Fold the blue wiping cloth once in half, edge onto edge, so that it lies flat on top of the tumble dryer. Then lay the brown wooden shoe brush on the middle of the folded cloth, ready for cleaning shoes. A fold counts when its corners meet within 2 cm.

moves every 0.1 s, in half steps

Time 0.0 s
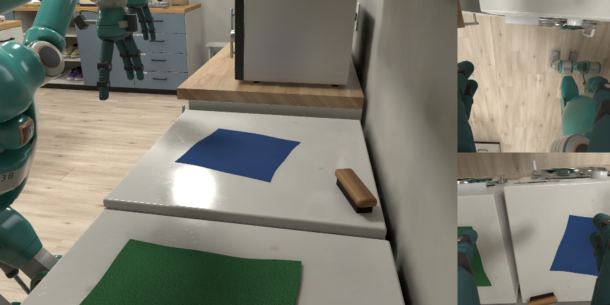C524 R444551457500600500521500598126t500425646i512574647m488574647e408506393 L436545549499600500479499402126t500575645i512426647m488426647e378503594

hold
hold
L503502504498496500500
L511504509494490499500e504514513
L518506514488482498500e512526520
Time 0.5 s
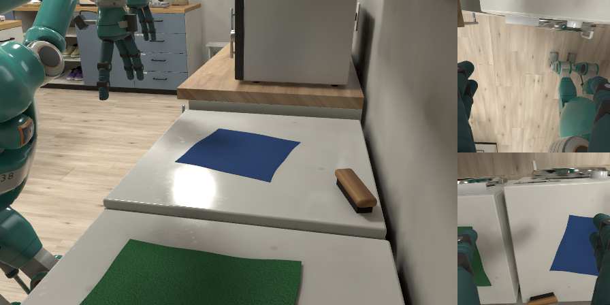C524 R444551457500600500521500598126t500425646i512574647m488574647e408506393 L437546550500600498482498402126t500575645i512426647m488426647e379505595

L526512517486476500500e515534526
L532518520484472502500e521540527
L540522519481468504500e528548530
L546530516479464505500e537556529
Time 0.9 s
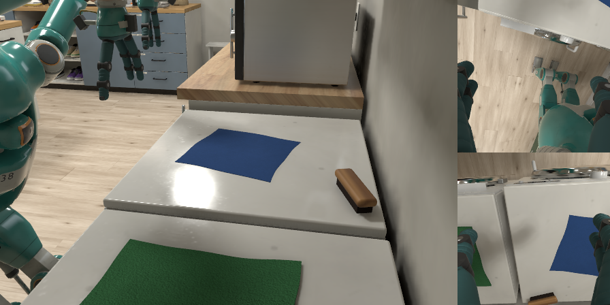C524 R444551457500600500521500598126t500425646i512574647m488574647e408506393 L444549554500599485503485401126t500575645i512426647m488426647e383514601

L553538509479462509500e547562526
L559544500480460512500e558564518
L562550488482460516500e565562508
L566556472485462520500e573562497
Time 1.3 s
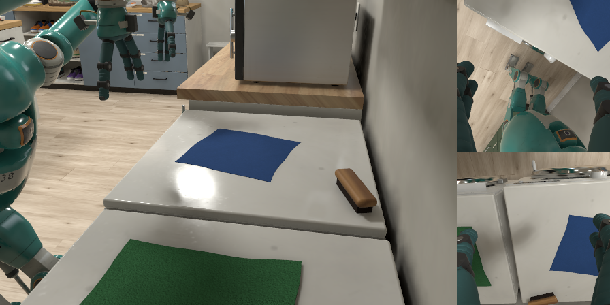C524 R444551457500600500521500598126t500425646i512574647m488574647e408506393 L456558553498595470534472410126t500575645i512426647m488426647e395527605

L568556456491464521500e585552483
L568556444497464522500e588546471
L563550432503466521500e590532457
L558546423510470519500e583518448
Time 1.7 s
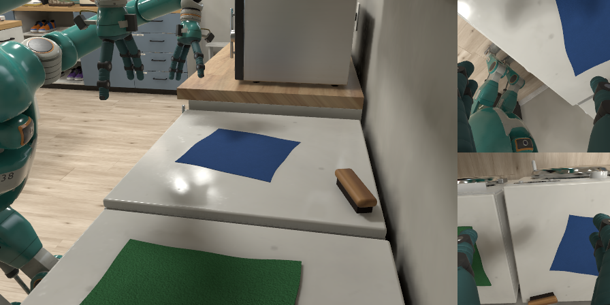C524 R444551457501600500521500598126t500425646i512574647m488574647e408506393 L471570541490593466561478424126t500575645i512426647m488426647e415537599

L553538416514472516500e581506438
L547530415519472512500e571494433
L541524419521474507500e564488430
L536514426524476501500e554478428
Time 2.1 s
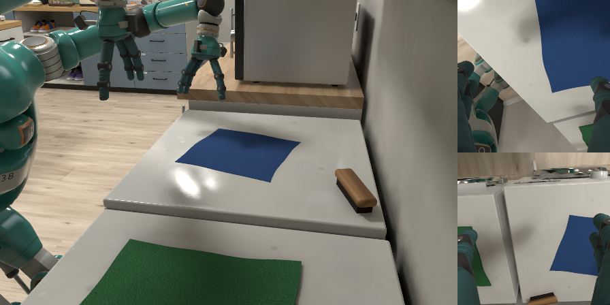C524 R444551457500600500521500598126t500425646i512574647m488574647e408506393 L481577523487596476576494436126t500575645i512426647m488426647e431537584

L531508433525476497500e543474431
L528502441523478495500e533466434
L522498452521482493500e526466439
L519492462519484490500e519472448
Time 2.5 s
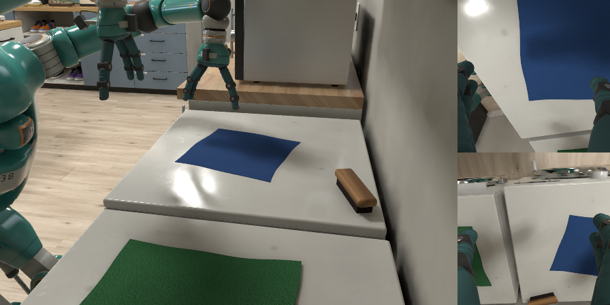C524 R444551457500600500521500598126t500425646i512574647m488574647e408506393 L487578511492599492586502448126t500575645i512426647m488426647e439530569

L514494472515486492500e513480459
L511494479511490493500e508482469
L508494487507494495500
hold
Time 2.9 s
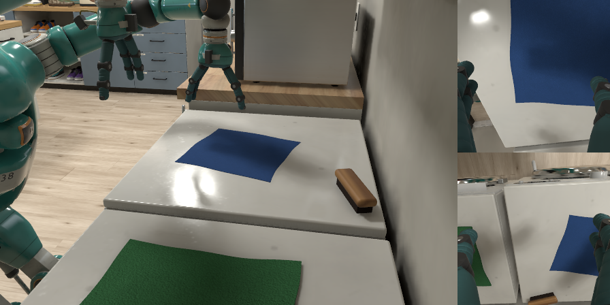C524 R444551457500600500521500598126t500425646i512574647m488574647e408506393 L490577506498600501590502456126t500575645i512426647m488426647e441526562

hold
R500500500500498500500t500501500i500499500m500499500 L502502498t500499500i500501500m500501500
R499502496500488500500t500509500i500491500m500491500 L509516481t500491500i500509500m500509500
R497504492500476500500t500512500i500488500m500488500 L517532464t500488500i500512500m500512500
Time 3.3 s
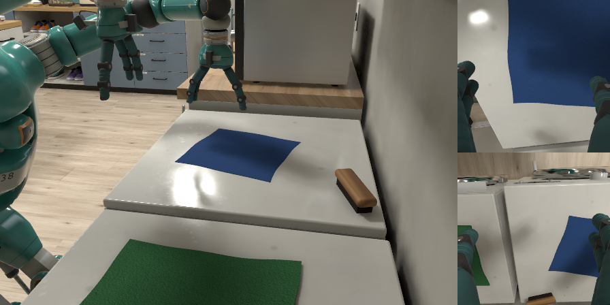C524 R444551457500600500517500599126t500428646i512571647m488571647e408507392 L491578504498600501590502456126t500572646i512429647m488429647e442527560

R498508486500464500500t500511500i500489500m500489500 L522548454t500489500i500511500m500511500
R496510483500456500500t500508499i500490499m500490499 L524558453t500492500i500511500m500511500
R496512481500450500500t500506500i500489500m500489500 L519554462t500493500i500511500m500511500
R494510481500446500500t500506500i500489500m500489500e499514480 L514542474t500494500i500511500m500511500
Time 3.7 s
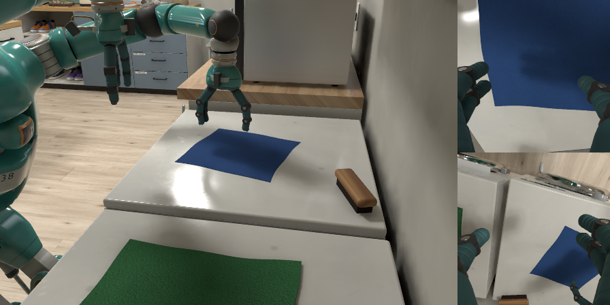C524 R443553453501600500485500599098t500441646i512556647m488556647e409510388 L495589495497600501590503456098t500559646i512444647m488444647e447532551

R494510481500446500500t500506500i500488500m500488500e498512482 L506522487t500494500i500511500m500511500
R494510481500446500500t500507500i500489500m500489500e500514482 L501508496t500494500i500511500m500511500
R494512481500444502500t500508500i500489500m500489500e502518482 Lt500493500i500511500m500511500
R494512481500444502500t500508500i500488500m500488500e500518482 Lt500492500i500511500m500511500
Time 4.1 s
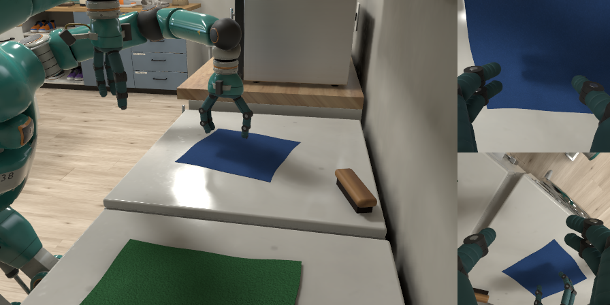C524 R442556449500600500446500584077t500448646i512542647m488542647e409513384 L496592493498600501590502456078t500552646i512457647m488457647e447534549

R496512481500446500500t500509500i500488500m500488500 Lt500491500i500505500m500505500
R496510481500446500500t500509500i500488500m500488500 L500498500t500491500i500505500m500505500
R494510481500444500500t500509500i500495500m500495500 Lt500491500i500504500m500504500
R494512481500446500500t500511500i500494500m500494500 Lt500491500
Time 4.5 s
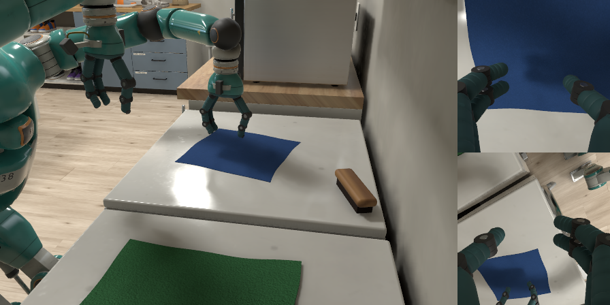C524 R441558445500600501417500555054t500459646i512530647m488530647e409518380 L496592493498600500590502456060t500541646i512464647m488464647e447534550

R496512483500452500500t500512500e496512483 Lt500494499i500507499m500507499
R498508486500460500500t500505500i500499500m500499500 Lt500498500i500501500m500501500
R497506490498468500500t500507498i500492498m500492498 Lt500499500
R497506492498478500500t500504500i500499500m500499500 Lt500499500
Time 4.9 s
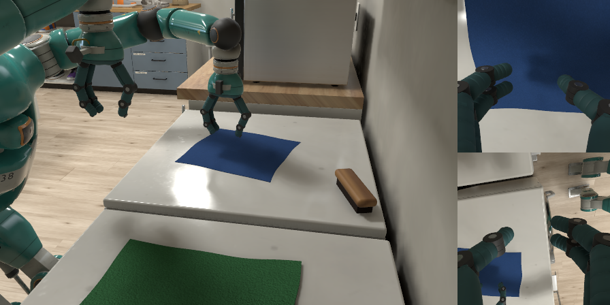C524 R440560442500600500404500527040t500469646i512526647m488526647e408521377 L496592493498600500590502456052t500536646i512467647m488467647e447534550

R499502496500488500500t500507499i500495499m500495499
Rt500514497i500492498m500492498
Rt500501500i500502500m500502500
Rt500496501
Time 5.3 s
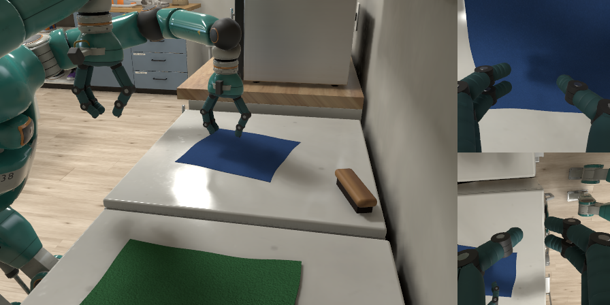C524 R440560441500600500402500522023t500480644i512520645m488520645e408521376 L496592493498600501590502456051t500535646i512467647m488467647e447534550

Rt500493502 L500502500
L500514500
L500526500502500500500
L500534500
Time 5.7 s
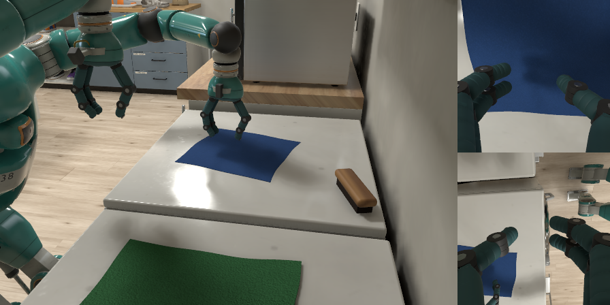C524 R440560441500600500402500522035t500473646i512525646m488525646e408521377 L496595493498600501590503456051t500535646i512467647m488467647e448535549

L500536500
L498534500
L500528500
L500524500500500498500
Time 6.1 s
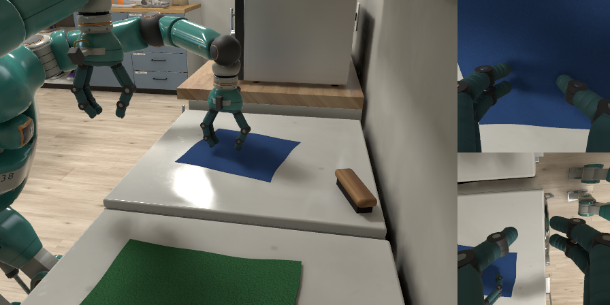C524 R440560441500600500402500522035t500473646i512526646m488526646e408521377 L496602493498600501590503456051t500535646i512467647m488467647e448538550

L500518502
L500512502
L500508500
L500510500m500499500
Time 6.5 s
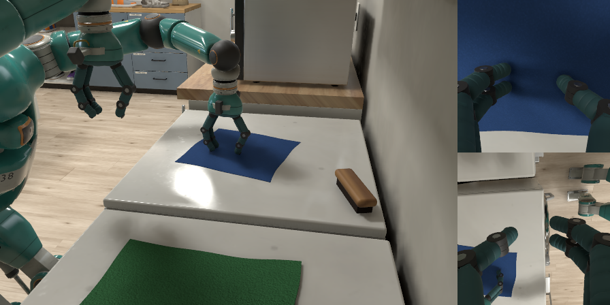C524 R440560441500600500402500522035t500473646i512526646m488526646e408521377 L495605493498600501590502456051t500535646i512467647m488467647e449539550

Li500499500
L500508500
Li500499500
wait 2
L490508499
L474508497500496502500
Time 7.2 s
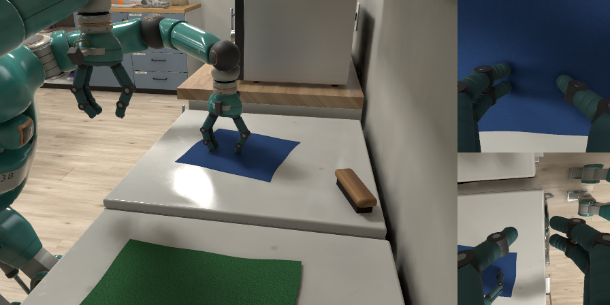C524 R440560441500600500402500522035t500473646i512526646m488526646e408521377 L495605493499600501590502456051t500535646i512467646m488467646e448539550

L456508494500492502500m500498501
L439508492500490500500i500498500
L425508490500488500500
L419506489500486502500m500497501
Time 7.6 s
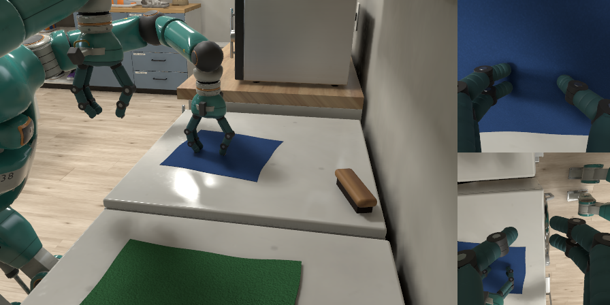C524 R440560441500600500402500522035t500473646i512526646m488526646e408521377 L483604491499600501593502462051t500535646i512467646m488468646e447537556

L419506489500484502500
L419506489500484502500i500498501m500496501
L420506492500486502500
L430506493500490502500i500498501m500495501
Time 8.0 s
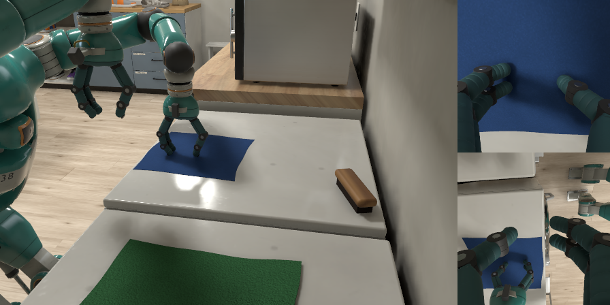C524 R440560441500600500402500522035t500473646i512526646m488526646e408521377 L466604489498600501596502473051t500535646i512466646m488467646e445535560

L444506493
L456506494
L470506496
hold
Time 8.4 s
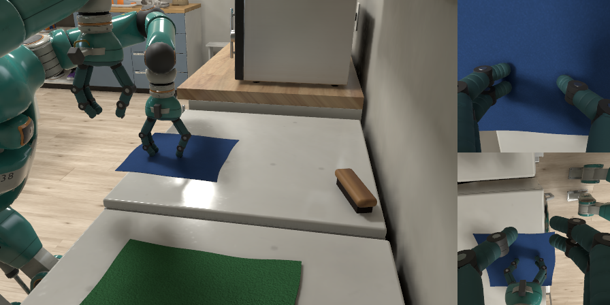C524 R440560441500600500402500522035t500473646i512526646m488526646e408521377 L457604488498600501597502475052t500535646i512466647m488466647e444535561

hold
Lm500496501
hold
R499504510500500498500 L498496504
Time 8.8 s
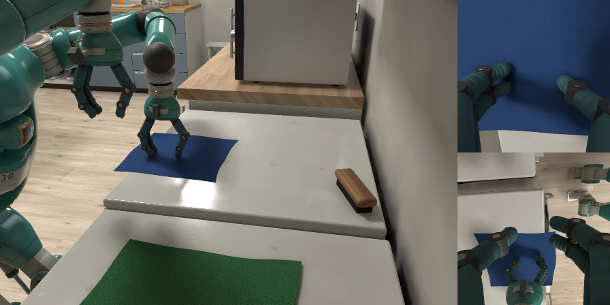C524 R440560441500600500402500522035t500473646i512526646m488526646e408521377 L457604488497600501597503475052t500535646i512466647m488466647e444535561

R494506529499500496500 L497476506
R487510551497500492500 L502450516m500499500
R483516568498500488500 L508430533i500501500m500502500
R480526580496502485500e521484553 L511422554m500503499
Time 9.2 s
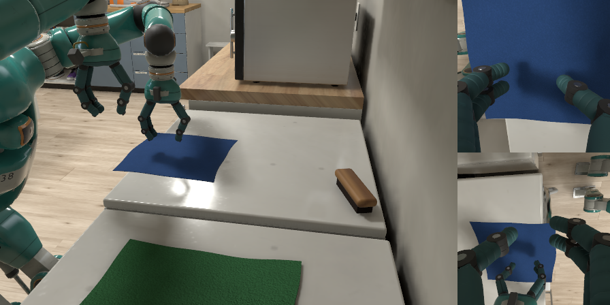C524 R437563453507600498403508522035t500473646i512526646m488526646e412520383 L458593494498600501597502475053t500535646i512465647m488464647e441531565

R479532586496502483500 L515422573
R479538584497500479500 L519428589
R479544582495500477500 L520436597
R482554574495502477500 L521442600e450488558
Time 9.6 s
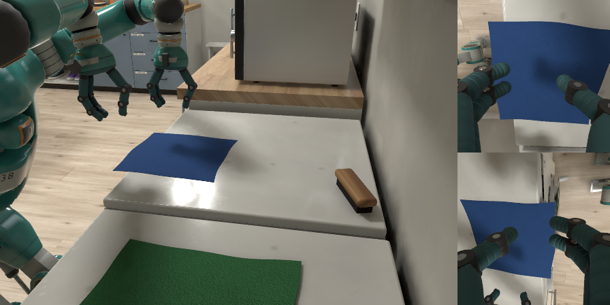C524 R433572472523597494405524522035t500473646i512526646m488526646e417517398 L462577513498600501597502475052t500535646i512465647m488466647e432527579

R483566566495502475500 L523448604e449490554
R485570553495502475500 L523452606e451494548
R489566535495500477500 L523454606
R495558520496500481500 L521460600
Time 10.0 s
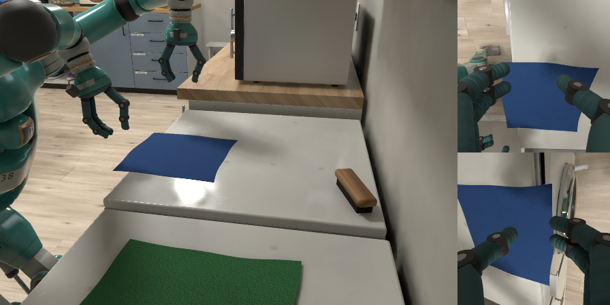C524 R431587482539591490411541521036t500473646i512526646m488526646e420519414 L467567536498600501597502475052t500535646i512465647m488466647e421525590

R497548508498500488500 L519468587
R500532502499500492500e502504516 L515476571
R500514500e499498506 L511482556
L508488535
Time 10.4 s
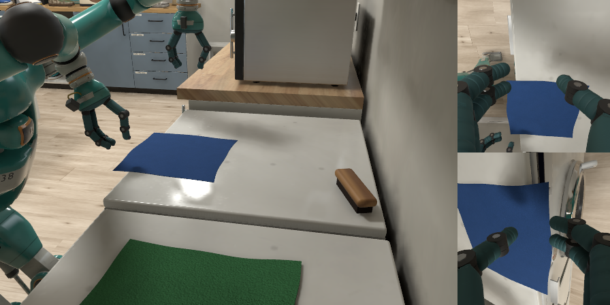C524 R431592482544589489414545521036t500473646i512526646m488526646e421521418 L470562550498600501597503475052t500535646i512465647m488466647e416526594

L504494515
hold
hold
hold
hold
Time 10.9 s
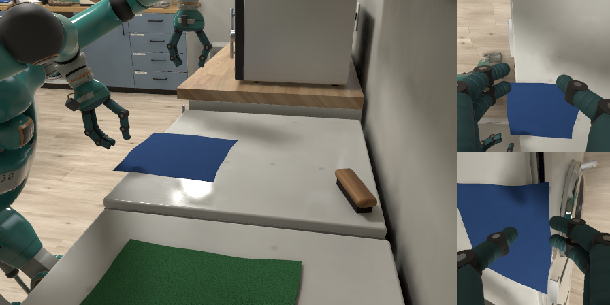C524 R431592482544589489413545521036t500473646i512526646m488526646e421521418 L471561551498600501597502475052t500535646i512465647m488466647e415526594

R502512502499502496500
R501524506499502494500
R503536508497502490500
R505544509496502487500
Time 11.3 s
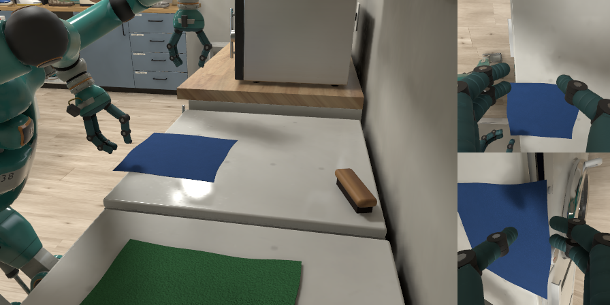C524 R431597483548587487416550522036t500473646i512526646m488526646e422523422 L471561551498600501597502475052t500535646i512465647m488466647e415526594

R505546507498500488500
R508544501498500488500
R512534498
R519522494499500496500
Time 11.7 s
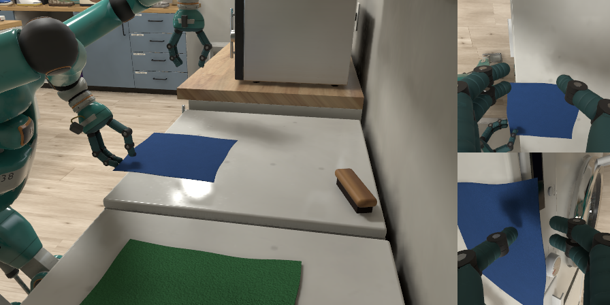C524 R433606484555582485420557521036t500473646i512526646m488526646e423528427 L471561551498600501597502475052t500535646i512465647m488466647e415526594

R521512495
R517504494
R510500497
hold
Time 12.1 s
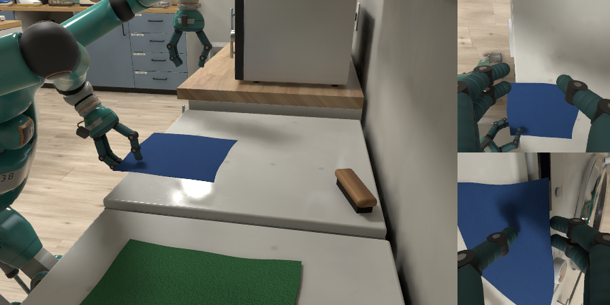C524 R437607483555582485421557521036t500473646i512526646m488526646e424529426 L471561551498600501597502475052t500535646i512465647m488466647e415526594

hold
hold
R500498500t500505500i500496501m500496501
R500496500
Rt500505500i500495500m500495500
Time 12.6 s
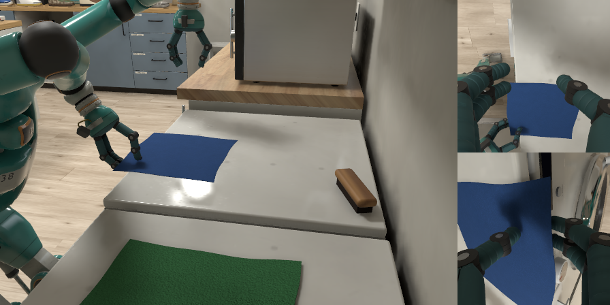C524 R437607483555582485421557521029t500477646i512523647m488523647e424529426 L471561551498600501597502475052t500535646i512465647m488466647e415526594

R500496500t500505500i500494500m500494500
Rt500505500i500494500m500494500
R500496500t500505500i500494500m500494500
Rt500505500i500494500m500494500
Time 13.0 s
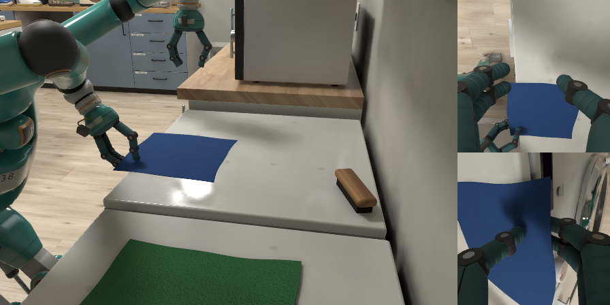C524 R437606483555582485421557521016t500483646i512516647m488516647e424528426 L471561551498600501597502475052t500535646i512465647m488466647e415526594

R500496500t500505500i500494500m500494500
Rt500505500i500494500m500494500
R500496500t500505500i500494500m500494500
Rt500505500i500494500m500494500
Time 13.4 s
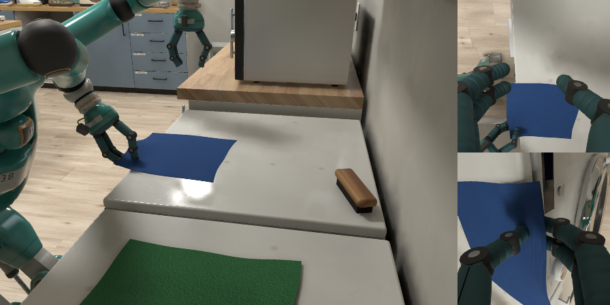C524 R437605483555582485421557521006t500487646i512511648m488510647e423528426 L471561551498600501597502475052t500535646i512465647m488466647e415526594

R500498500t500506499i500493499m500493499
R500498500t500502499i500492499m500493499
R498496500i500491498m500492499
Ri500491498
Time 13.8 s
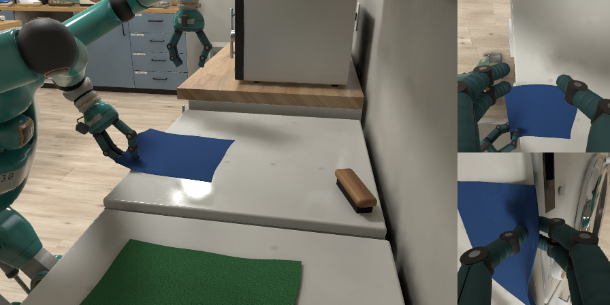C524 R437604483556582485421558521003t500485647i512506648m488505648e423527426 L471561551498600501597502475052t500535646i512465647m488466647e415526594

R500498500t500508497i500495497m500496498
R500498500
R500498500i500496498
hold
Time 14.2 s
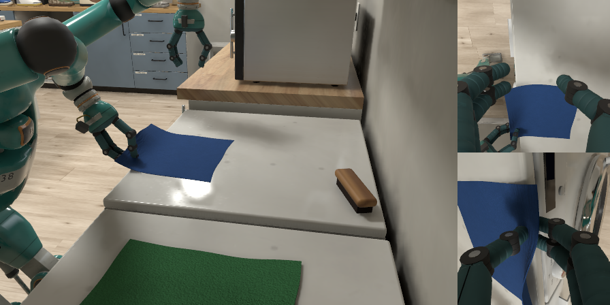C524 R437604483556582485421558521002t500486647i512506647m488505647e423527425 L471561551498600501597502475052t500535646i512465647m488466647e415526594

R500500500i500495498
hold
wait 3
R504486499
R508468497501500504500
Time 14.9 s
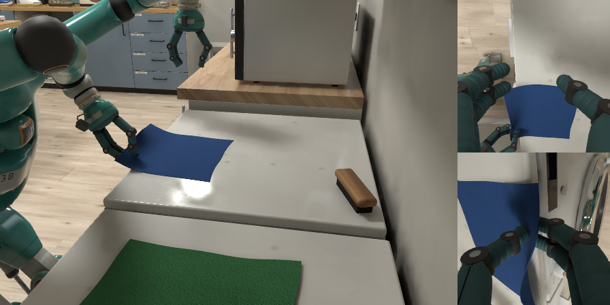C524 R437602483555582485421557521000t500487646i512505647m488505647e423526425 L471561551498600501597502475052t500535646i512465647m488466647e415526594

R515452496503502508500
R525442493504502513500
R539438491507502521500
R552440487508504529500e492484451
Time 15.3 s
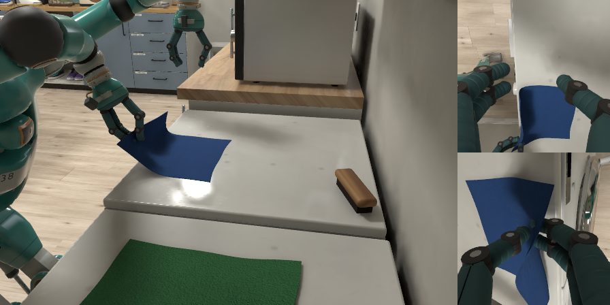C524 R444590481544589488414546525000t500488646i512505647m488505647e422522417 L471561551498600501597502475052t500535646i512465647m488466647e415526594

R558450485508504531500
R560460486510504532500
R563472484510504532500
R567480482510504532500
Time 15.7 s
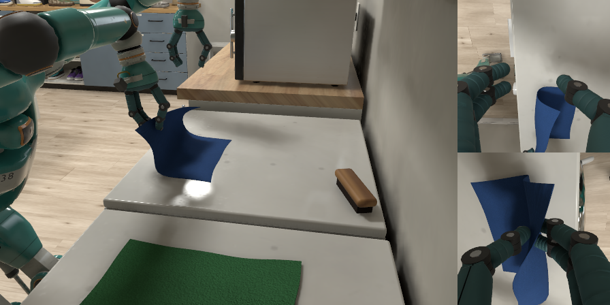C524 R457582477521598493407522530000t500488646i512505647m488505647e422523410 L471561551498600501597502475052t500535646i512465647m488466647e415526594

R567494480510504532500
R567506478510504530500
R568522475511504528500
R568534473511504526500
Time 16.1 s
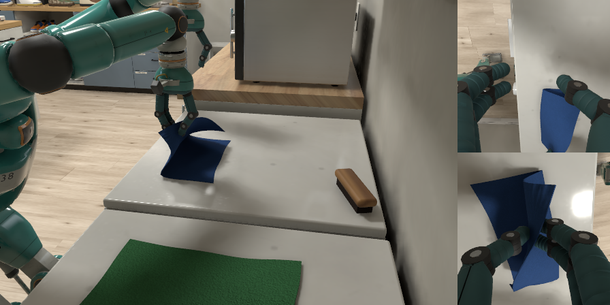C524 R471585472498600501406497534000t500488646i512505647m488505647e425532414 L471561551498600501597502475052t500535646i512465647m488466647e415526594

R560546473508504517500t500506498
R551550476505504511500
R539546483e505526527
R530540488e502520518
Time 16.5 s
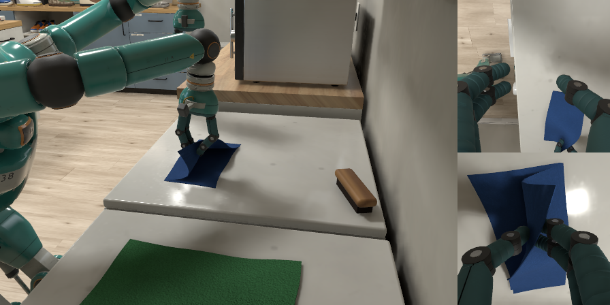C524 R481595468490599504407489535000t500488646i512505647m488506647e427540421 L471561551498600501597502475052t500535646i512465647m488466647e415526594

R521530493e502516514
R513524496e503510510
R506512497e503506504
R502504498e502504500
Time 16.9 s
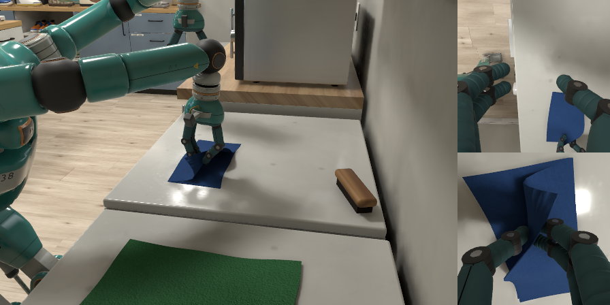C524 R483599467490599504407489535000t500488646i512505647m488506647e427543423 L471561551498600501597503475052t500535646i512465647m488466647e415526594

hold
hold
hold
hold
R506504497499500496500i500498499
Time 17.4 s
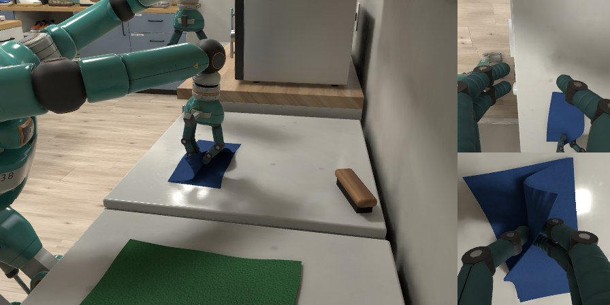C524 R483599467490599504407490535000t500488646i512505647m488506647e427543423 L471561551498600501597502475052t500535646i512465647m488466647e415526594

R513508494497500490500t500499499i500505500m500503499
R514510488496500487500t500489500i500516501m500515500
R514512484494500487500t500484499i500522500m500521499
R515510480494500487500t500485500m500519500
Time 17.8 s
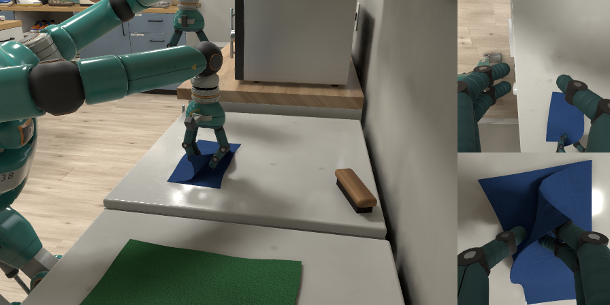C524 R486601464499600500407499536020t500479646i512517647m488517647e427543420 L471561551498600501597503475052t500535646i512465647m488466647e415526594

R515506476496500487500
R514504470496500487500i500505500
R510506467496500487500
R506504467496500487500
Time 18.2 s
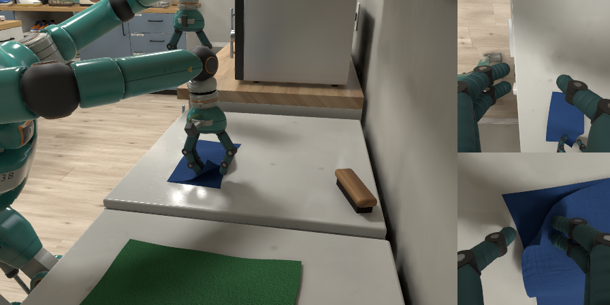C524 R489602458508600497407509535040t500471646i512527647m488528647e427542413 L471561551498600501597502475052t500535646i512465647m488466647e415526594

R504500470496500487500
R501498476496500487500e494486467
R502498482497500492500e495484479
R506488489499502496500e497486494
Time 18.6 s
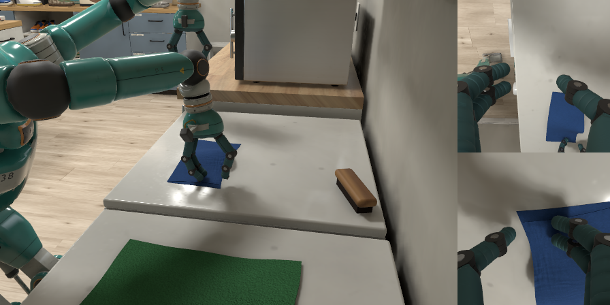C524 R490602453517598494408518535040t500471646i512528647m488528647e426540406 L471561551498600501597503475052t500535646i512465647m488466647e415526594

R507474495
R502448500501500504500
R495424507505498511500
R488412519506500515500
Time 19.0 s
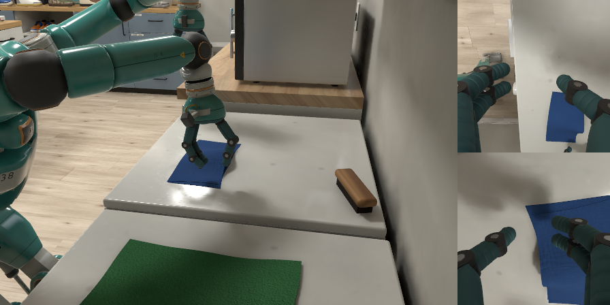C524 R490591453514599495408515535040t500471646i512528647m488528647e425535408 L471561551498600501597502475052t500535646i512465647m488466647e415526595

R482414530506500517500
R477428539504500517500
R474442543504500515500
R477460535503500508500
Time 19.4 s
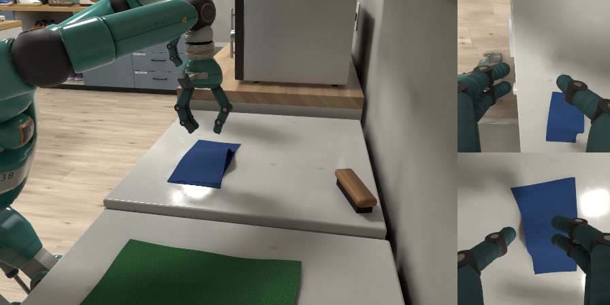C524 R485575460502600499407502536040t500471646i512528647m488528647e424530418 L471561551498600501597502475052t500535646i512465647m488466647e415526594

R485476524501500504500
R493490511502500502500
R498498504
hold
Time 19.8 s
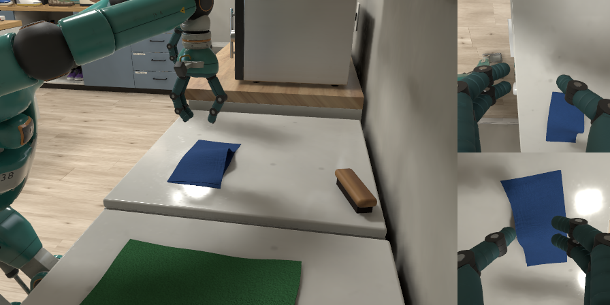C524 R483572464500600500407500536040t500471646i512528647m488528647e424528421 L471561551498600501597503475052t500535646i512465647m488466647e415526595

hold
R504508513500498502500
R509514527500496502500
R511524540500494500500
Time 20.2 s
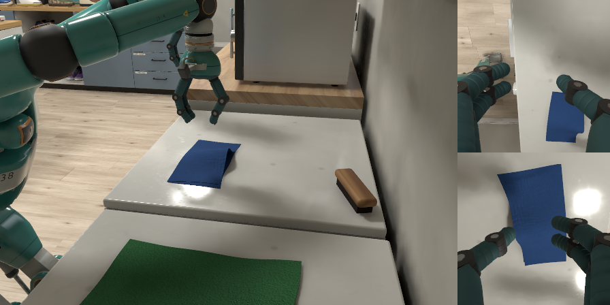C524 R484574468499600500406499534040t500471646i512528647m488528647e424530426 L471561551498600501597502475052t500535646i512465647m488466647e415526595

R512532544500492500500
R512544544500490500500
R513550542500490500500
R512554532500490502500
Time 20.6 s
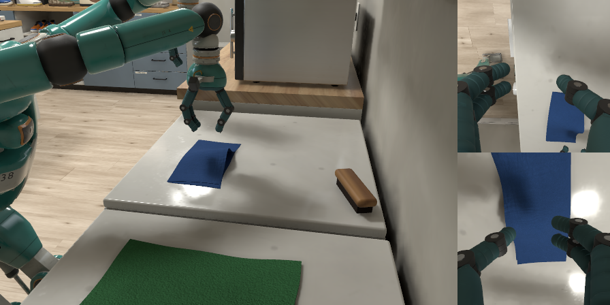C524 R487584477498600500404498527040t500471646i512528647m488528647e423536441 L471561551498600501597502475052t500535646i512465647m488466647e415526594

R505554521500492502500
R502546512500494500500
R505538505500494500500
R504534502e505516495
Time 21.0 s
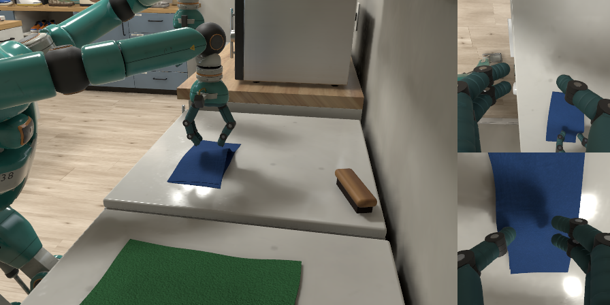C524 R487594479497600500402497522040t500471646i512528647m488528647e421542449 L471561551498600501597502475052t500535646i512465647m488466647e415526595

R502528502e506512483
R500524498e511508481
R500524500
R500520500
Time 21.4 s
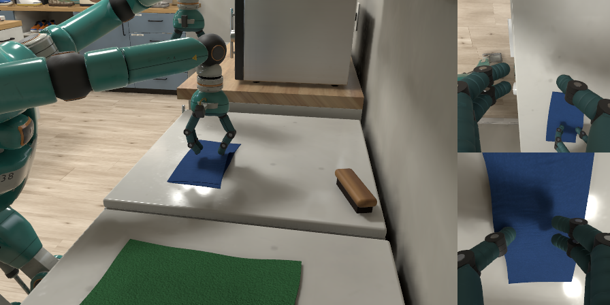C524 R488599479497600500403497522040t500471646i512528647m488528647e422545446 L471561551498600501597502475052t500535646i512465647m488466647e415526594

R500518500
R502516500
R500514500
R500508500
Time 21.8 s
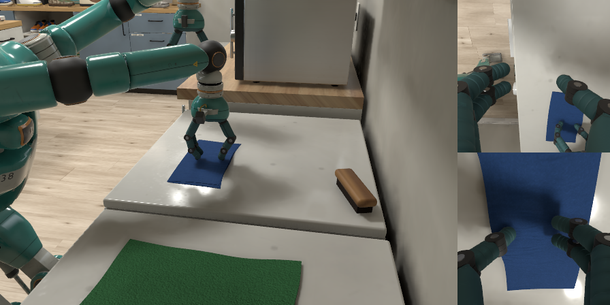C524 R488602479497600500403497522040t500471646i512528647m488528647e423546444 L471561551498600501597502475052t500535646i512465647m488466647e415526594

hold
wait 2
R500502500
R500508500
R500512500500500498500
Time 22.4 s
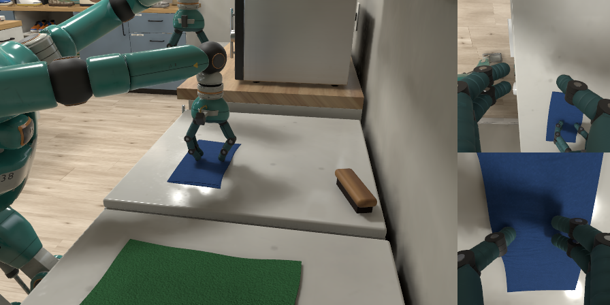C524 R488603479497600500403497522040t500471646i512528647m488528647e423547444 L471561551498600501597502475052t500535646i512465647m488466647e415526594

R500510500
R500506500
R500506500
hold
R500506500
hold
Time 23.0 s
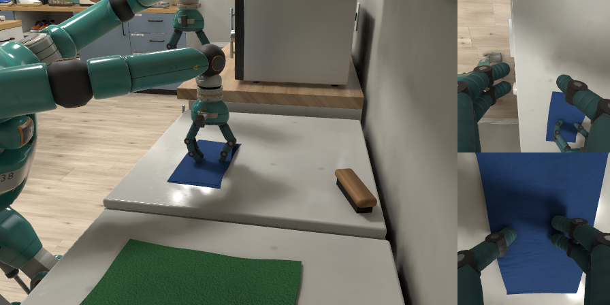C524 R488604479499600500402499522040t500471645i512528647m488528647e424547442 L471561551498600501597502475052t500535646i512465647m488466647e415526594

Rt500499500
hold
R500500500
R498488500
R498470500
R499452496
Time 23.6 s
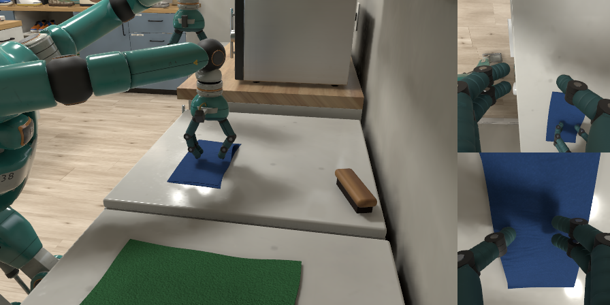C524 R488600479498600500402498522040t500471645i512528647m488528647e424545442 L471561551498600501597503475052t500535646i512465647m488466647e415526594

R495440491
R490432483
R487432476
R485440472
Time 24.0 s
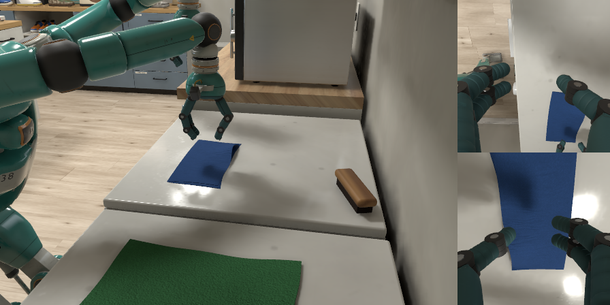C524 R486586475499600500402498522040t500471645i512528647m488528647e424537436 L471561551498600501597502475052t500535646i512465647m488466647e415526594

R484452472
R485464472e500470456
R488476480
R495490491
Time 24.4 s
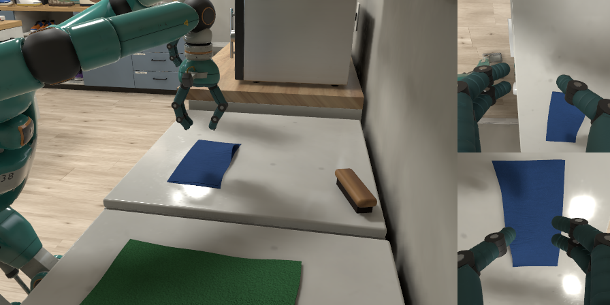C524 R483579470499600500403498522040t500471645i512528647m488528647e424531426 L471561551498600501597502475052t500535646i512465647m488466647e415526594

hold
hold
R500500500
R499498496 L501500496
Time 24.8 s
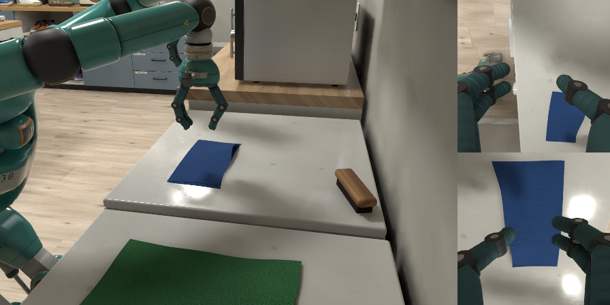C524 R483579470498600500403498522040t500471645i512528647m488528647e424531426 L471561551498600501597502475052t500535646i512465647m488466647e415526594

R492482483 L505502478
R483466463 L512506455
R473452444 L517510432
R465446431 L521512414
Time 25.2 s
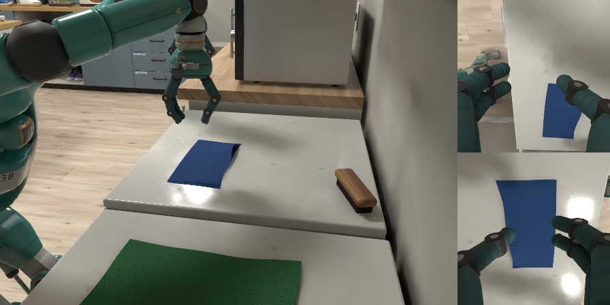C524 R478571461499600500403498522040t500471645i512528647m488528647e424527416 L473563540498600501597503475052t500535646i512465647m488466647e421526590

R457446424 L524516408500498500500e549488446
R454450421e473466412 L524518406
R452454421 L522522406
R450460419 L522526406
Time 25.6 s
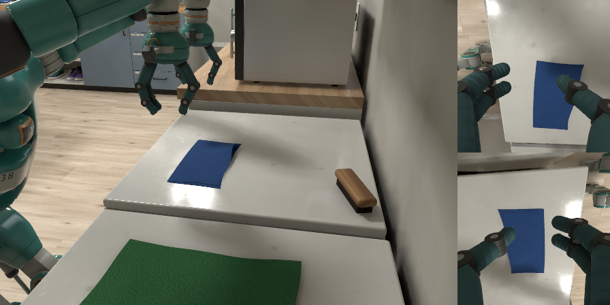C524 R468560444499600501403499522040t500471645i512528647m488528647e418521396 L478567519497600502597503476052t500535646i512466647m488466647e432524577

R448466419 L524530408
R448468419e451476425 L526532411500500500500
R446470418e441468428 L523538414
R444470418e441478430 L521542416
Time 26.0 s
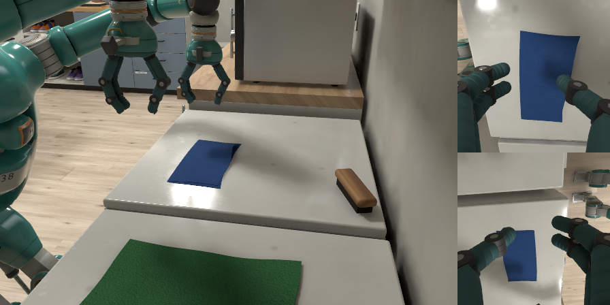C524 R456553426499600501403499522040t500471645i512528647m488528647e407516378 L483575500496600502597504476052t500535646i512466647m488466647e441526562

R444474418e442492432 L523550418498500500500
R446478420e443500438 L522558424
R451482429e446502447 L520564440500498500500
R457484440e449494459 L516566456
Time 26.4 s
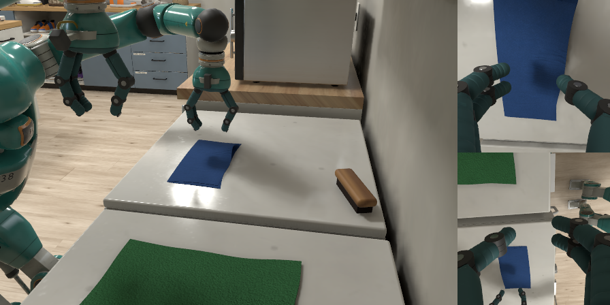C524 R445548409499600501403498522040t500471645i512528647m488528647e394515364 L487588485496600502597505477052t500535646i512466647m488466647e447531548

R468488453e455488472 L509562475
R476492465e466492479 L506556489
R486496482 L504544502
L504536513
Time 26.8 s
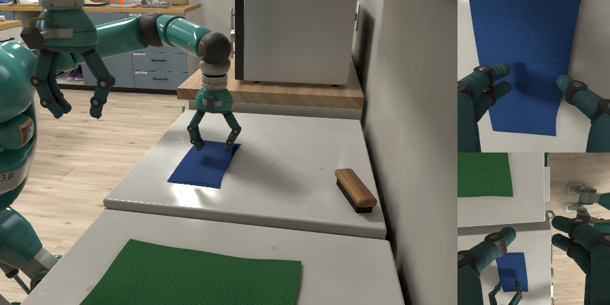C524 R440547403498600501403498522040t500471645i512528647m488528647e386514359 L488599483496600501597504477052t500535646i512466647m488466647e449537545

L505526521
L504518529
R500500500 L506510535
L507506539
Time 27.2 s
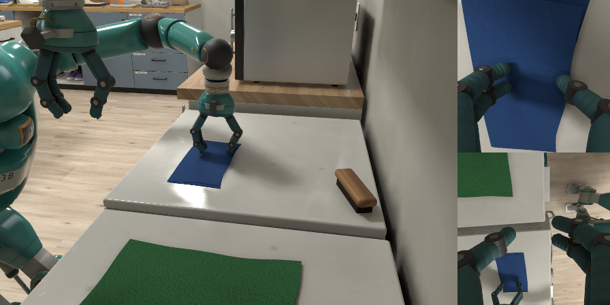C524 R440547403498600501403498522040t500471645i512528647m488528647e387514359 L490603489496600501597504477052t500535646i512466647m488466647e449539549

L509504541500500502500
L508502543
L508500545
L508498545
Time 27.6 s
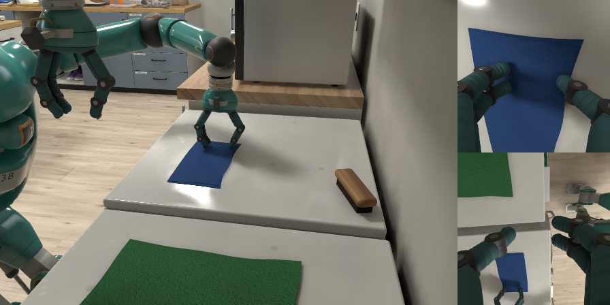C524 R440547403498600501403498522040t500471645i512528647m488528647e387514359 L492603499495600501597505477052t500535646i512466647m488466647e447539556

L508498543
L509496539
L507486537
L506472531
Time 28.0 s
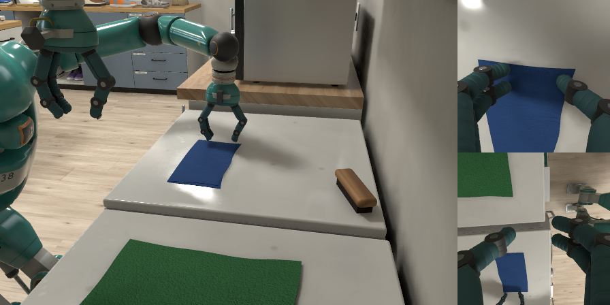C524 R440547403498600501403498522040t500471645i512528647m488528647e387514359 L494601508495600501597505477052t500535646i512466647m488466647e445539562

R500500500 L503452523
L502440516
L501442508e492472501
L500454502e495474495
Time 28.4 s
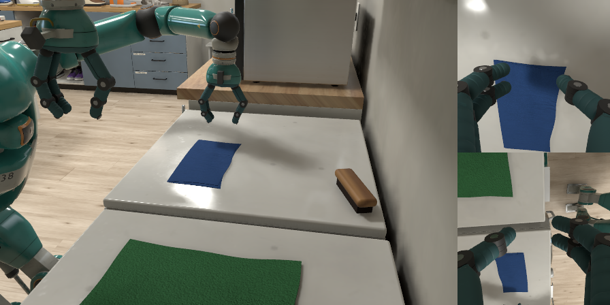C524 R440547403498600500403498522040t500471645i512528647m488528647e387514359 L494589510496600501597505476052t500535646i512466647m488466647e443534563

L500474500
hold
L500500500
hold
L502498498500502498500t500504500i500497499m500496500
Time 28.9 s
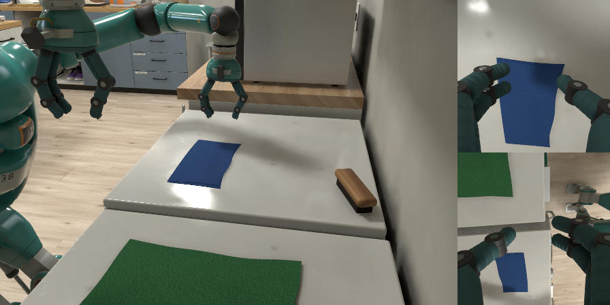C524 R440547403498600500403498522040t500471645i512528647m488528647e387514359 L494587510496600501597505476052t500535646i512466647m488466647e443532563

L505490495503510492500t500513500i500488499m500488500
L507480491506520487500t500520500i500480500m500480500
L514472488507532479500t500518500i500482500m500482500
L520466482510540473500
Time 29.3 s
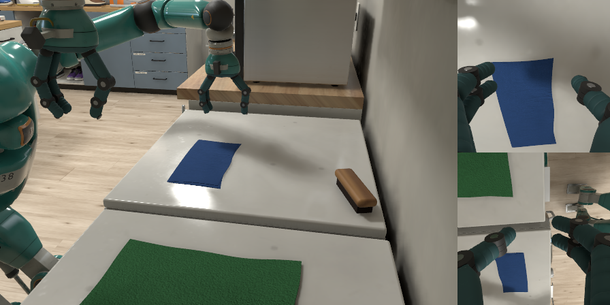C524 R440547403498600500403498522040t500471645i512528647m488528647e387514359 L497582508509600505591494459090t500554646i512447647m488447647e442530562

L525462477512544469500
L528462471512546467500
L532464468512548467500
L537466466512548467500
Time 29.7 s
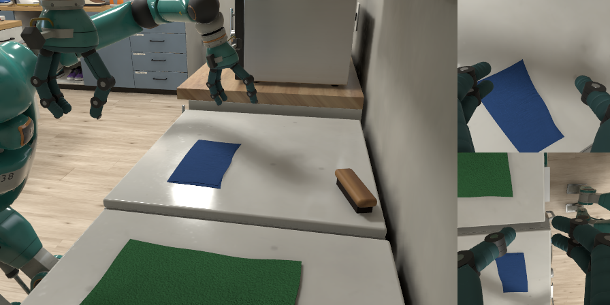C524 R440547403498600500403498522040t500471645i512528647m488528647e387514359 L504574502535594506567479429095t500557646i512445647m488445647e442527561

L539468463512548467500
L542470457510548467500
L546472454510548467500
L551474452512548467500e504498488
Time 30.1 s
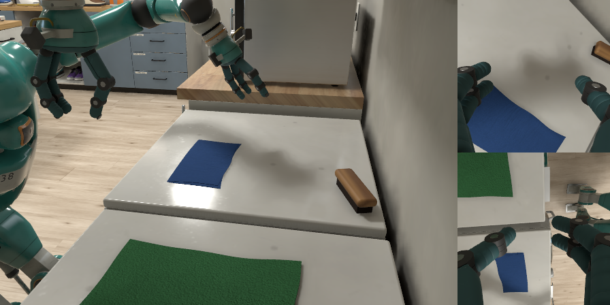C524 R440547403498600500403498522040t500471645i512528647m488528647e387514359 L514567492557582496531474409095t500557646i512445647m488445647e442526559

L555476449512548467500e506500485
L558478445513548465500e511508481
L562482441511548465500e513514479
L565482436510548467500
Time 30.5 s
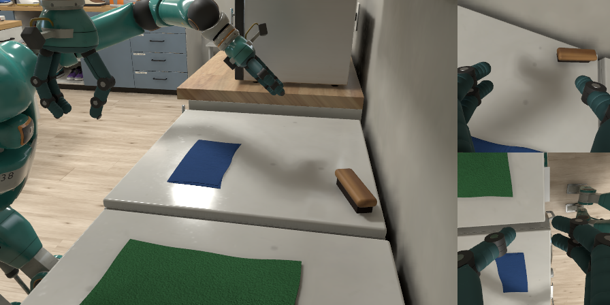C524 R440547403498600500403498522040t500471645i512528647m488528647e387514359 L528562479571567479490479403095t500557646i512445647m488445647e444527555

L569484432512548467500
L572486431510546467500
L567488436510542469500
L560492443507536475500
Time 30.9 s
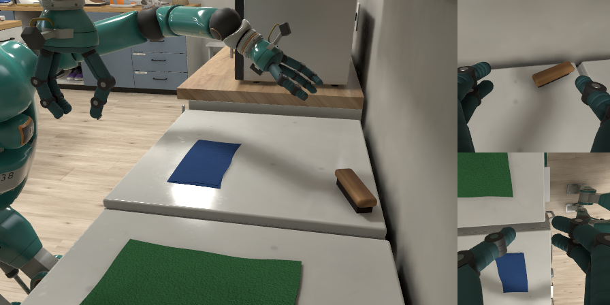C524 R441547403498600500403498522040t500471645i512528647m488528647e387514359 L542559464575552459456493411095t500557646i512445647m488445647e448533545

L548494454505528480500
L537496466504520484500
L520498482503510490500
hold
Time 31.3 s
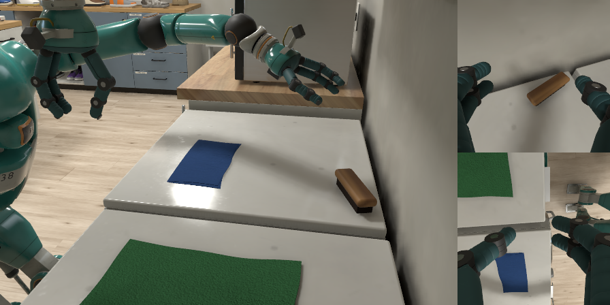C524 R441547403498600500403498522040t500471645i512528647m488528647e387514359 L549558457573547451445500417095t500557646i512445647m488445647e450537537

hold
hold
R500502500 L500502500
R502510500e514530498 L500514500e502512500
R502526500500500502500e531564494 L500530498500500502500e506532503
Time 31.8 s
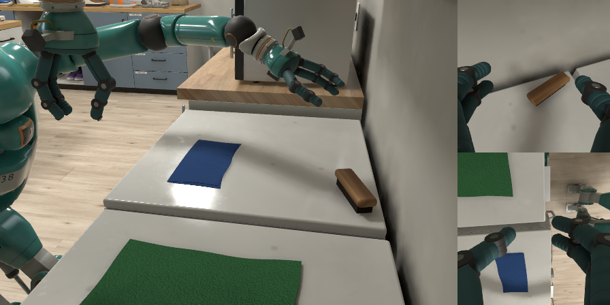C524 R441549403498600501403498522040t500471645i512528647m488528647e388516359 L548561457574547451445500417095t500557646i512445647m488445647e450538537

R502542498e535582492 L502544498e510552503
R502548498e523572493 L502548500e509556507
R500552498e513560494 L500556502e509560509
R500542500e505546495 L500544500500502500500e507552507
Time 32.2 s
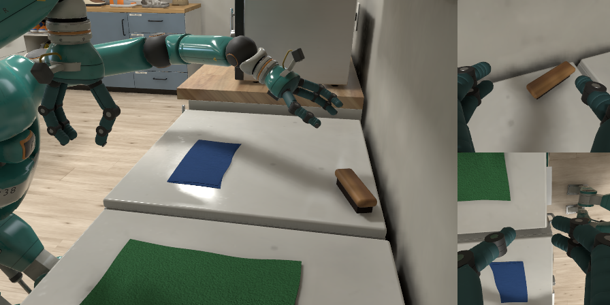C524 R441560403497600500403497522040t500471645i512528647m488528647e393532357 L549572457573547451445499417095t500557646i512445647m488445647e452550538

R500540500e502542496 L500542498e507550505
R500544500e503544494 L500542500e507552505
R500538500e504540497 L500536500e507548505
R500534500e504538497 L500534500e507544505
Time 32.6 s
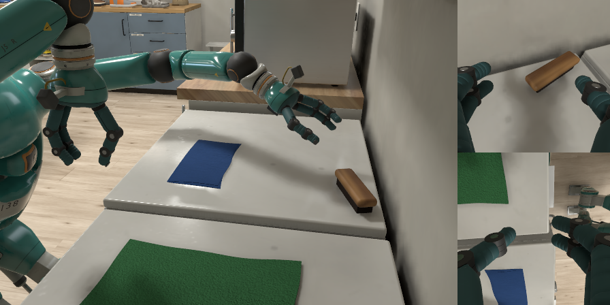C524 R441568403497600500403497522040t500471645i512528647m488528647e394541357 L549580457573547450444499417095t500557646i512445647m488445647e454561539

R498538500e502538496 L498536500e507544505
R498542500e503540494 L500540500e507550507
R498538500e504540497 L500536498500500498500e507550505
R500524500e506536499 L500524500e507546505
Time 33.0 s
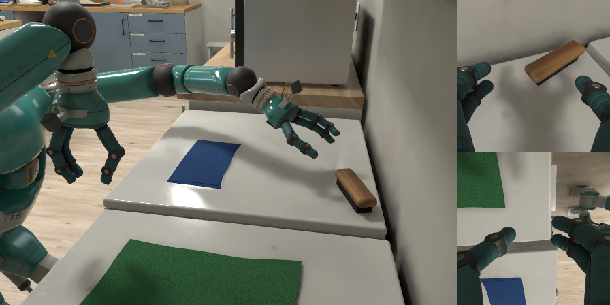C524 R441577403497600500403497522040t500471645i512528647m488528647e395550356 L549589457573547451444500417095t500557646i512445647m488445647e455572541

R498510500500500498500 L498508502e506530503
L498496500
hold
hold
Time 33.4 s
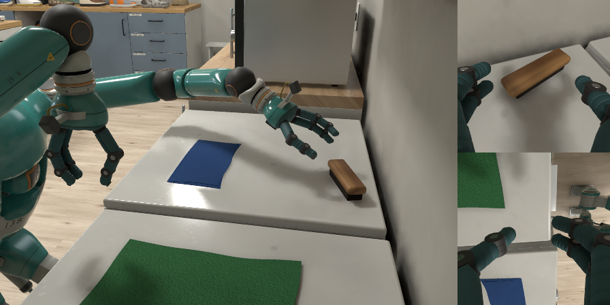C524 R440577403498600501403498522040t500471645i512528647m488528647e395552356 L548588457573547451444500417095t500557646i512445647m488445647e456575541

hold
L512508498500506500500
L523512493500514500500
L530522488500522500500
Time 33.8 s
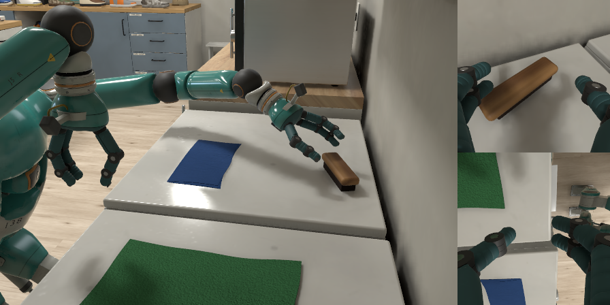C524 R440577403498600500403498522040t500471645i512528647m488528647e395552356 L552590456569547445438500421095t500557646i512445647m488445647e456576539

L534528486498528498500
L532532488498528498500
L526534489500524498500
R500500500 L518534488500516498500
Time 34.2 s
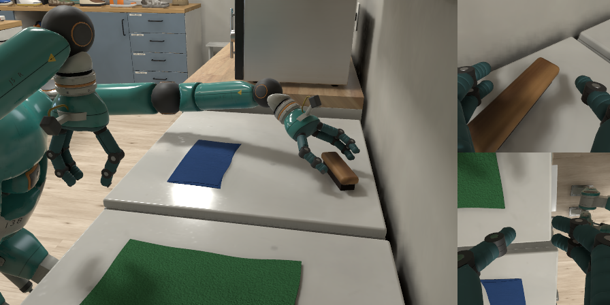C524 R441577403498600500403498522040t500471645i512528647m488528647e395552356 L557597453558546433425499434095t500557646i512445647m488445647e457581527

L513532490
L509524493
L506518497
hold
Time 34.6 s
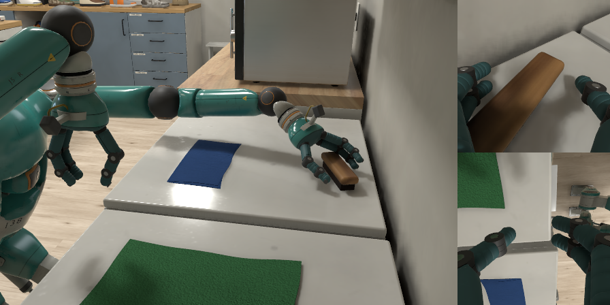C524 R440577403498600500403498522040t500471645i512528647m488528647e395552356 L559601452558545432424500435096t500557646i512445647m488443646e456582519

hold
L500506498
L500506498
hold
Lt500495500i500504500
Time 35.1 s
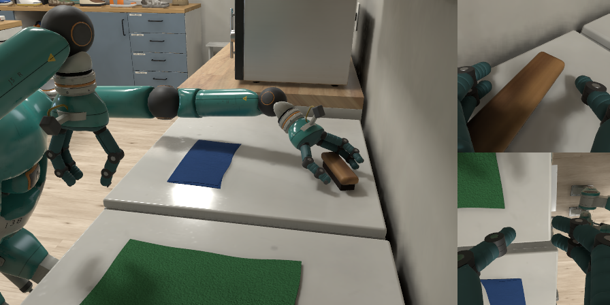C524 R440577403498600501403498522040t500471645i512528647m488528647e395552356 L559601452558545432424501435096t500557646i512445647m488443646e456581518

L498502502501500504500t500494500i500505500
L493498505503498506500i500505500
L491496509505496509500i500505500
L488496513507496509500i500505500
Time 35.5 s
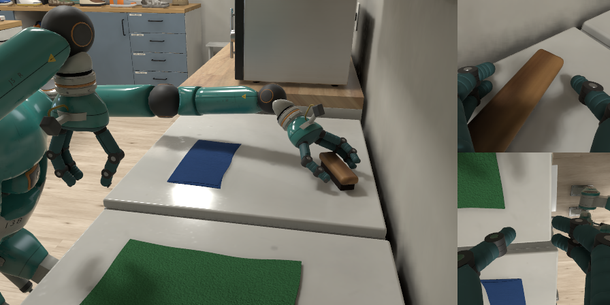C524 R441577403498600501403498522040t500471645i512528647m488528647e395553356 L558601453556550434424499435088t500552646i512450647m488444647e456580520

L487496510507496507500i500505500
L484502512509496507500t500498500i500505500
L484506514509496509500i500505500
L484506512507496509500t500497500i500505500
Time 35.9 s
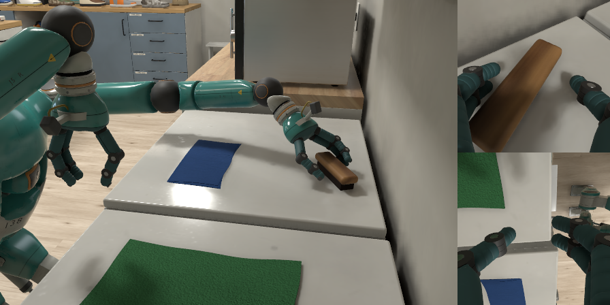C524 R441577403498600501403498522040t500471645i512528647m488528647e395552356 L555601455555557439426499432083t500550646i512456647m488444647e457579525

L484508512507496507500i500505500
L486510512507496505500t500498500i500505500
L489510509505498505500t500498500i500505500
L493506505t500497500i500505500
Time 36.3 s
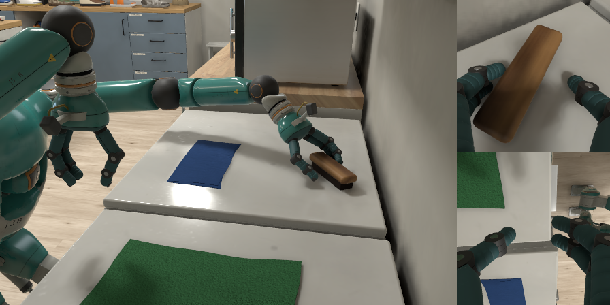C524 R441577403498600501403498522040t500471645i512528647m488528647e395553356 L552603458554562444428500431078t500548646i512461647m488444647e457578530

L496504503502500502500t500503500i500505500
Lt500500499i500501500m500502500
Lt500494500i500505500m500507501
Lt500486499i500509498m500512500
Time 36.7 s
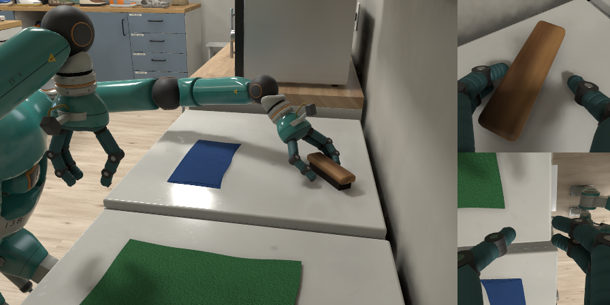C524 R441577403498600501403498522040t500471645i512528647m488528647e395553356 L551604458554563444428500430074t500547645i512464647m488446647e457578530

Lt500483499i500512498m500514500
Lt500484498i500513498m500514500
Lt500486497i500514498m500514499
Lt500488497i500514498m500513498
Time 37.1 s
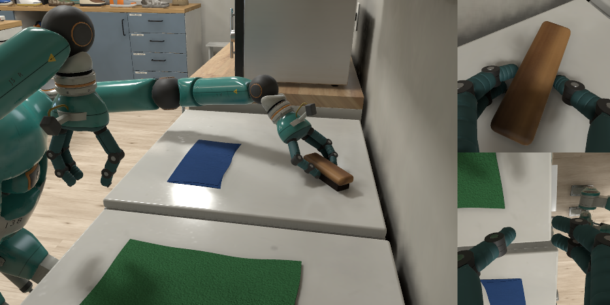C524 R441577403498600501403498522040t500471645i512528647m488528647e395552356 L551604458554563444428499431043t500529644i512476645m488463647e457578530

Lt500486497i500516497m500513498
L500496500t500482495i500519495m500512498
L500494500t500482495i500520494
Lt500478493i500525492m500510498
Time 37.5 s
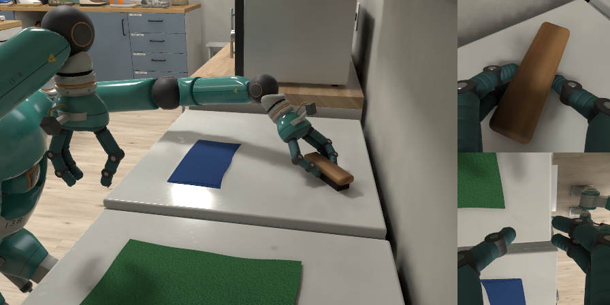C524 R441577403498600501403498522040t500471645i512528647m488528647e395553356 L551603458554563444428499431036t500527644i512476646m488473645e457578530

hold
Li500526492
hold
hold
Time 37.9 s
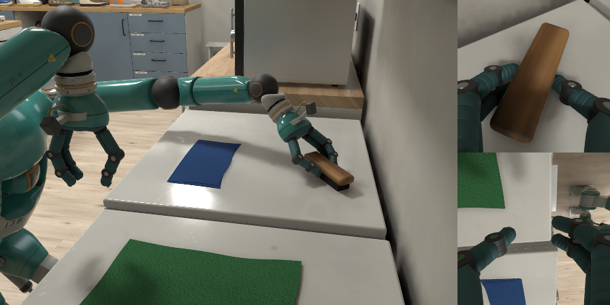C524 R441577403498600501403498522040t500471645i512528647m488528647e395553356 L551603458554563444428499431035t500527644i512477647m488474645e457578530

L494486501
L483470506
L466458514500510500500
L447454521500520500500
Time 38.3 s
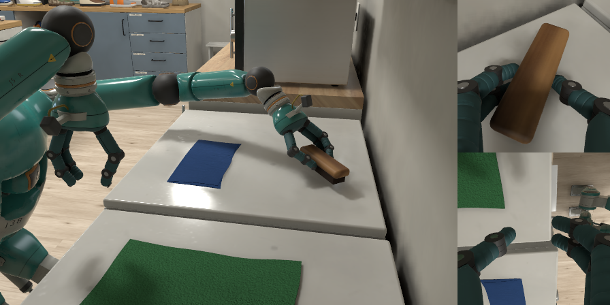C524 R441577403498600501403498522040t500471645i512528647m488528647e395553356 L547597460552563443426500433035t500527644i512477647m488474645e457576535

L428458529500524500500
L413466533500526502500
L405476536500528502500
L400482537500528502500
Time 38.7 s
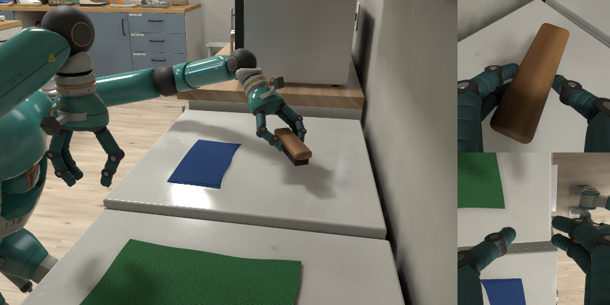C524 R441577403498600501403498522040t500471645i512528647m488528647e395553356 L529589466541563434415500447035t500527644i512477647m488474645e453575554

L398490537500526502500
L398496537500526502500
L400504537500526502500
L403512536500528502500
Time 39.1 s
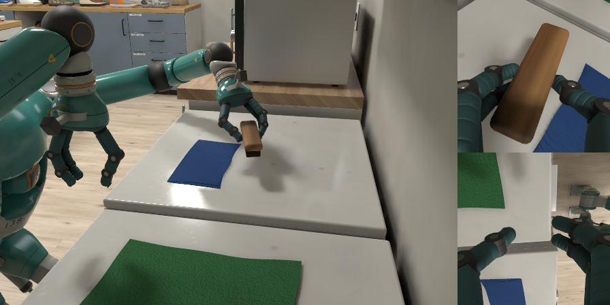C524 R441577403498600501403498522040t500471645i512528647m488528647e395553356 L507588475528563428407500464035t500527644i512477647m488474645e446576572

L407520534500528502500e457504565
L415526531500528500500
L432530525500528500500i500526490
L453534518500524502500
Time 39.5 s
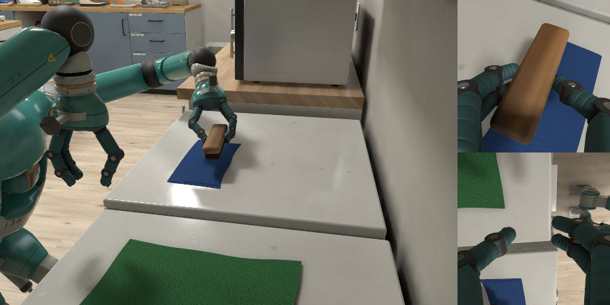C524 R440577403498600501403498522040t500471645i512528647m488528647e395552355 L489593482513563424401501483035t500527644i512477647m488474645e438578584

L472532511500514502500
L485530504m500508499
L494518501
hold
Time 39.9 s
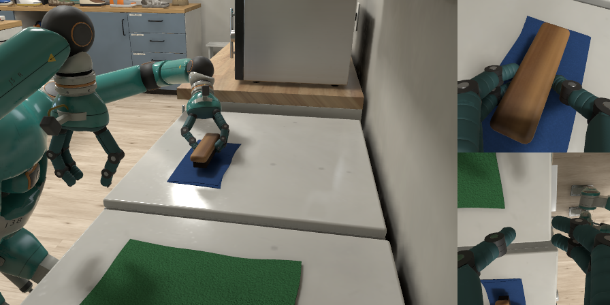C524 R441577403498600501403498522040t500471645i512528647m488528647e395552356 L484599483508563423401500490035t500527644i512477647m488474646e436580586

Lm500508498
hold
L500500500
L500504502
L499508504
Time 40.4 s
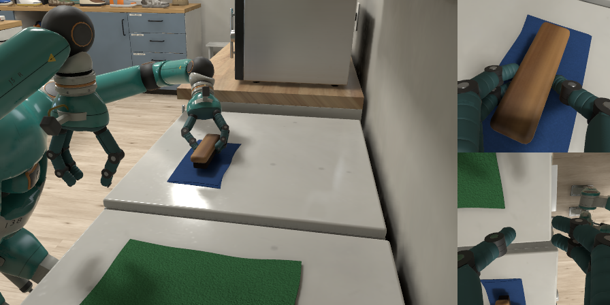C524 R441577403498600501403498522040t500471645i512528647m488528647e395552356 L485600483508563423401500490035t500527644i512477647m488474646e435580587

L499508504
L500508502
L498508500
L498506500
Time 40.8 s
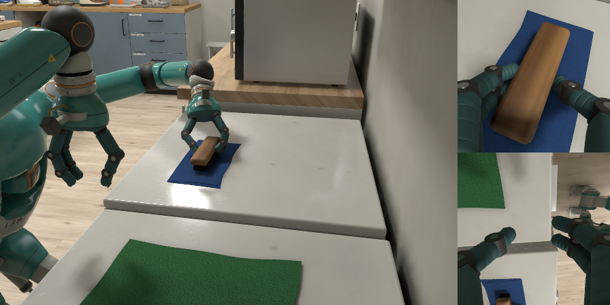C524 R441577403498600501403498522040t500471645i512528647m488528647e395552356 L484601484508563423401500490035t500527644i512477647m488474646e435581587

L500504500
L500504500t500478493i500527489
L500506500
L500500500
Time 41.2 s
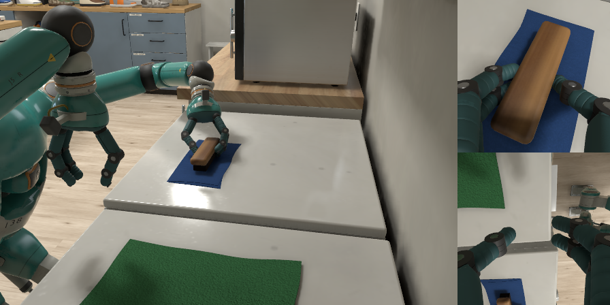C524 R440577403498600501403498522040t500471645i512528647m488528647e395552356 L484602484508563423401500489035t500528645i512477647m488474646e435581587

hold
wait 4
Lt500482495i500522492m500506499
Lt500493499i500509498m500502500
Lt500501500i500499500m500499500
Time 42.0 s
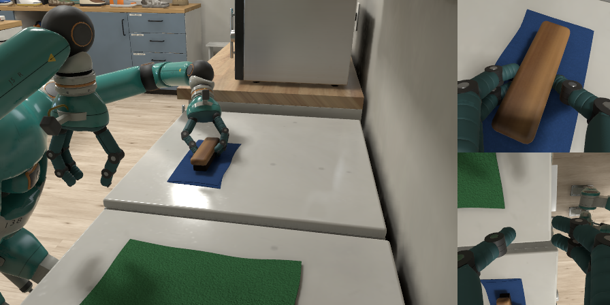C524 R441577403498600501403498522040t500471645i512528647m488528647e395552356 L484602484508563423401500490036t500529645i512477647m488474646e435581587

Lt500502500i500498500m500498500
L500500500t500503500i500497500m500496500
Lt500504500i500497500m500495500
Lt500511500i500485499m500488500
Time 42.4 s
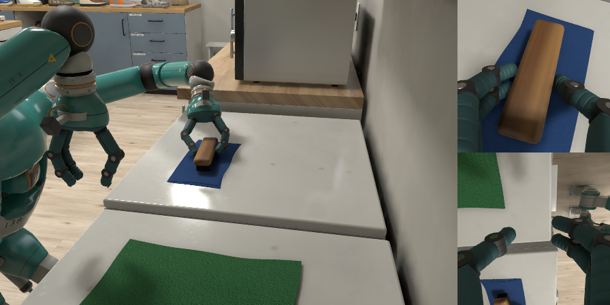C524 R441577403498600501403498522040t500471645i512528647m488528647e395552356 L484602484508563423401500489042t500532645i512474647m488471646e435581587

Lt500517500i500479499m500482500
Lt500514500
Lt500508500i500490500m500491501
hold
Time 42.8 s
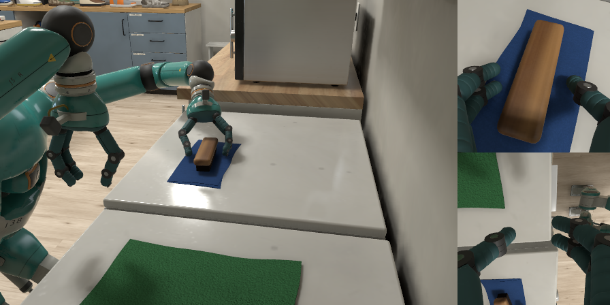C524 R441577403498600501403498522040t500471645i512528647m488528647e395552356 L484602484508563423401500490076t500547645i512454646m488454646e435581587

Lm500499500
hold
L500498500
hold
L500496500
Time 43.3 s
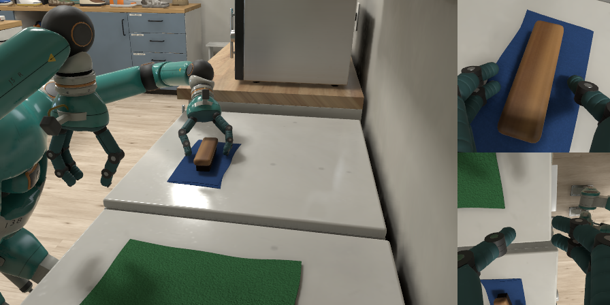C524 R441577403498600501403498522040t500471645i512528647m488528647e395552356 L484601484508563423401500489077t500548645i512453647m488453646e435581587

L500494500
L500486500
L500476500
L499460504
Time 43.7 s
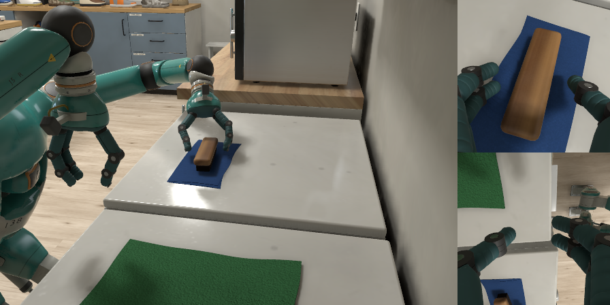C524 R441577403498600501403498522040t500471645i512528647m488528647e395552356 L484597484508563423401500490077t500548645i512453647m488453646e435580587

L499444510
L497430524
L493424535
L492430543
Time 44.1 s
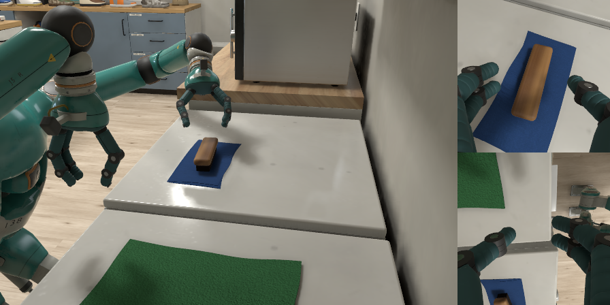C524 R441577403498600501403498522040t500471645i512528647m488528647e395552356 L483582490508563423401500489077t500548645i512453647m488453646e434575587

L492444547
L492458543
L493470537
L497484524
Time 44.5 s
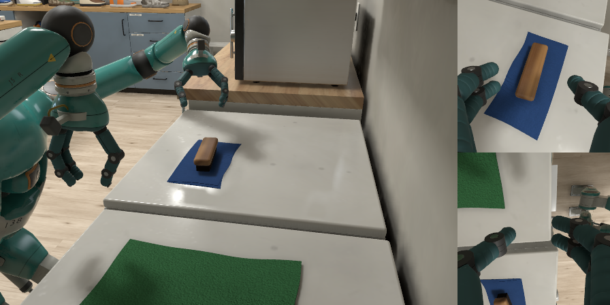C524 R441577403498600501403498522040t500471645i512528647m488528647e395552356 L482574499508563423401500489077t500548645i512453647m488453646e430571591

hold
hold
hold
hold
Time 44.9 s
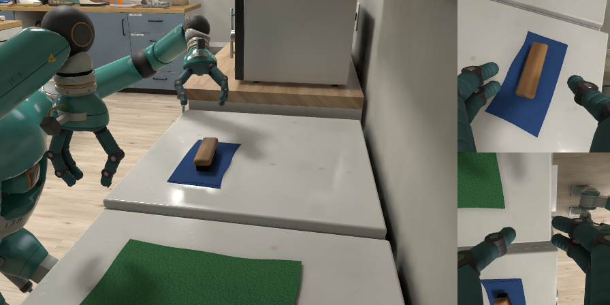C524 R441577403498600501403498522040t500471645i512528647m488528647e395552356 L482574499508563423401500490077t500548645i512453647m488453646e430571591

hold
hold
hold
hold
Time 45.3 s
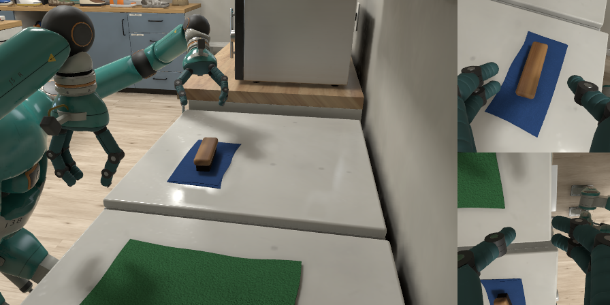C524 R441577403498600501403498522040t500471645i512528647m488528647e395552356 L482574499508563423401500490077t500548645i512453647m488453646e430571591

done
